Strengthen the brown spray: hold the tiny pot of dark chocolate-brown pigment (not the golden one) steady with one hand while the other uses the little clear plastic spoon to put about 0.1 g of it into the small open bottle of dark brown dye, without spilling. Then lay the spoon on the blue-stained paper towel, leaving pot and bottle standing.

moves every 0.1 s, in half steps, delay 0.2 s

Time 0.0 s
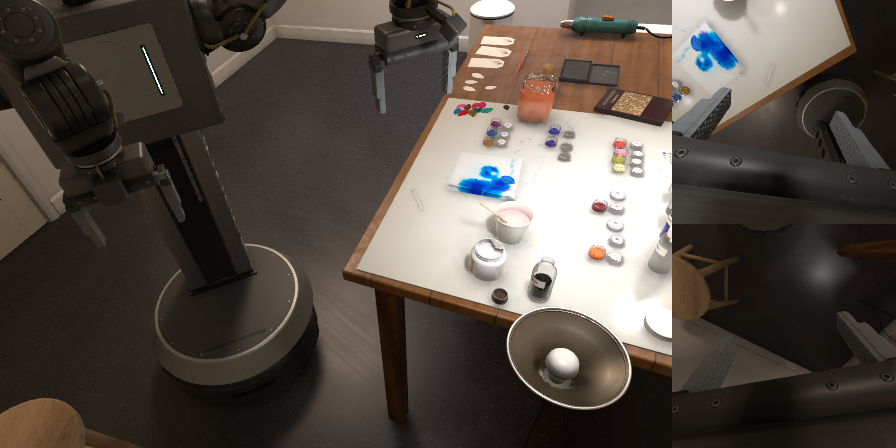C542 R412615379500600500595500532110e357511396 L522601428500600500405500468110e514518489

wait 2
L502500501498498501500
L507498504496498501500
L515498508494496502500
L522496511492494502500
L526498512490492503500
L531498515488492503500e511516541
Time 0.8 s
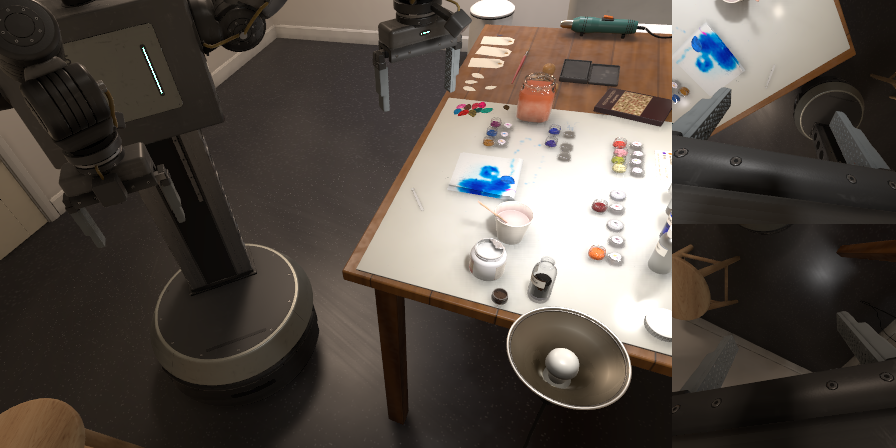C542 R412615379500600500595500532110e357511396 L524601429499600497406498466110e515519492

L534502518486490504500e512520546
L536502519485490504500e514528554
L538508519483488507500e519538557
L538512519481488507500e522546558
L538520519479488508500e522554558
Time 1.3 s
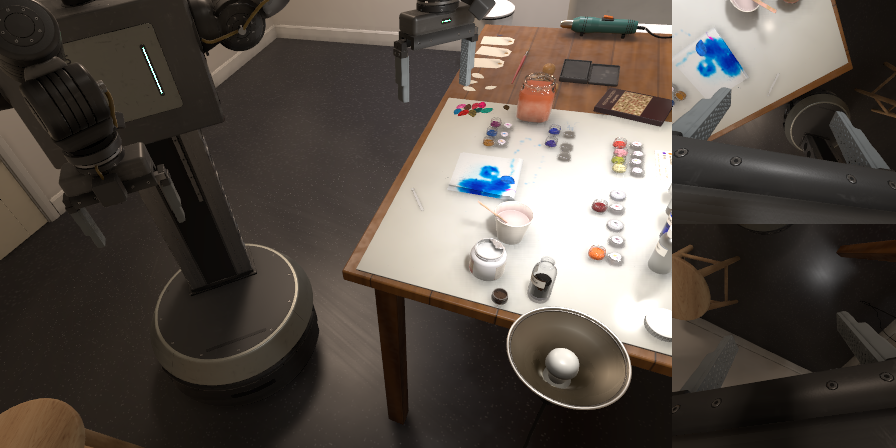C542 R412615379500600500595500532110e357511396 L532601433496599485409491459110e518524503

L537526515480490510500
L534532510480490511500
L529538501478492512500
L523544492478494512500
L515550479478496512500
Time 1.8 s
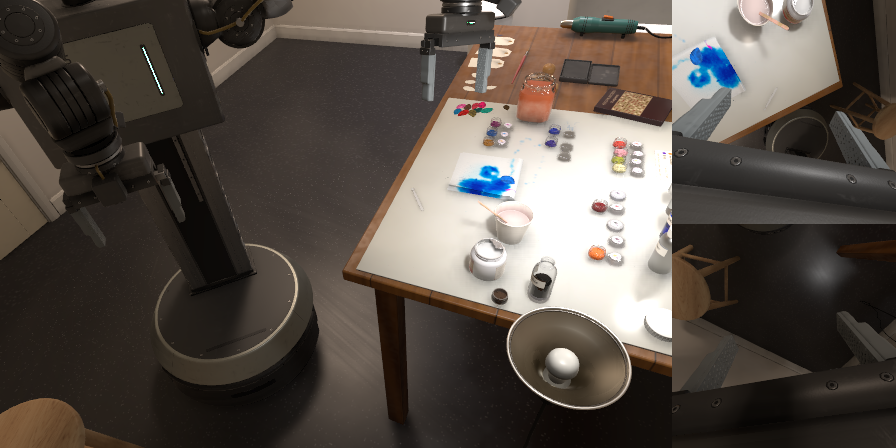C542 R412615380500600500595500532110e357511396 L542607437490594467415475454110e524539517

L506552467478498512500e525596510
L496554453478502512500e526604497
L488552439478506512500e524600483
L480550425480508511500e523592463
L468542411482510509500e519586447
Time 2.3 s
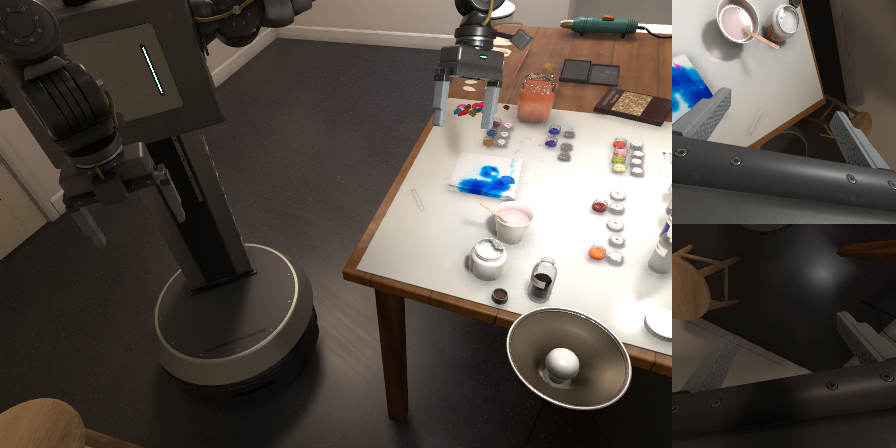C542 R412615380500600500595500532110e357511396 L544620429481584449419457460110e530562522

Re501500498 L456534398481514507500e517578433
L447524388482518503500e514566420
R498500501 L439512380484520500500e510550406
L434506383487520497500e508536398
L434498393493520496500e500514401
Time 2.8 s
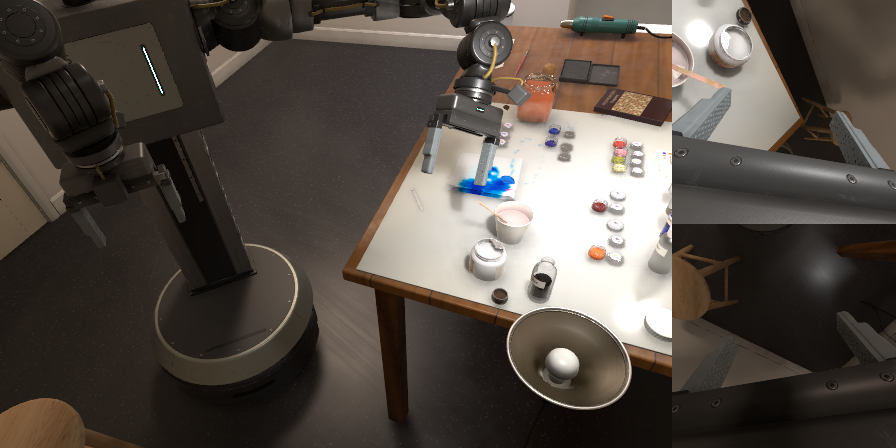C542 R412615380500600500595500532110e357511396 L534630404469573440418447478110e536584507

L435496404496518493500e498500401
L440494417501516489500e494484406
L449498433507512488500e491472413
L459496447511508487500e491458422
L474498464514504484500e489450435
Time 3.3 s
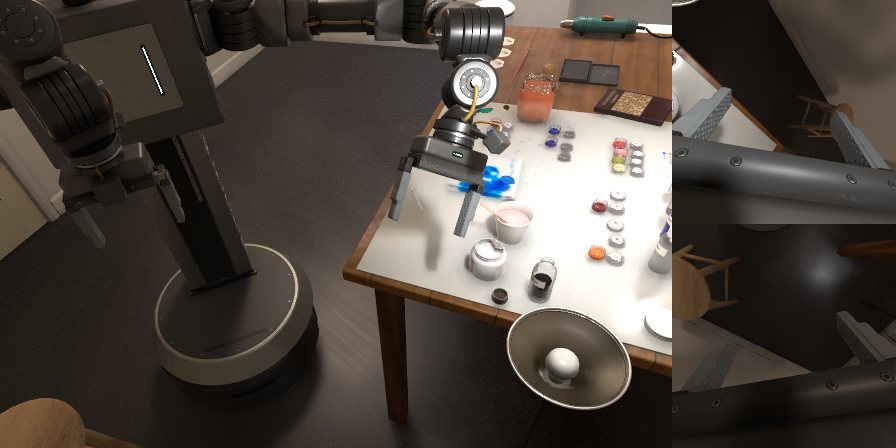C542 R412615379500600500595500532110e357511396 L519630379463573443413451493110e536587482

Re501500502 L489496476518498483500e485446442
L505496488520494482500e482440449
L519498501522488482500e483438461
L529492509522484482500e484436471
L536492517520480482500e487444483
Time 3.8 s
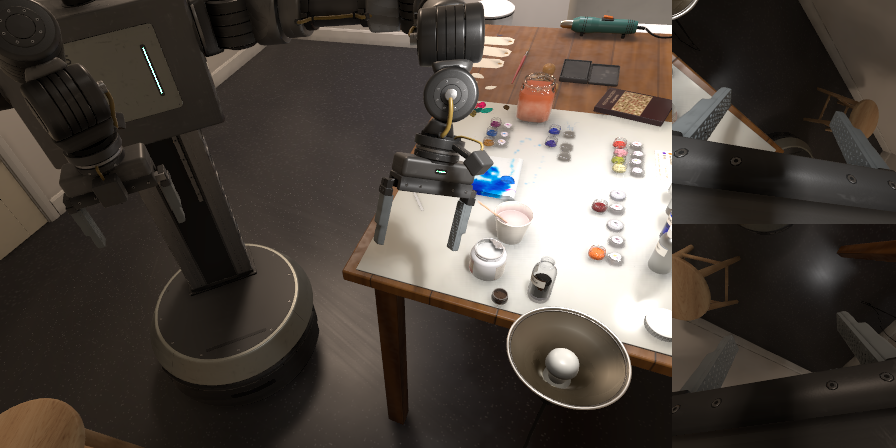C542 R412615379500600500595500532110e357511396 L516629372474585455407465487110e533575465

L542488524518480483500e487446489
L547486527516478483500e488448493
L548484526514478484500e486450495
L547482527512478484500e487452497
L545480527511480487500e489462499
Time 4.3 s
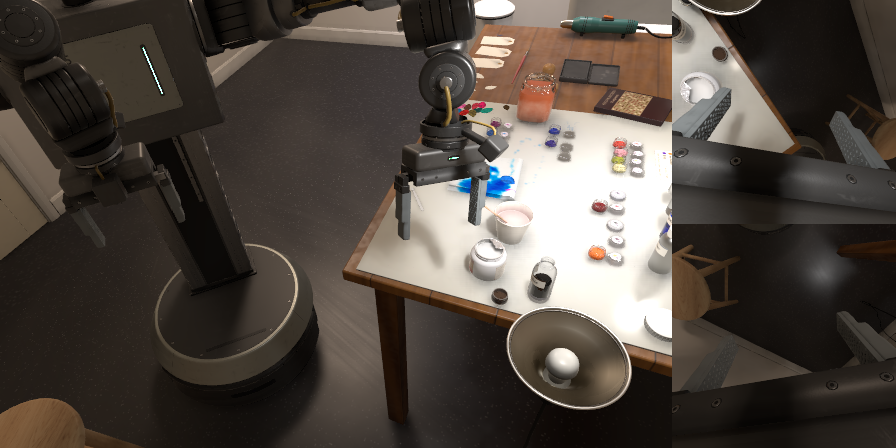C542 R412615380500600500595500532110e357511396 L526626377494594467408482466110e530560461

L542480526509482487500e490466501
L537482523508484490500e490470501
L532484520506486490500e490470503
L526484518504488493500
L518488514504490493500
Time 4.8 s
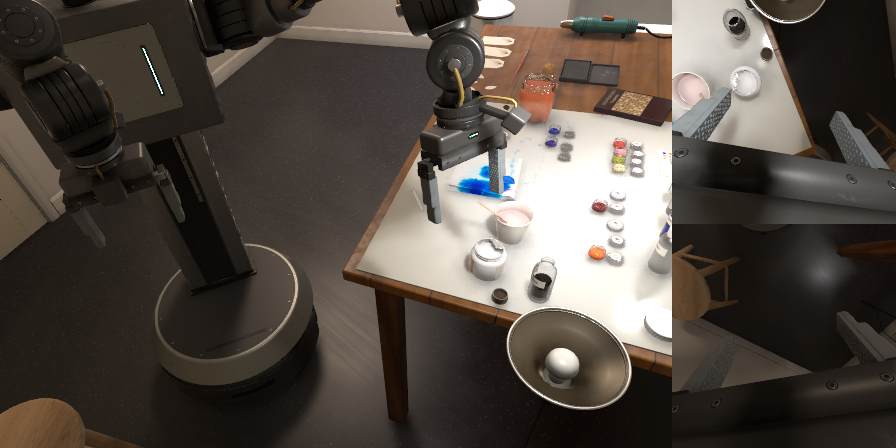C542 R412615380500600500595500532110e357511396 L536622384509597475413495450110e527550461

L513492509
L507496504501496498500
hold
hold
hold
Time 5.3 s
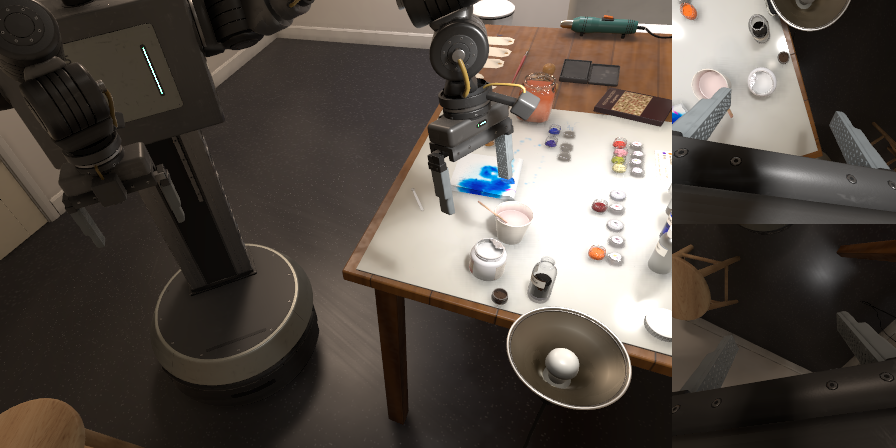C542 R412615379500600500595500532110e357511396 L540619386514597478417500445110e526547462

R509502504504508501484 L502506493500502500486
R519506507511518501468 L507516488500502500472
R537514515521532501500 L517534477500500500500
R553518521529546501460 L522548467500500500473e493518465
R564522524535556501472 L527556460
R569522525537558498470 L528556457500500500489
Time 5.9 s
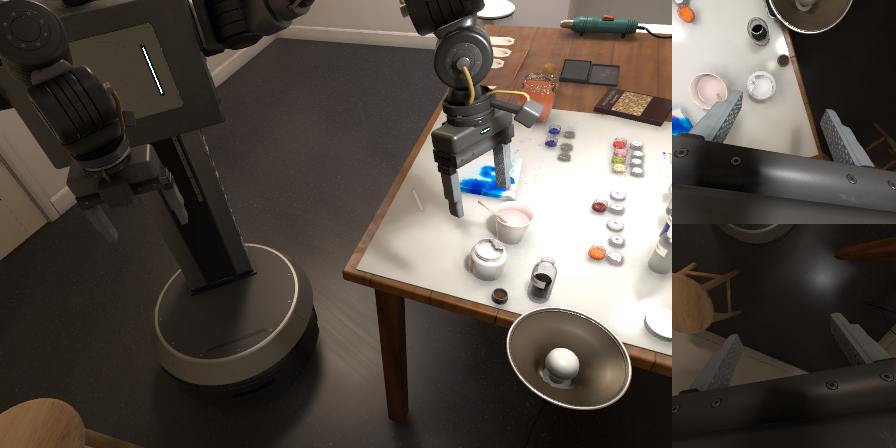C542 R416616381500600507598499520090e359515393 L542623384514597478416500445082e526549459

R573522526538560494500 L527556460
R575520525538562488500 L526556464499500498495e489544459
R577520525537562484500 L519556472e494548469
R578518523534560481500 L511556480498500499495e498544478
R580518522531560477500 L506556490e500536485
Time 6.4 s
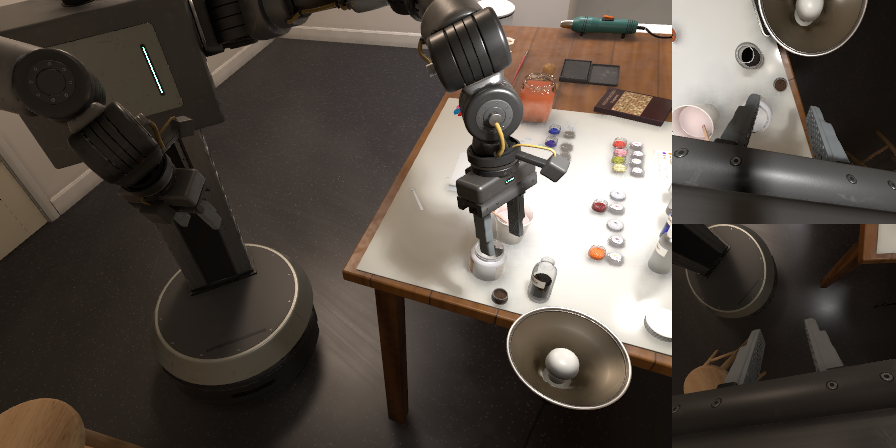C542 R434621388513592537595499468046e361534378 L549637374514597479416500445052e523557447

R580516520528562474500 L504556499500500500497
R581516518527562470500 L501554502
R580516514524562467500 L498550501
R580516512519562464500 L500538500
R577514510515560465500 L500524500
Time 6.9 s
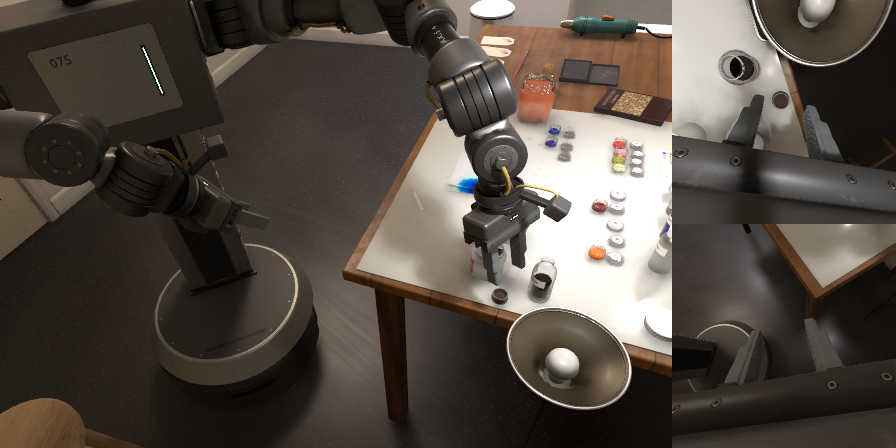C542 R454626394552574543565499424046e355557365 L551652372514597479416500445044e523567443

R567520509512554468500
R552528507507544473500 L498502501
R532538504503530481500 L500500500
R517546502501516489500
R506540500
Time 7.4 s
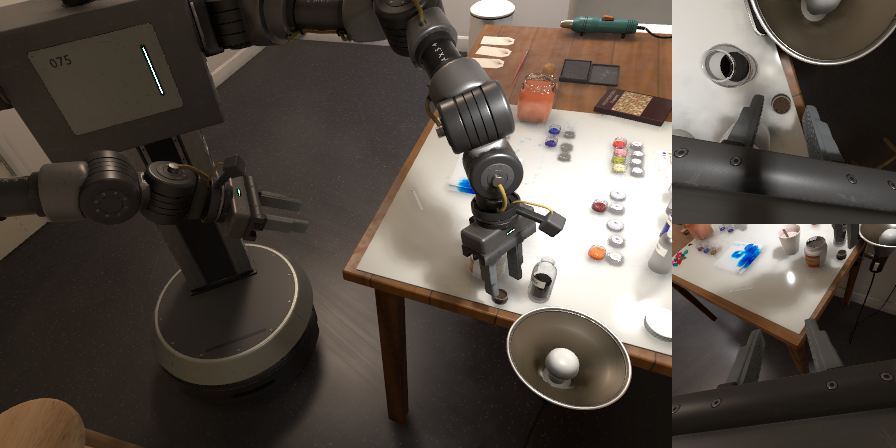C542 R472632396584551519522500402046e356581363 L551658372514597479416500445044e523571442

R501528502
hold
R498504501
hold
hold
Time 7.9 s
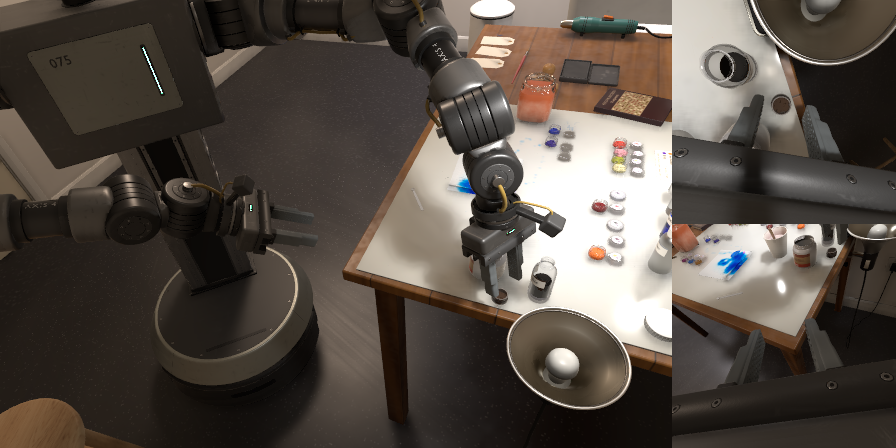C542 R474640397587547513515500401046e357591364 L551658372514597479416500445044e523571442

hold
L500506500
L500514500
L500526500
L500534500498500501497
L499536502498500501497
L501530502
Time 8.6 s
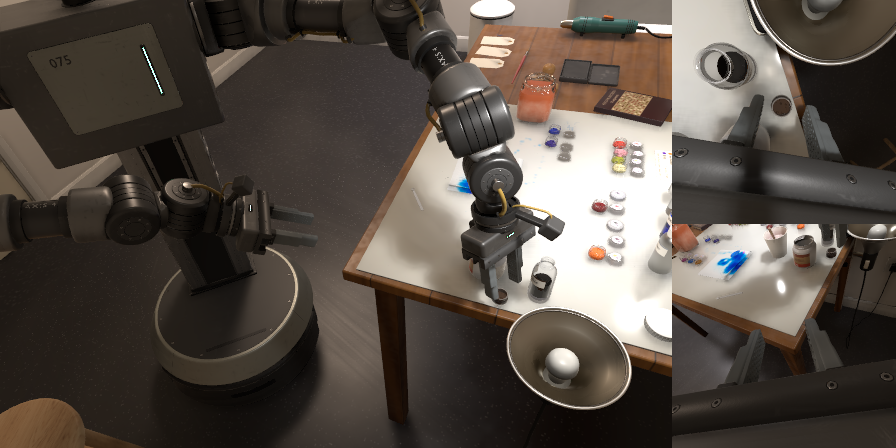C542 R474640397587547513515500401046e357591364 L551661372514597479416500445044e523572442

L501522502
L500514500
hold
hold
L498498501500500500484
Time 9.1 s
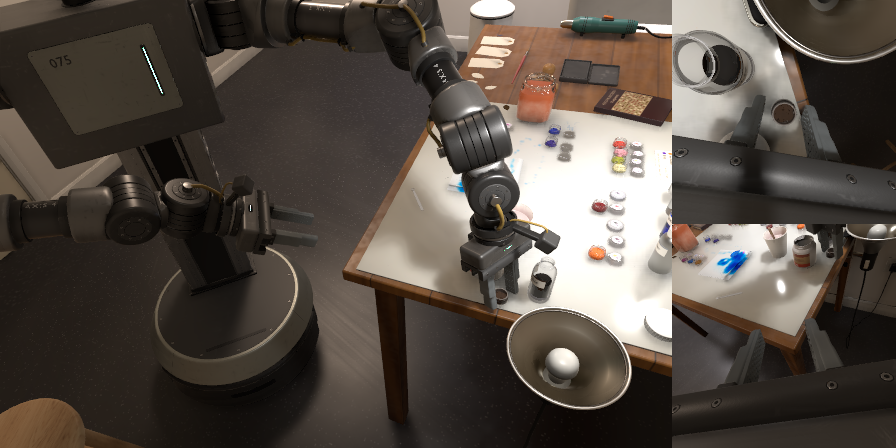C542 R474640397587547513515500401046e357591364 L551668372514597478416500445041e523577442

hold
hold
L500500500
L500500500500500500497
hold
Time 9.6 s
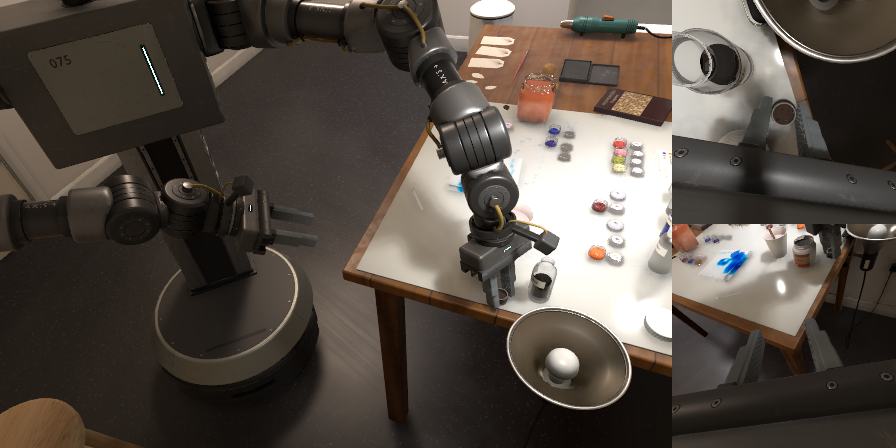C542 R474640397587547513515500401046e357591364 L551668372514597478416500445027e523577442

hold
L499492498
L498480499
L495462495501498498500e498472499
Re502494499 L491450496e498464499
L479444499e500460506
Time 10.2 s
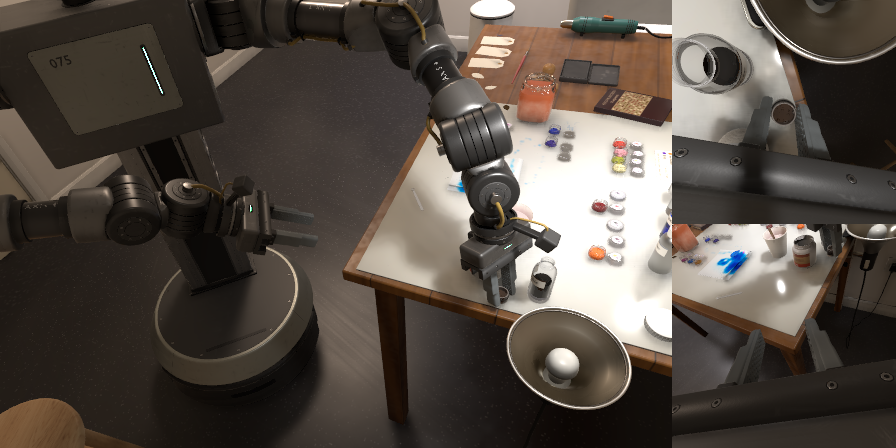C542 R474640397587547513515500401046e357591364 L551665372514596478416500445026e523576442

L463448510
L444460523
L426470534
L414486544
L410496549
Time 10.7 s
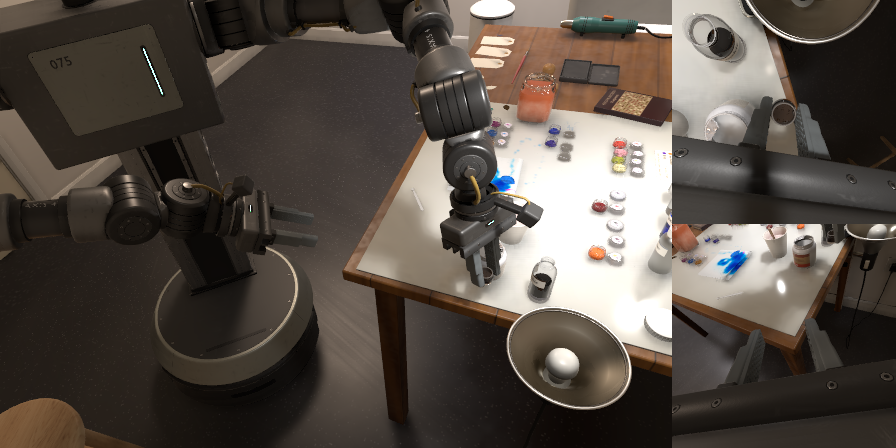C542 R474640397587547513515500401046e357590364 L542653374515596478417501444026e524567445

L409510555e514494529
L412520557e509500518
L414532558e507508512
L417540560e506518507
L424542556e501516498
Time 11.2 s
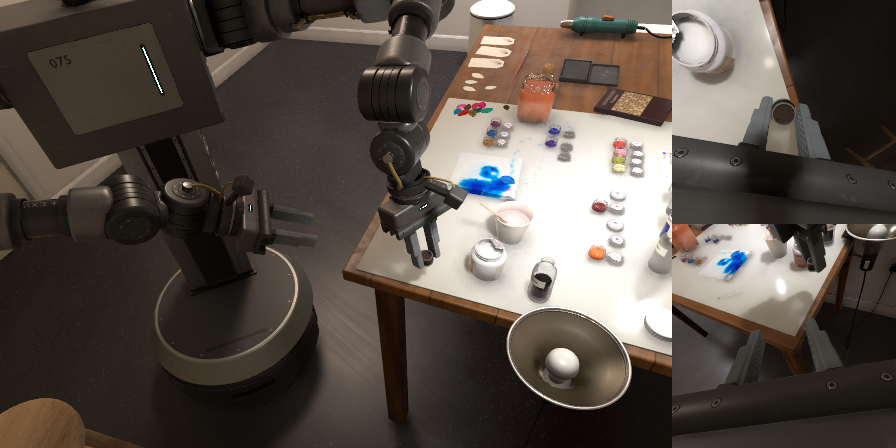C542 R474640397587547513515500401046e357590364 L519654386516596478417501444026e528565454

L432540549
L446536537
L459532525
L475526515
L488520507501500502500
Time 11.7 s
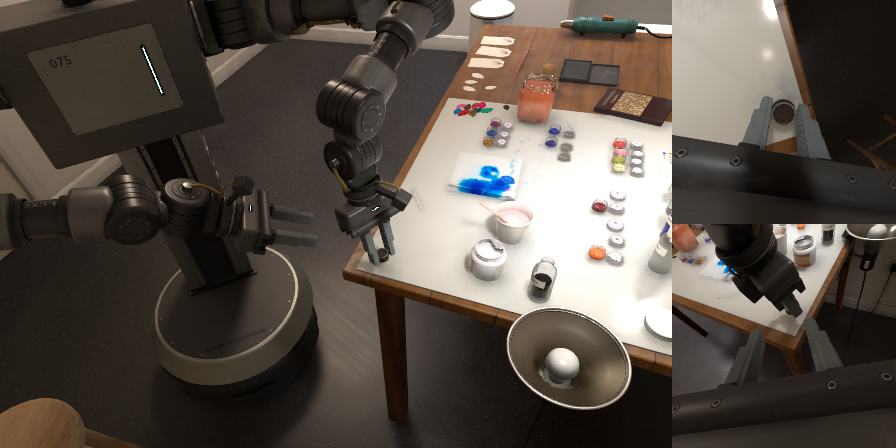C542 R474640397587547513515500401046e357590364 L502664398516596478417501444026e528569453

L497512503
L498508501
hold
L500504500500500500516
hold
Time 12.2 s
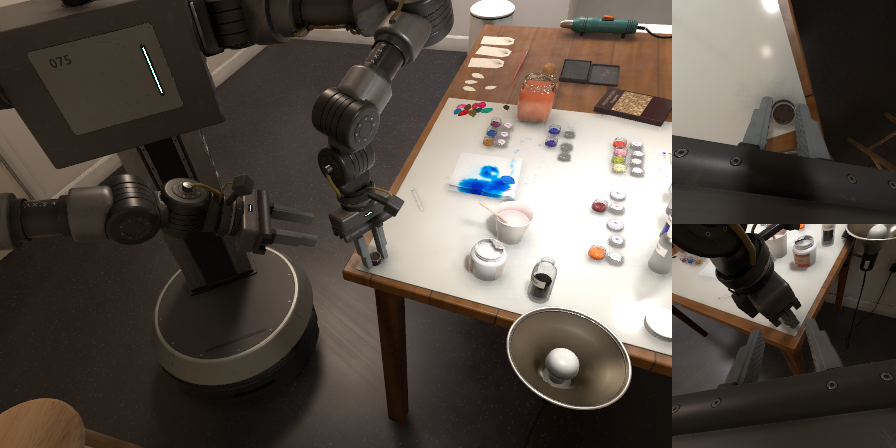C542 R474640397587547513515500401046e357590364 L500668400515597478417500444026e528572451

hold
hold
hold
hold
hold
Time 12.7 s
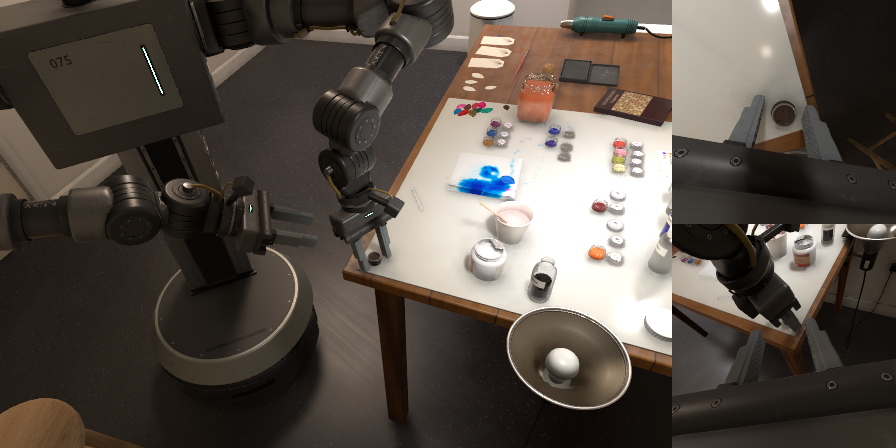C542 R474640397587547513515500401046e357590364 L500668400515597479417500444042e528572451

L500490500
L500480500502500499489
L505468509507504502500
R500500500 L514466521513508509482
R504506501 L530476544527514516500
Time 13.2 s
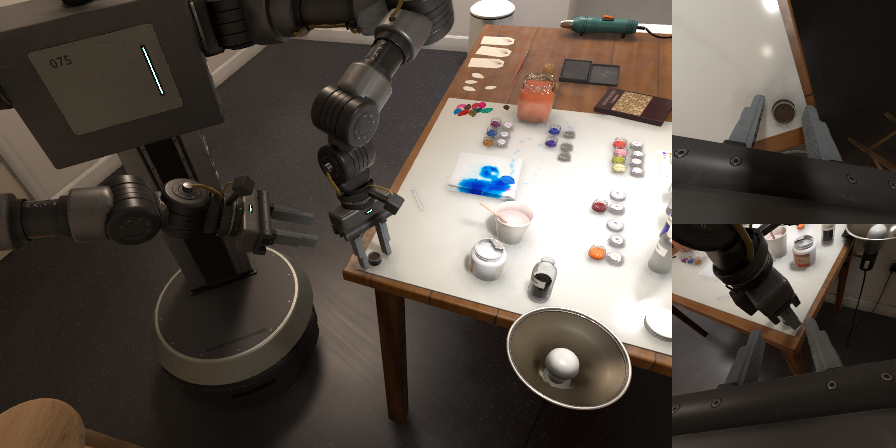C542 R474640397587547513515500401046e357590364 L500666400515597479417501444038e528571452

R513514503 L546488562541520520500
R524524504 L554496577550524524500
R534534503 L560500583556526524500e497490495
R540542504 L561502587558528522500e485490467
R543546505 L562498585559528519500e471486439
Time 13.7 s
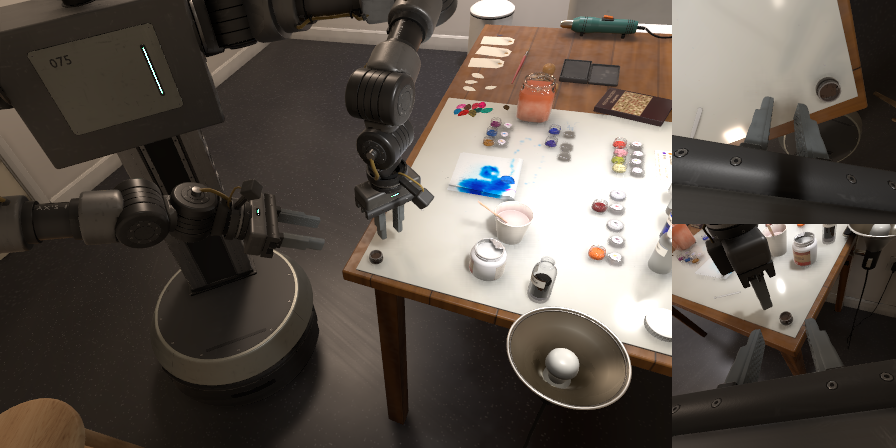C542 R478644397587547513515500401046e359592365 L509661414497600508409501459024e531567459

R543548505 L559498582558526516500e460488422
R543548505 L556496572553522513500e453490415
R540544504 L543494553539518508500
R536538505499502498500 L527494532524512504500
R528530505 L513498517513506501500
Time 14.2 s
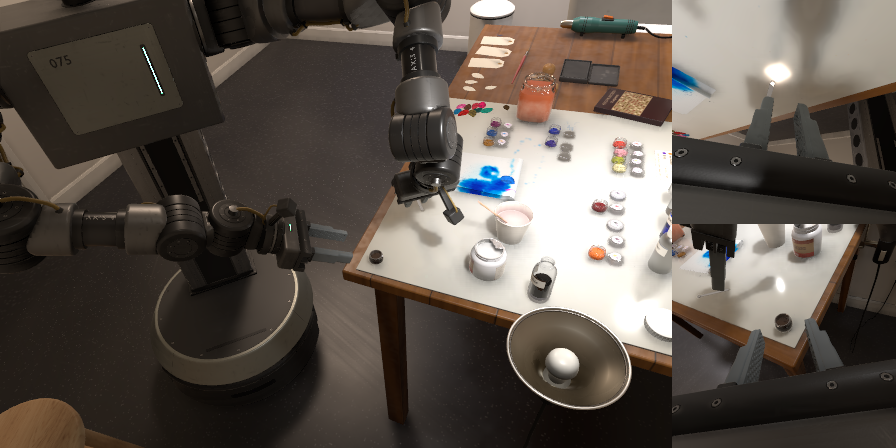C542 R489656399587547513515500401046e369601373 L524661434488583554402500480024e524565446

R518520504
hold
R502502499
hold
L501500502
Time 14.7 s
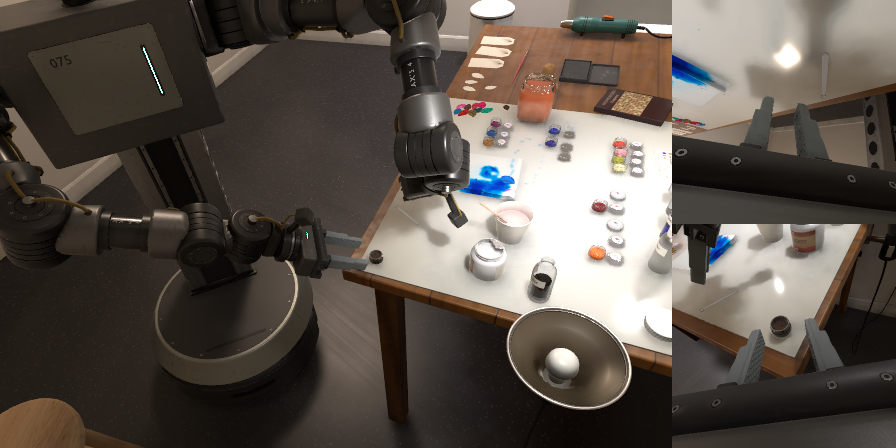C542 R494661399588546513514500401046e375606378 L526661437490579561401500483024e521566440

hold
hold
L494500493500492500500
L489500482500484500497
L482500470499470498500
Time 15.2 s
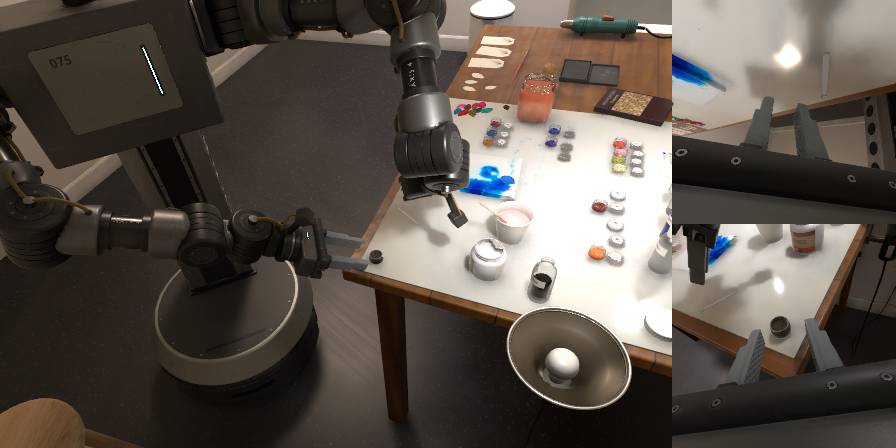C542 R494661399588546513514500401046e375606379 L526661437489579561401500483024e521566440

L477502459500460500500
L475510459500458500500e486518477
L478518464500464500500e486518479
L488524478500478500500e492516486
L495524489500490500500e498522492
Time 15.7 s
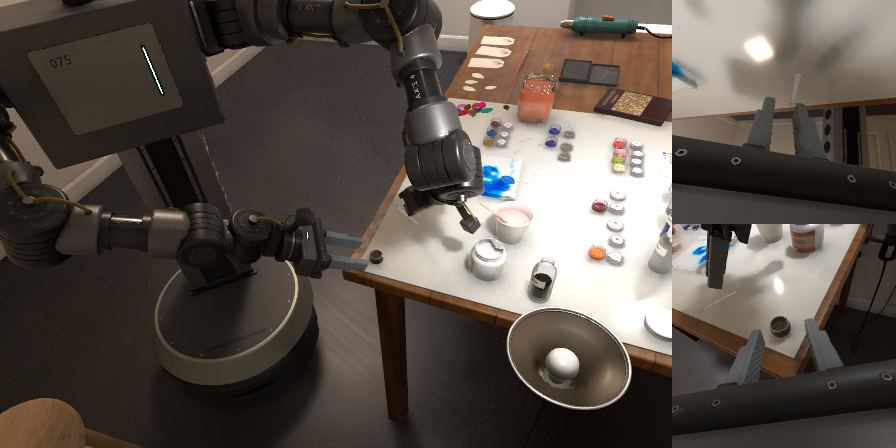C542 R494661399588546513514500401046e375606379 L521662429473579555410500456021e519570436

L498520499e501514498
L500512500e502508499
L500504500
R498500501
hold
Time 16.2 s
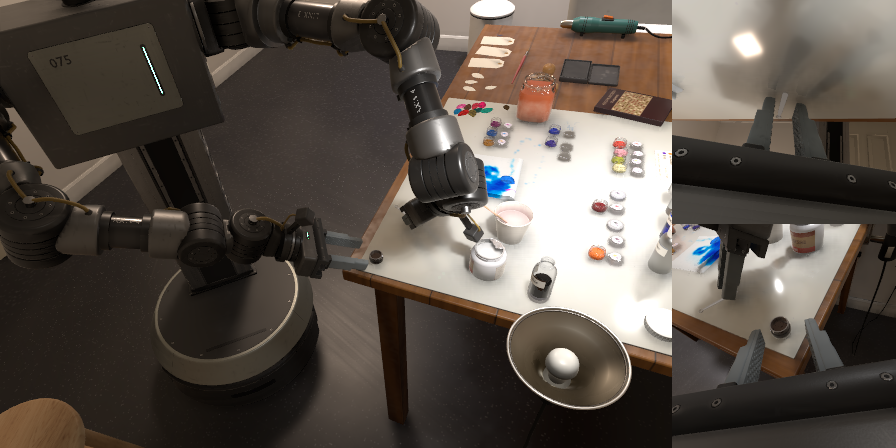C542 R494661399588546513514500401046e375606379 L520667427469579553414500449021e517574434

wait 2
L500500500
L500502500498498501500
hold
L501504502
hold
L500504500
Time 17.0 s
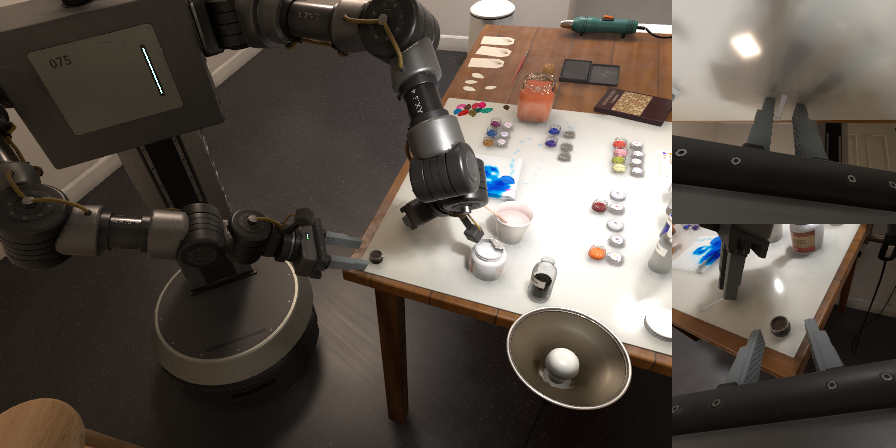C542 R494661399588546513514500401046e375606378 L520667426468579552414500449021e518574434

hold
L500500500
hold
hold
hold
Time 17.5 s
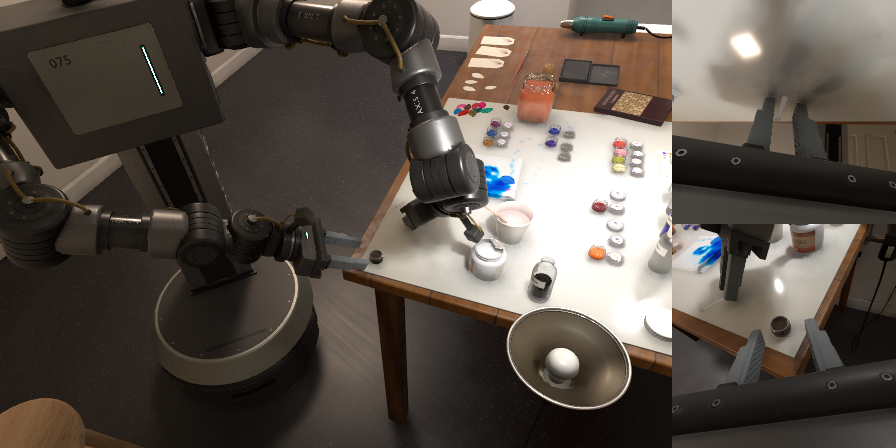C542 R494661399588546513514500401046e375606379 L520668427468579553414500449021e518574434

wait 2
R501500504 L500500500500500500479
R504502507
R511506510
R515508508
R517512508 L498500499
R518516506
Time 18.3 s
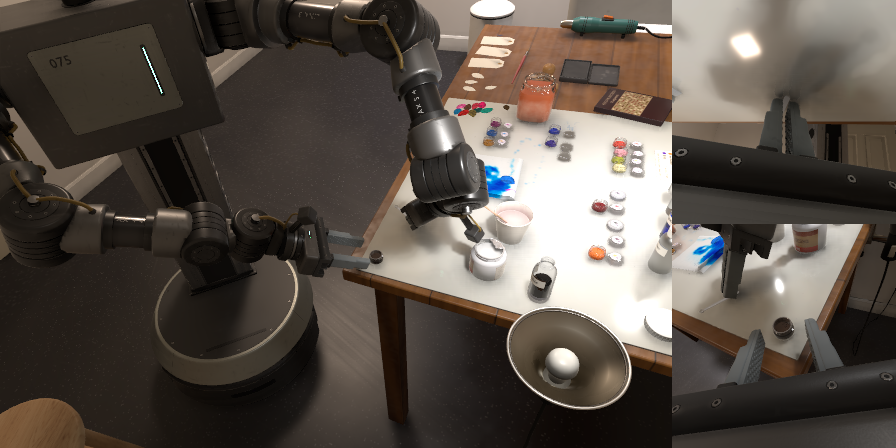C542 R495662401588546513514500401046e376607380 L520668427468579552414500448005e518574434

R519516503
R517516502
R513512503
R508508500
hold
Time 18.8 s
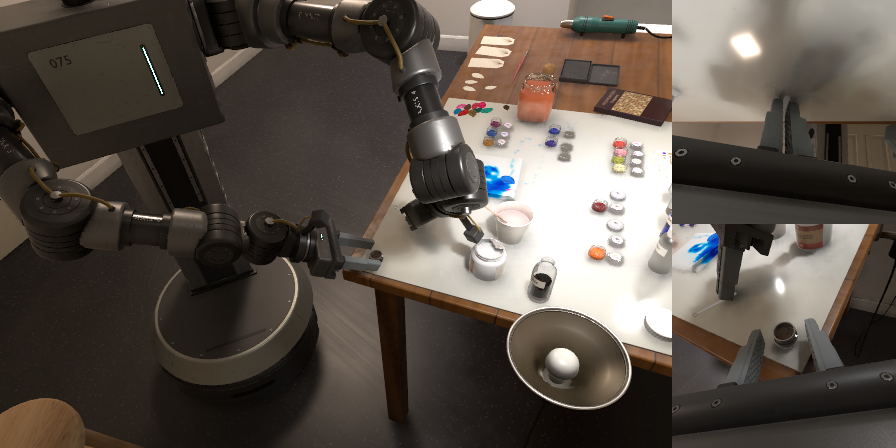C542 R500666402588546513514500401046e380610385 L520668426468579553414500449005e518574434

hold
hold
R500500500500500500478
hold
hold
hold
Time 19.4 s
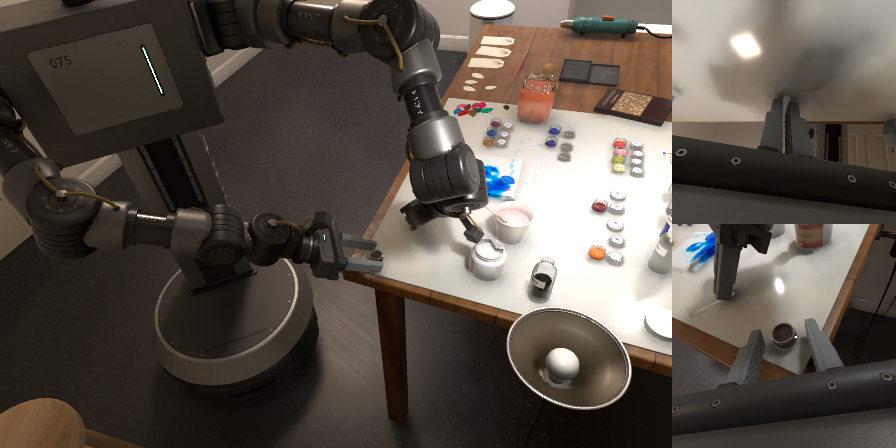C542 R501666402588546513514500401043e382610386 L520668426468579553414500449005e518574434

hold
hold
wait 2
L500490500498500499500
L500480500495502497500
L502468499490510494500
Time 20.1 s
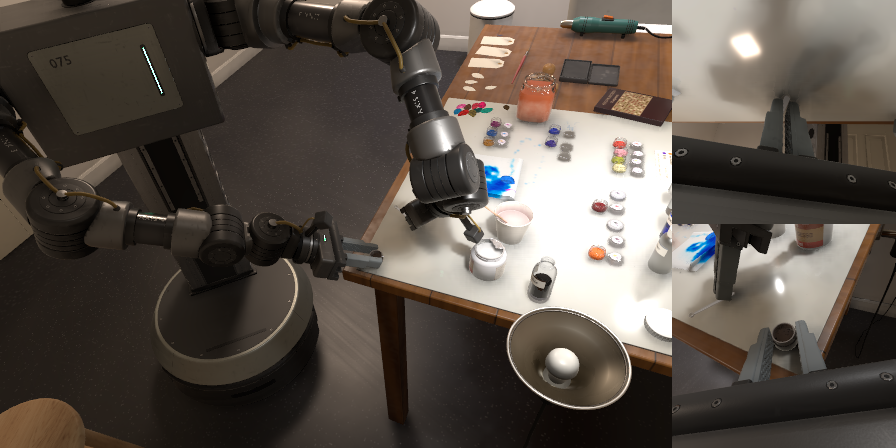C542 R501666402588546513514500401026e382610386 L520668426468579553414500448005e518574434

L504464499486522495500
L506468498484542496500
L508478498484560496500
L507486496484572496500
L507490494483576498500e497456511
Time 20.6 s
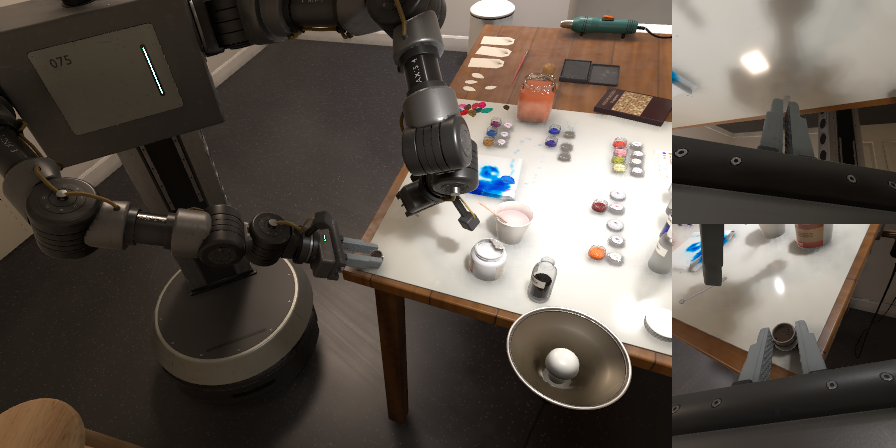C542 R501666402588546513514500401026e382610386 L521661426479585549407499463005e521565441

L504490493484578500500
L502490493484578502500
L502490491485578504500e519486539
L501492489484580509500
L499492488486578510500
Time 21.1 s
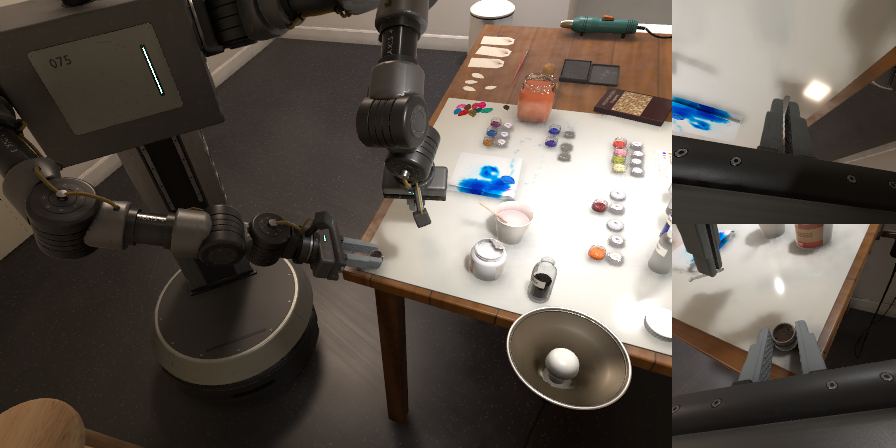C542 R501666402588546513514500401026e382610386 L523658425511591539404499528005e521555444

L494490487487580512500e527500553
L492490486489580513500e527506555
L491490488492580515500e531516560
L491490488493580514500e528520559
L489490489494578516500e523516556
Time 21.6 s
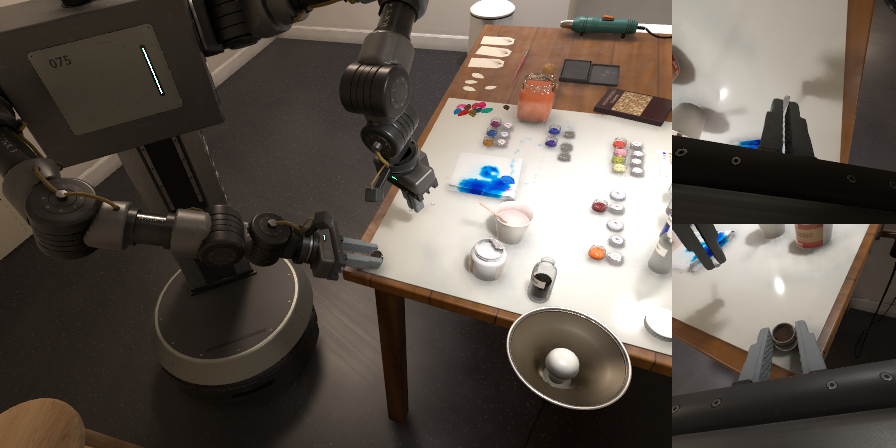C542 R501666402588546513514500401026e382610386 L522656422522597515446500584005e527554457

L486492487498578517500e519514549
L484490488500580516500e514520538
L483490490502580516500
L483490490505580517500
L483490490507580517500
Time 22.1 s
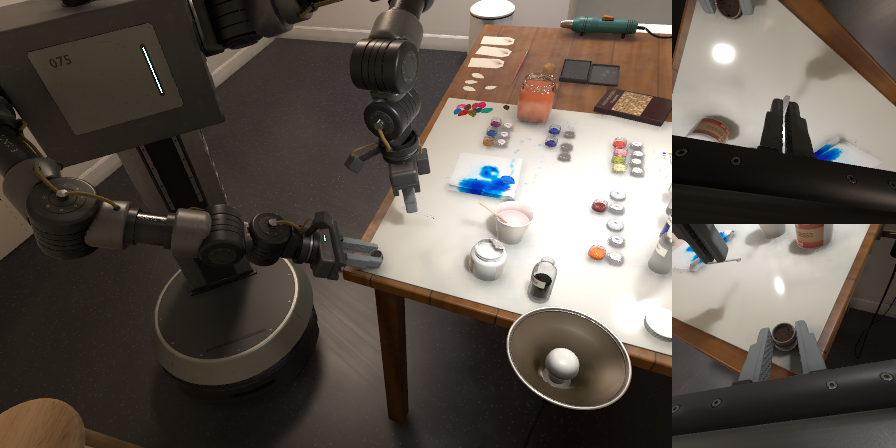C542 R501666402588546513514500401026e382610386 L519653419512599499512500599005e532559470

L483488490510580514500
L483488490511580511500e488482470
L483490490513580511500e482478457
L483490490515580508500e478476450
L483490492514580507500e475478447
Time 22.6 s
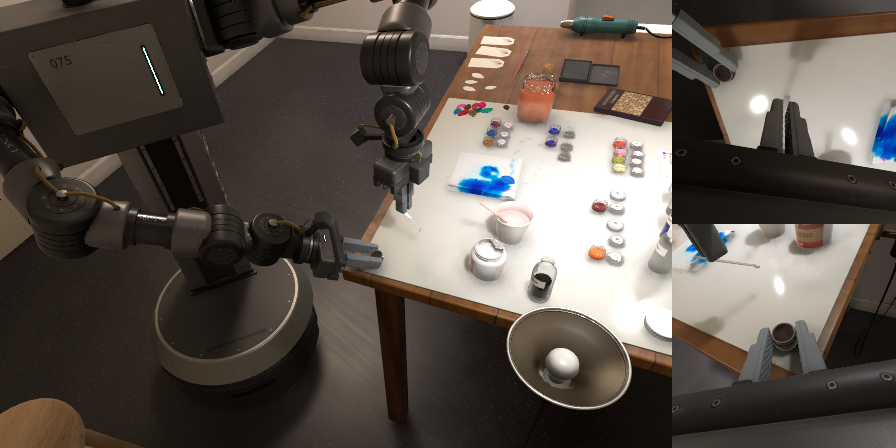C542 R501666402588546513514500401026e382610386 L515651416498600502574500567005e532558469

L483488492516580504500e469476440
L485486490517580502500e464474435
L485488490518580499500e459474432
L486488487518578497500e456474435
L486488485515578496500e452474438
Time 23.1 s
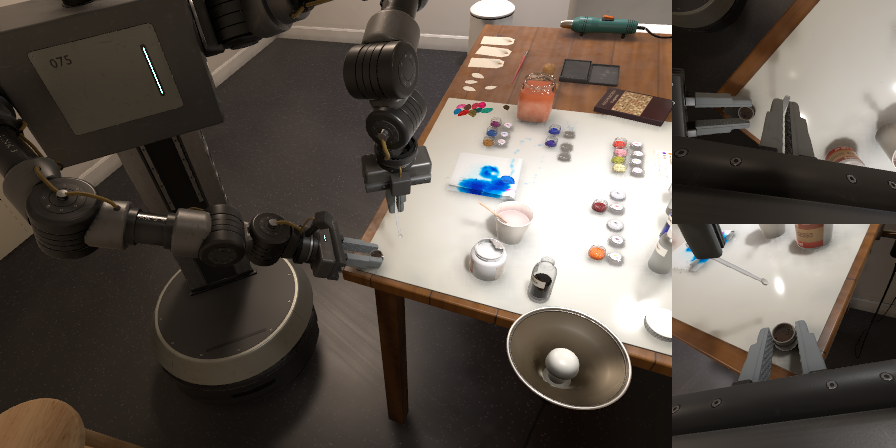C542 R501666402588546513514500401026e382610386 L511648414499598517600500503005e525552454

L486490485515576494500
L486496485512566493500
L488506485509552494500
L488518487505532497500
L489526489502514499500
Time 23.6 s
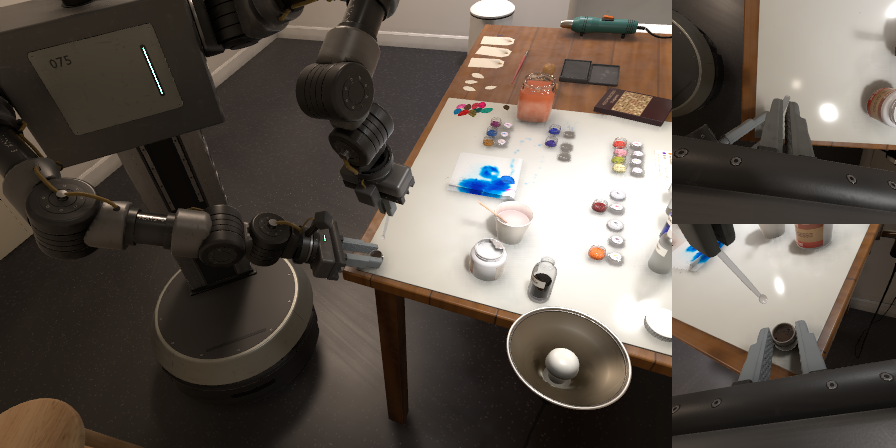C542 R501666402588546513514500401026e382610386 L507645410518595526580501441005e514546439

L491524490500504500500
L494516493
hold
hold
hold
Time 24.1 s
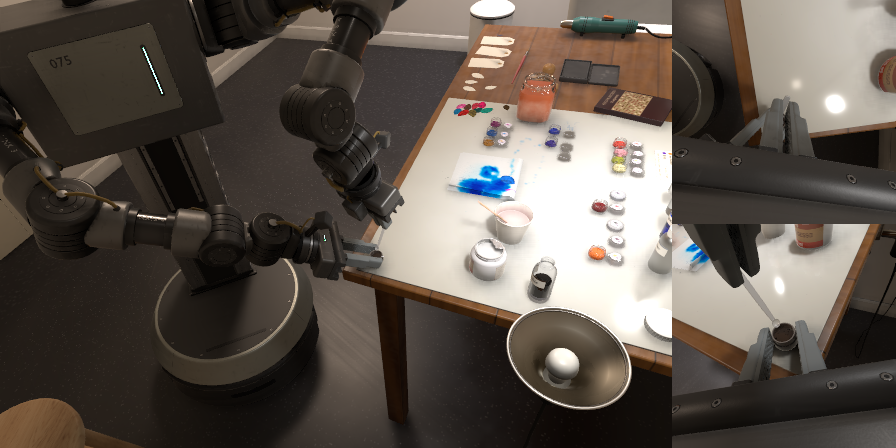C542 R501666402588546513514500401026e382610386 L505650407523594525571501429005e511549433

L498502501502500499500
L498506499
L497512497503500497500
L497514495
L497516497501500498500
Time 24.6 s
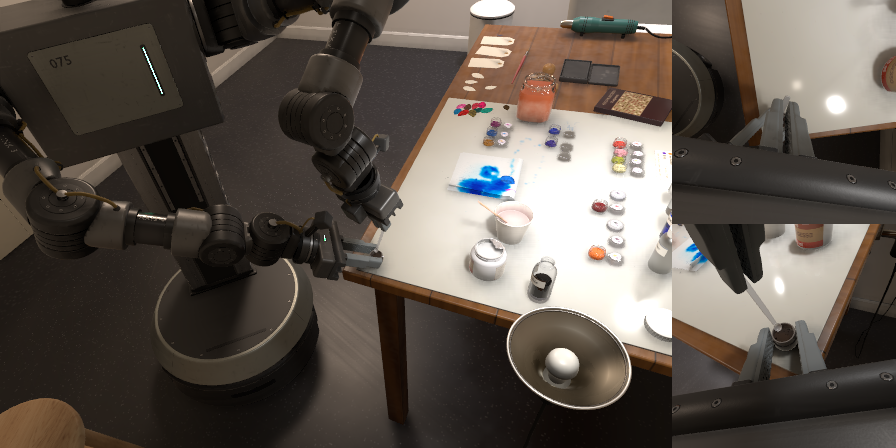C542 R501666402588546513514500401026e382610386 L505651407524594526571502429005e510550432

L498514499
L500514500495502503500
L502512499489500511500
L503510503484500517500
L503510505479500522500
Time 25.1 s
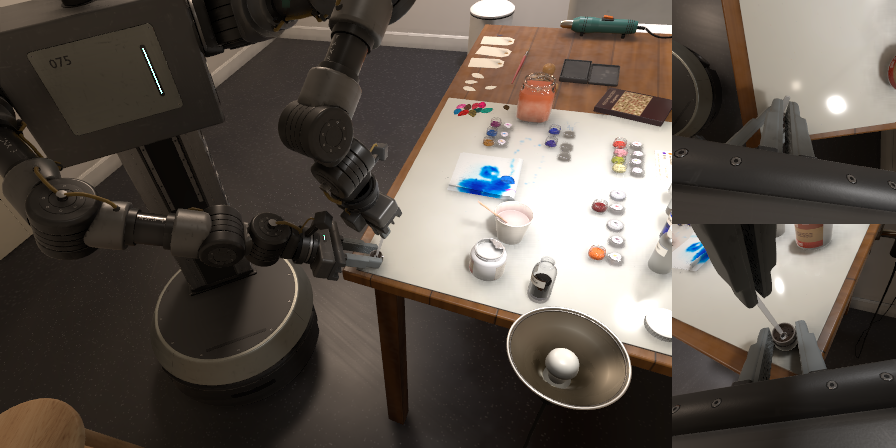C542 R501666402588546513514500401026e382610386 L504655406523594525570501429005e509552430

L503510505478500525500e568528583
L503510505476500525500e567540590
L506510507475500523500e562548591
L505508505475500523500e550542588
L506508507478500525500e545548590
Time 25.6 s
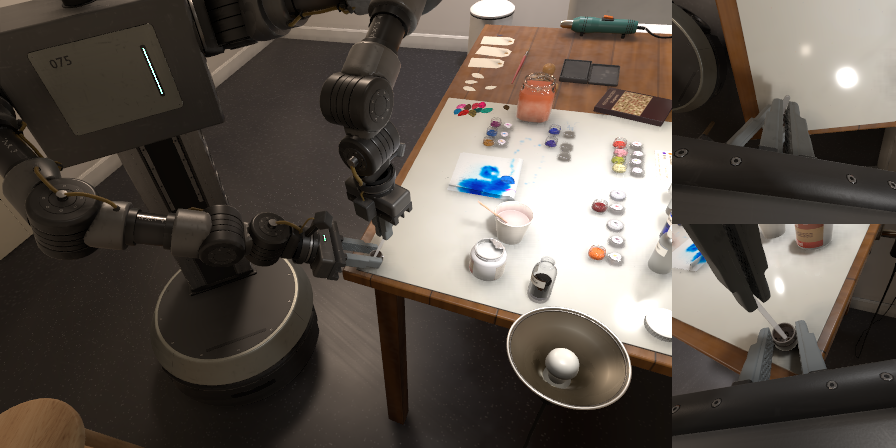C542 R501666402588546513514500401026e382610386 L505658407505600506570501429005e523557448

L506506507476500525500e540550595
L508504506477500523500
L508500506478500520500
L505496505484500517500
L503492505489500513500
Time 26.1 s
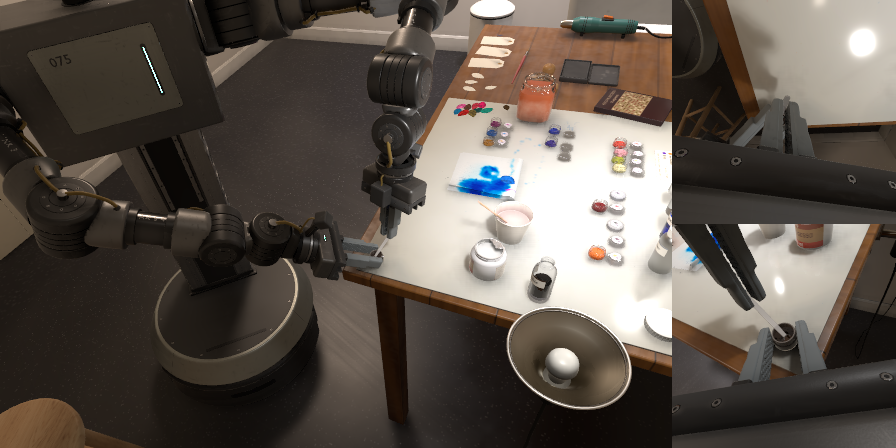C542 R501666402588546513514500401026e382610386 L507659409485598485570500428005e534568471

L503488505492500508500
L503486505495500505500
L503486503497500503500
L502488501499500502500
hold
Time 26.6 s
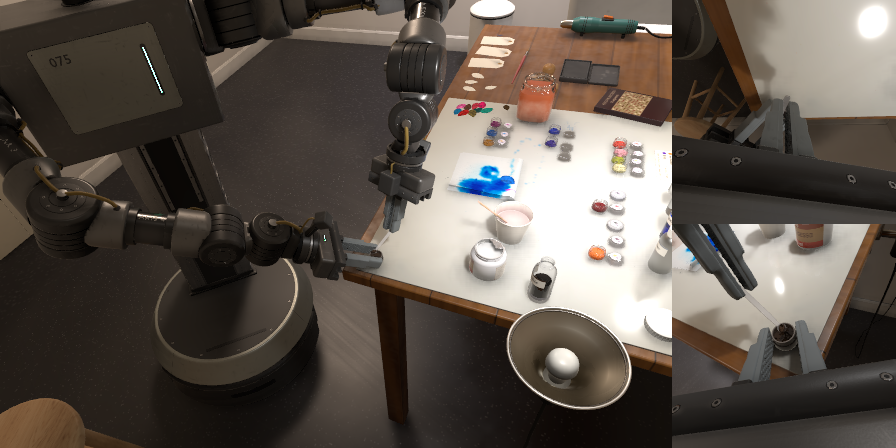C542 R501666402588546513514500401026e382610386 L508657410476594477570500428005e536572483

hold
hold
hold
hold
L504494499
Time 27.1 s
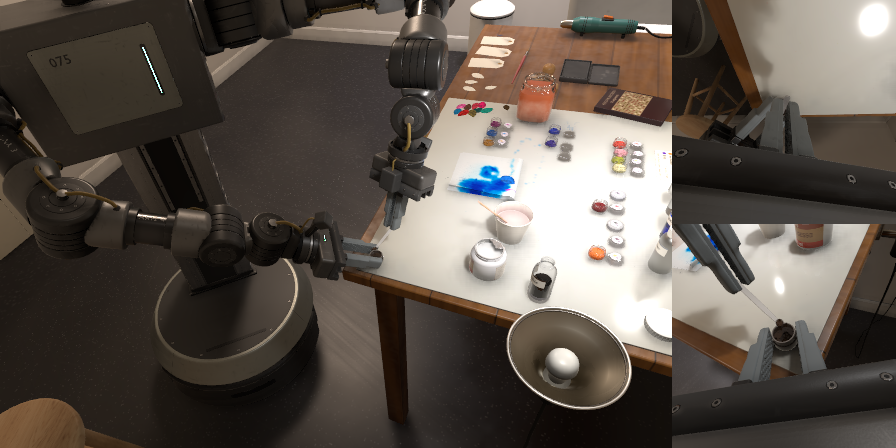C542 R501666402588546513514500401026e382610386 L508656410475594477570501428005e536571484

L508486498500498500500
L517472493500496500500
L525464491500494500500
L537456484500490500500
L547454481500488500500
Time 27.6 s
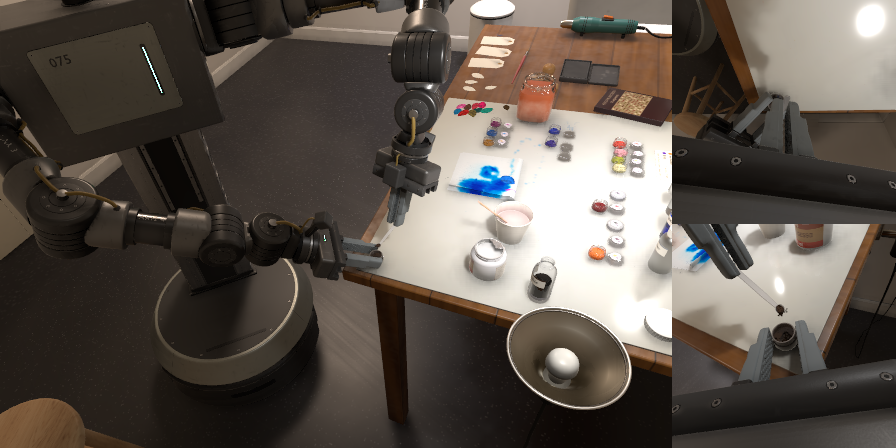C542 R501666402588546513514500401026e382610386 L511652409476594476571500430005e536571485

L558456476500486500500
L567462472501484498500
L576470467501482498500
L581476464500482500500
L583482463500480500500
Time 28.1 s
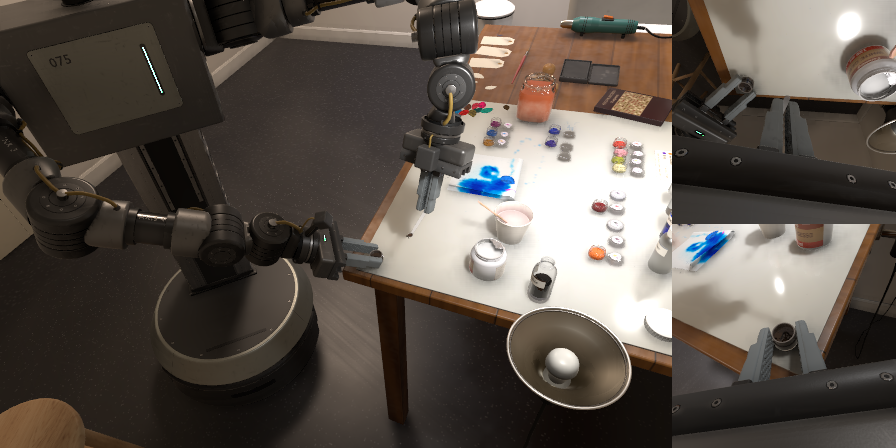C542 R501666402588546513514500401026e382610386 L525641404479594474579501439005e536567484

L585488463499478498500e490486455
L585492463499478498500e488482454
L583496463499480498500e486488446
L579500464499482498500
L576504467499482498500
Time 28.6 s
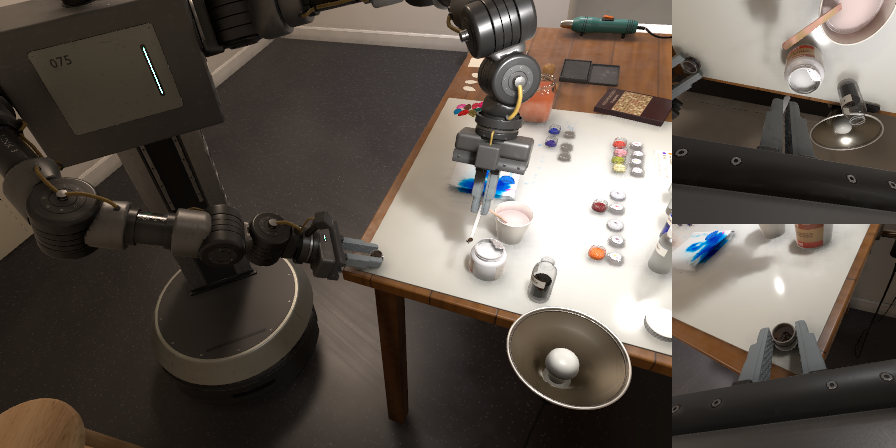C542 R501666402588546513514500401026e382610386 L547638395483594470589501454005e534563473

L570504469499482498500
L563504471499484498500
L552506476501488498500
L542506480501490498500
L529504486499492498500
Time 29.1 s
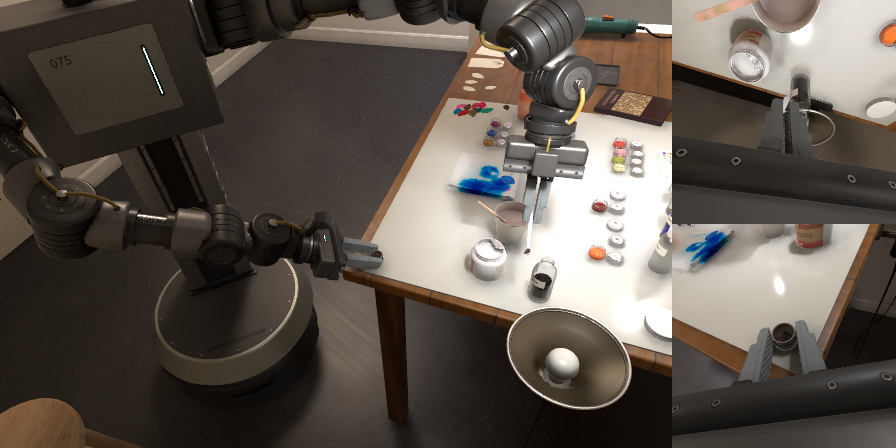C542 R501666402588546513514500401026e382610386 L565638387488594468594501467005e529564457

L518502491
L508500498500498500500
hold
hold
hold
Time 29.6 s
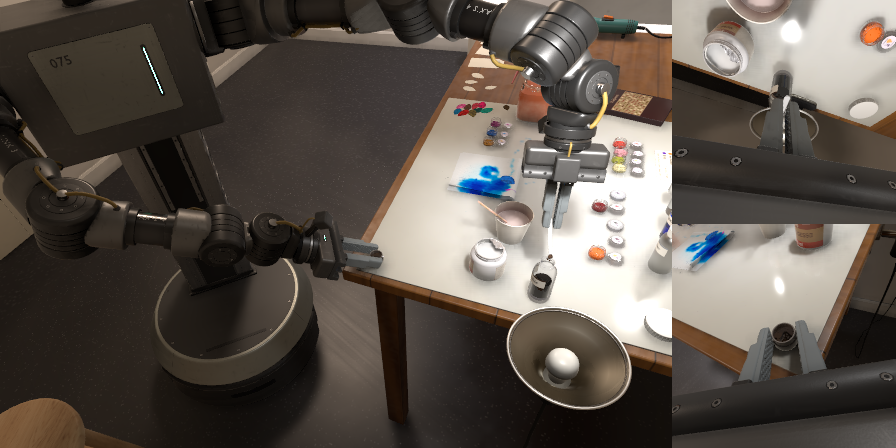C542 R501666402588546513514500401026e382610386 L571639385490594468596500472005e524567446

hold
hold
L499498498503502495500
L499496498505506486500
L499494496508514475500
L499494496512518468500e503482512
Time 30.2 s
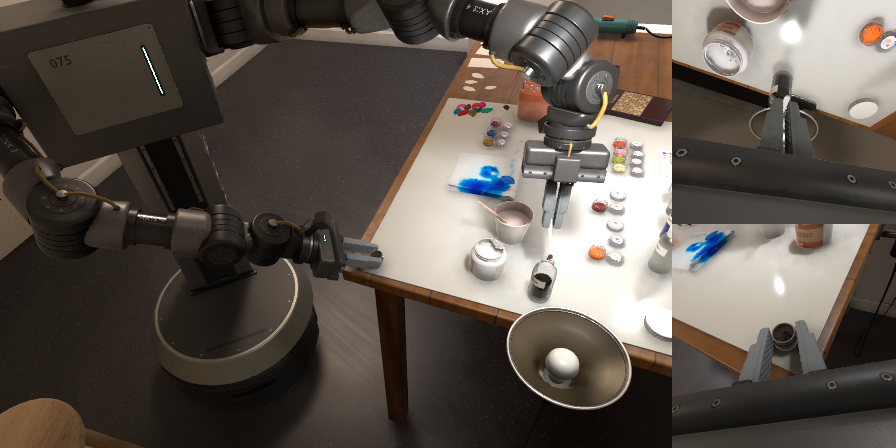C542 R501666402588546513514500401026e382610386 L571639385491594468596500471005e524567446

L498492494514522461500
L498492492517524456500
L495490491517524456500e500484508
L494492493517524456500e500494500
L494494493517524456500e497492497
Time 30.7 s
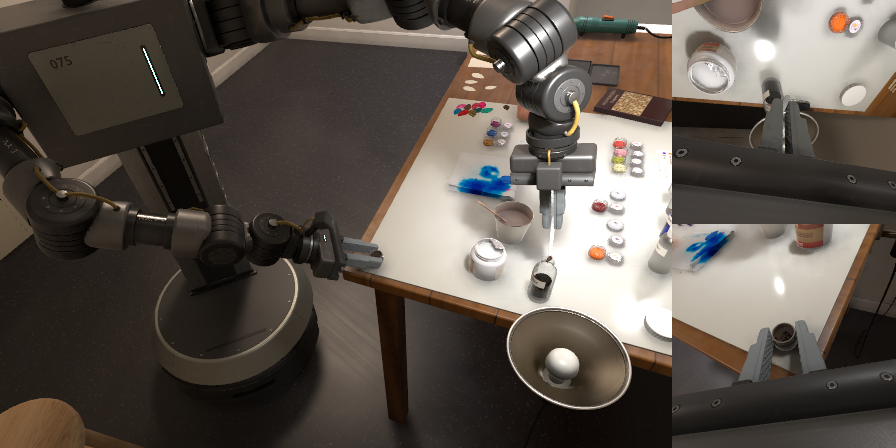C542 R501666402588546513514500401026e382610386 L571638384515597479586477455005e525562449

L496494493517524454500e495490495
L494492491515522457500e495500491
L492494492517524456500
L490496492517524456500
L490496494517524456500
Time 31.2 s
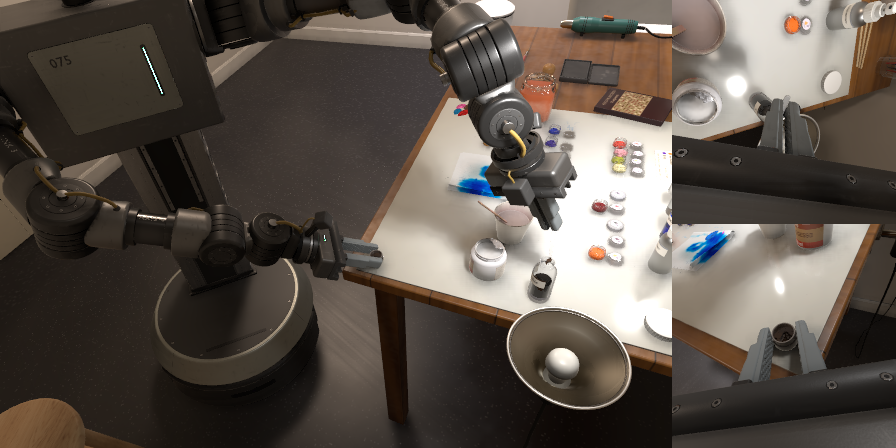C542 R501666402588546513514500401026e382610386 L569636382547587486561457434005e524560448

L490496492515524457500
L488496493515524457500
L488498495517522456500
L488498495517522456500
L488500495516522459500
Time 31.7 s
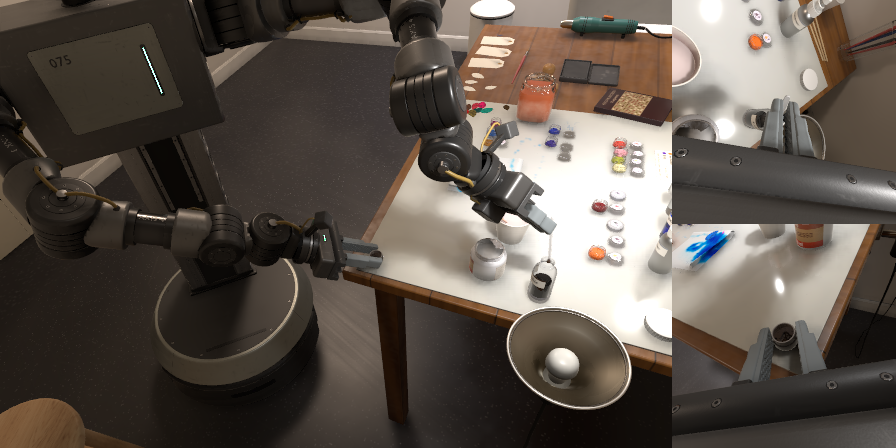C542 R501666402588546513514500401026e382610386 L567635380574566485527451417005e522560443

L489500497514522461500
L491500496511516470500e490524480
L493502498507510480500e497526490
hold
hold
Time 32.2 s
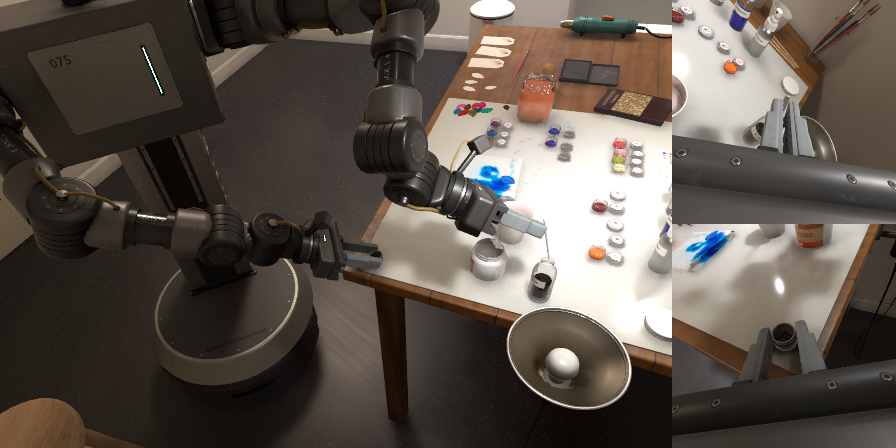C542 R501666402588546513514500401026e382610386 L564635378589540477495459409005e517564436

hold
hold
hold
hold
hold
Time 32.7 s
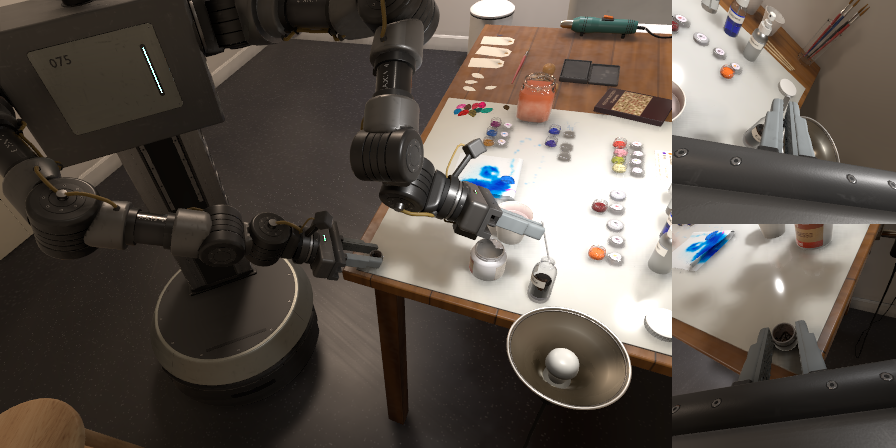C542 R501666402588546513514500401026e382610386 L564635378590537476491461408005e517566435

hold
L502496501498496507500
L505490503494488516500
L509480510490480532500
L510476520485472545500
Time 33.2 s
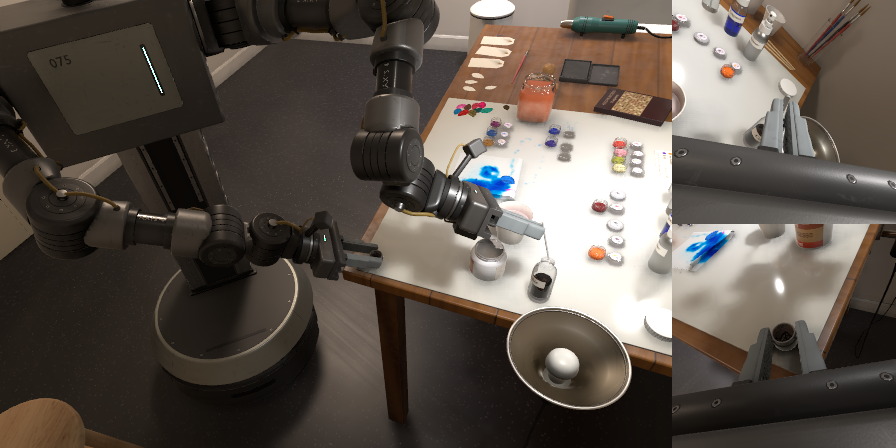C542 R501666402588546513514500401026e382610386 L564635378589538476493460408005e518566436

L511480541481466555500
L510488561481462559500
L510496584479462561500
L508502601479462561500e545480606
L508510608479462560500e543494613
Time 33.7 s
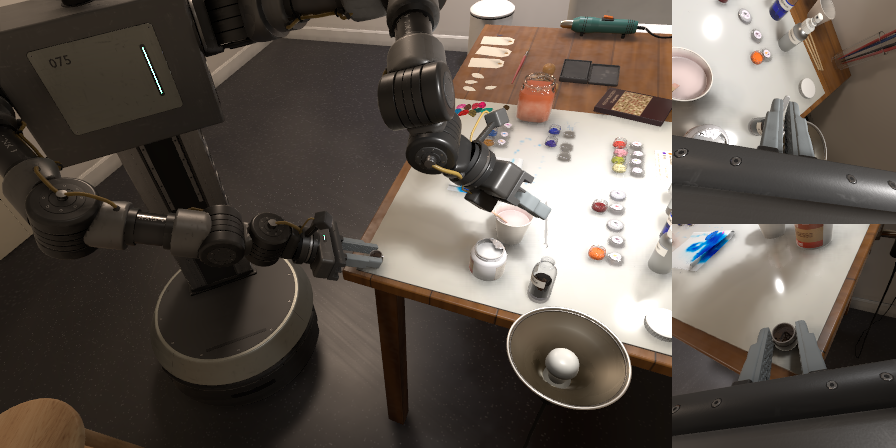C542 R501666402588546513514500401026e382610386 L566631386573567490532453418005e524559447

L505516611479464560500e541514624
L503526613474468559500e540538641
L503536613468472558500
L502548617462476558500
L500554618457480557500
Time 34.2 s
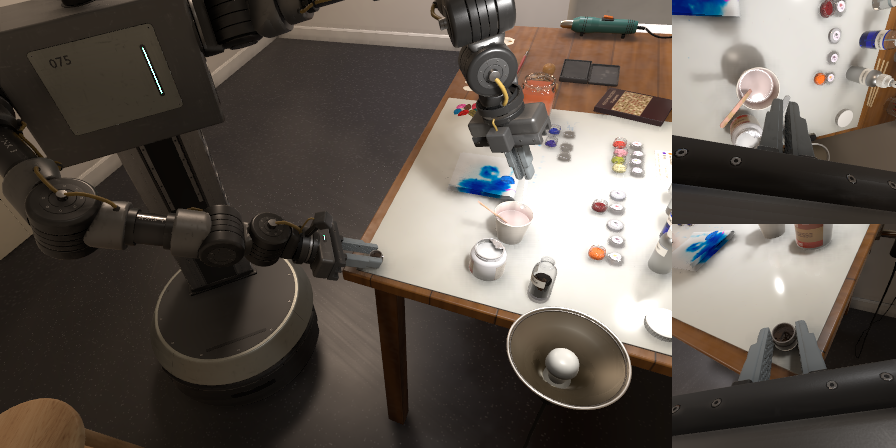C542 R501666402588546513514500401026e382610386 L567634412533594489576467444005e534561478

L497558615456482553500
L494558611459484548500
L492558603465488538500
L494556593474492526500
L495556582481496515500
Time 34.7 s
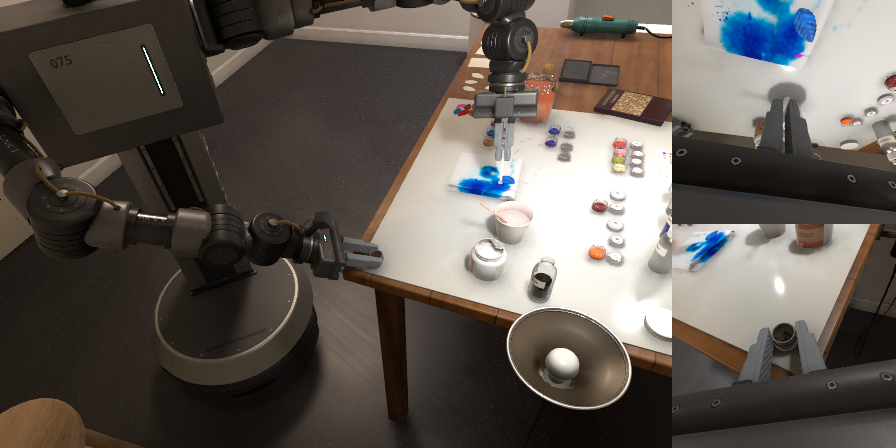C542 R501666402588546513514500401026e382610386 L566647442492590457594493468005e533582518

L496552571488498507500e472536551
L496546553492500502500
L496540532494500502500
L498532517
L500524506
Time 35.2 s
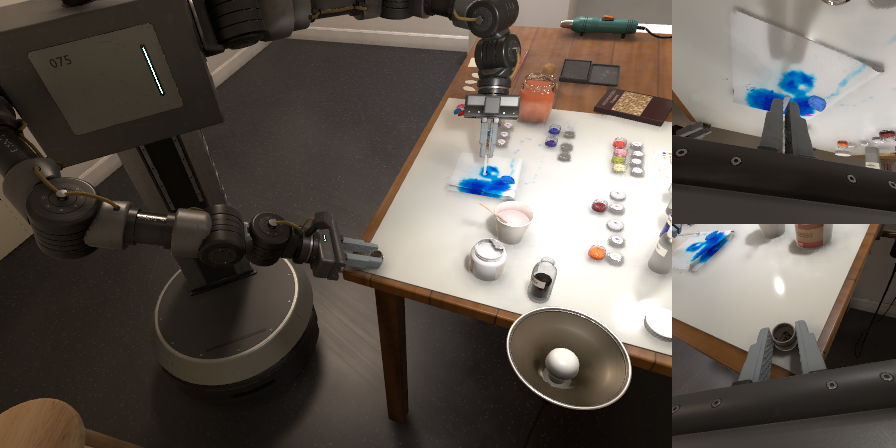C542 R501666402588546513514500401026e382610386 L565660461483580442596500472005e526592535

L500518500
L499510498
hold
L500500500
L500500500
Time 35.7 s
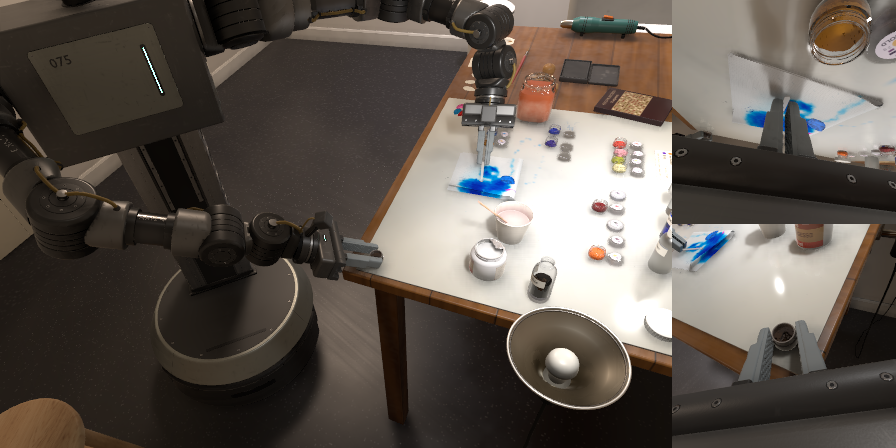C542 R501666402588546513514500401026e382610386 L565667463482579441596500472005e525593535

hold
hold
hold
R498498501500500500520 L498500501500500500515
hold
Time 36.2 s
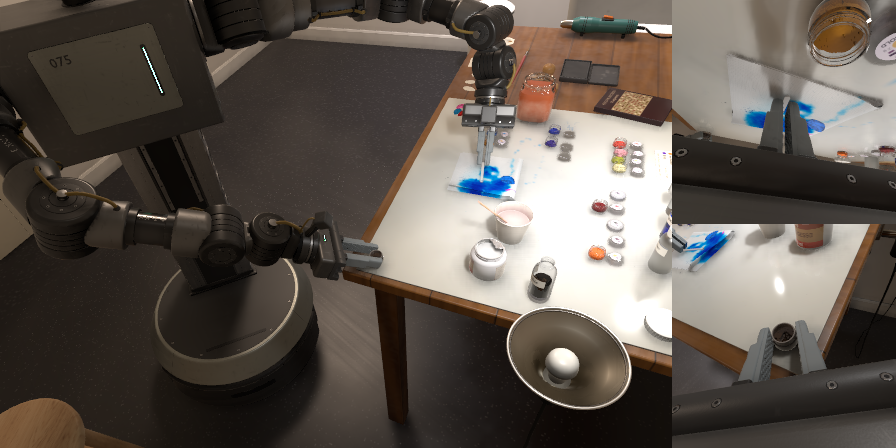C542 R501666402588546513514500401026e382610386 L565667463482579441596500472005e525593535

L500498500
hold
R498498501 L500496500
R492492500 L500492500
R481480497 L498480501499500498508
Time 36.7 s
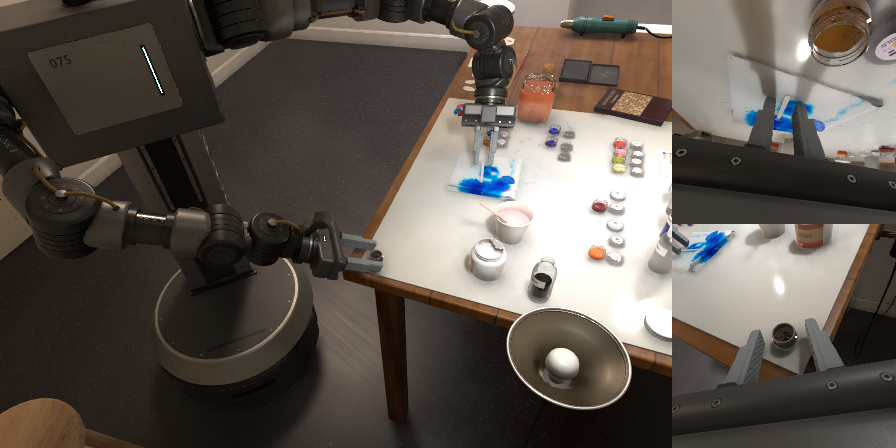C542 R501666402588546513514500401046e381610386 L565667463482579441596500472020e525593535

R470468496 L498466501
R463454493 L499450504500500500518
R462440496 L502438508
R466440497 L503432510e498470509
R475454498 L503432510e498460509
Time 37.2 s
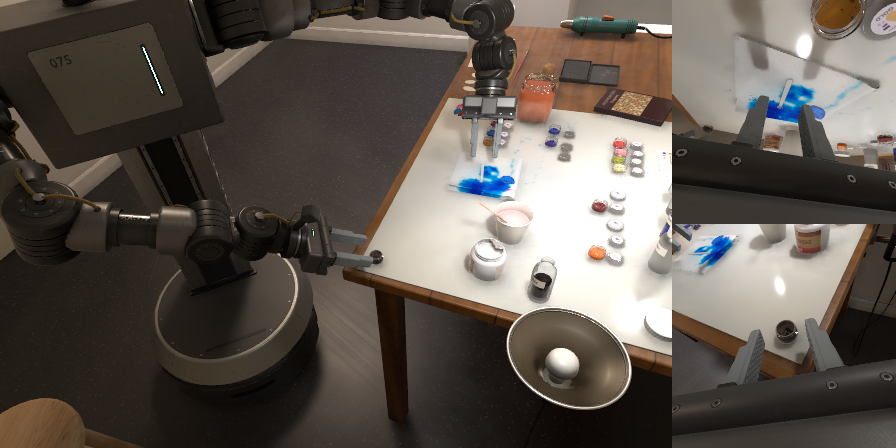C542 R495660401588547512514500401046e376606380 L565660464483579441596499472038e524592537

R485472498 L500442508e502460508
L502458506
L501476504500500500503
hold
hold
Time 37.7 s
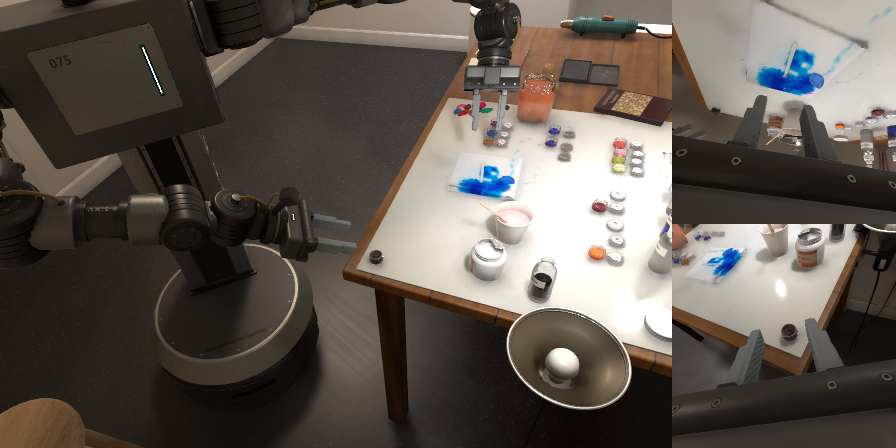C542 R490651400588546512514500401046e371599373 L565645466483579441596500472038e524584539

hold
hold
hold
hold
hold
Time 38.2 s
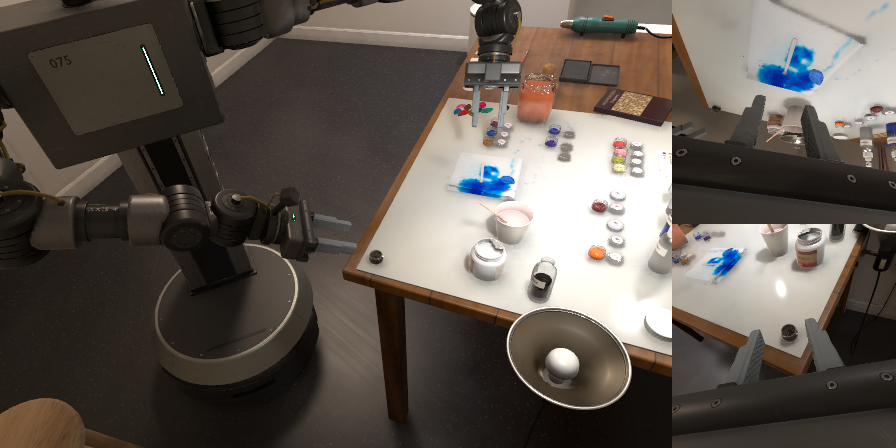C542 R490651400588546513514500401046e371599373 L566644466483579441596500472041e524584539

hold
hold
hold
hold
hold
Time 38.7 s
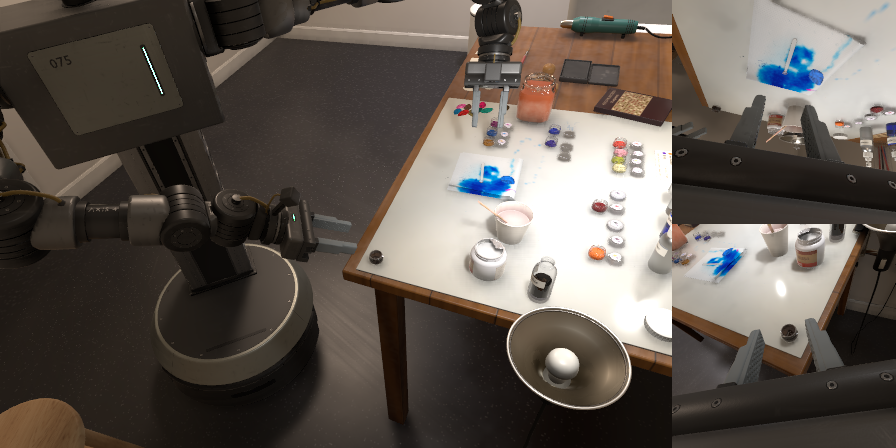C542 R490651400588546513514500401046e371599373 L566644466483579441596500472041e524584539

hold
hold
hold
hold
hold
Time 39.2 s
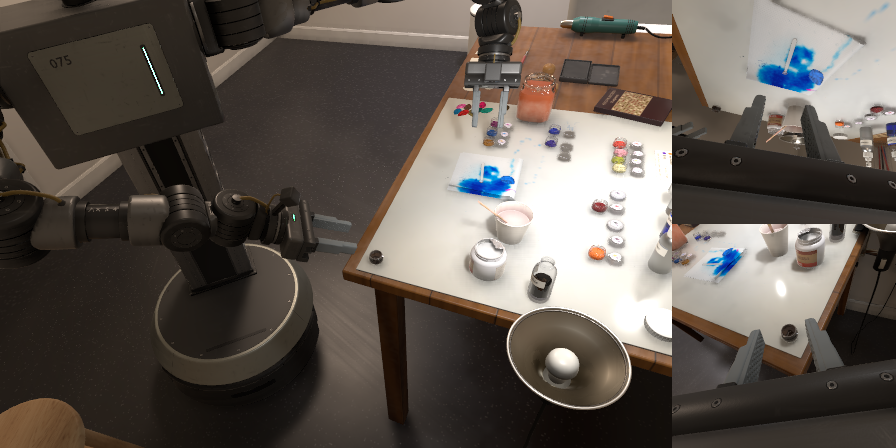C542 R490651400588546513514500401046e371599373 L566644466483579441596500472041e524584539

hold
hold
hold
hold
hold
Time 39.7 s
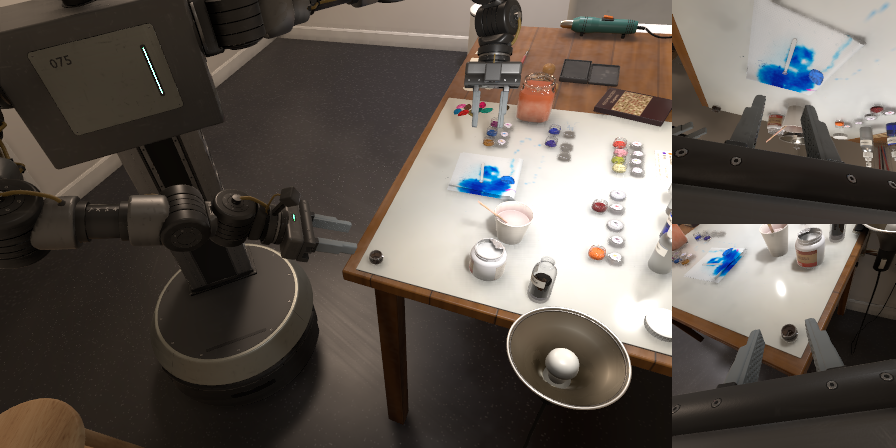C542 R490651400588547513514500401046e371599373 L566644466483579441596500472041e524584539

done
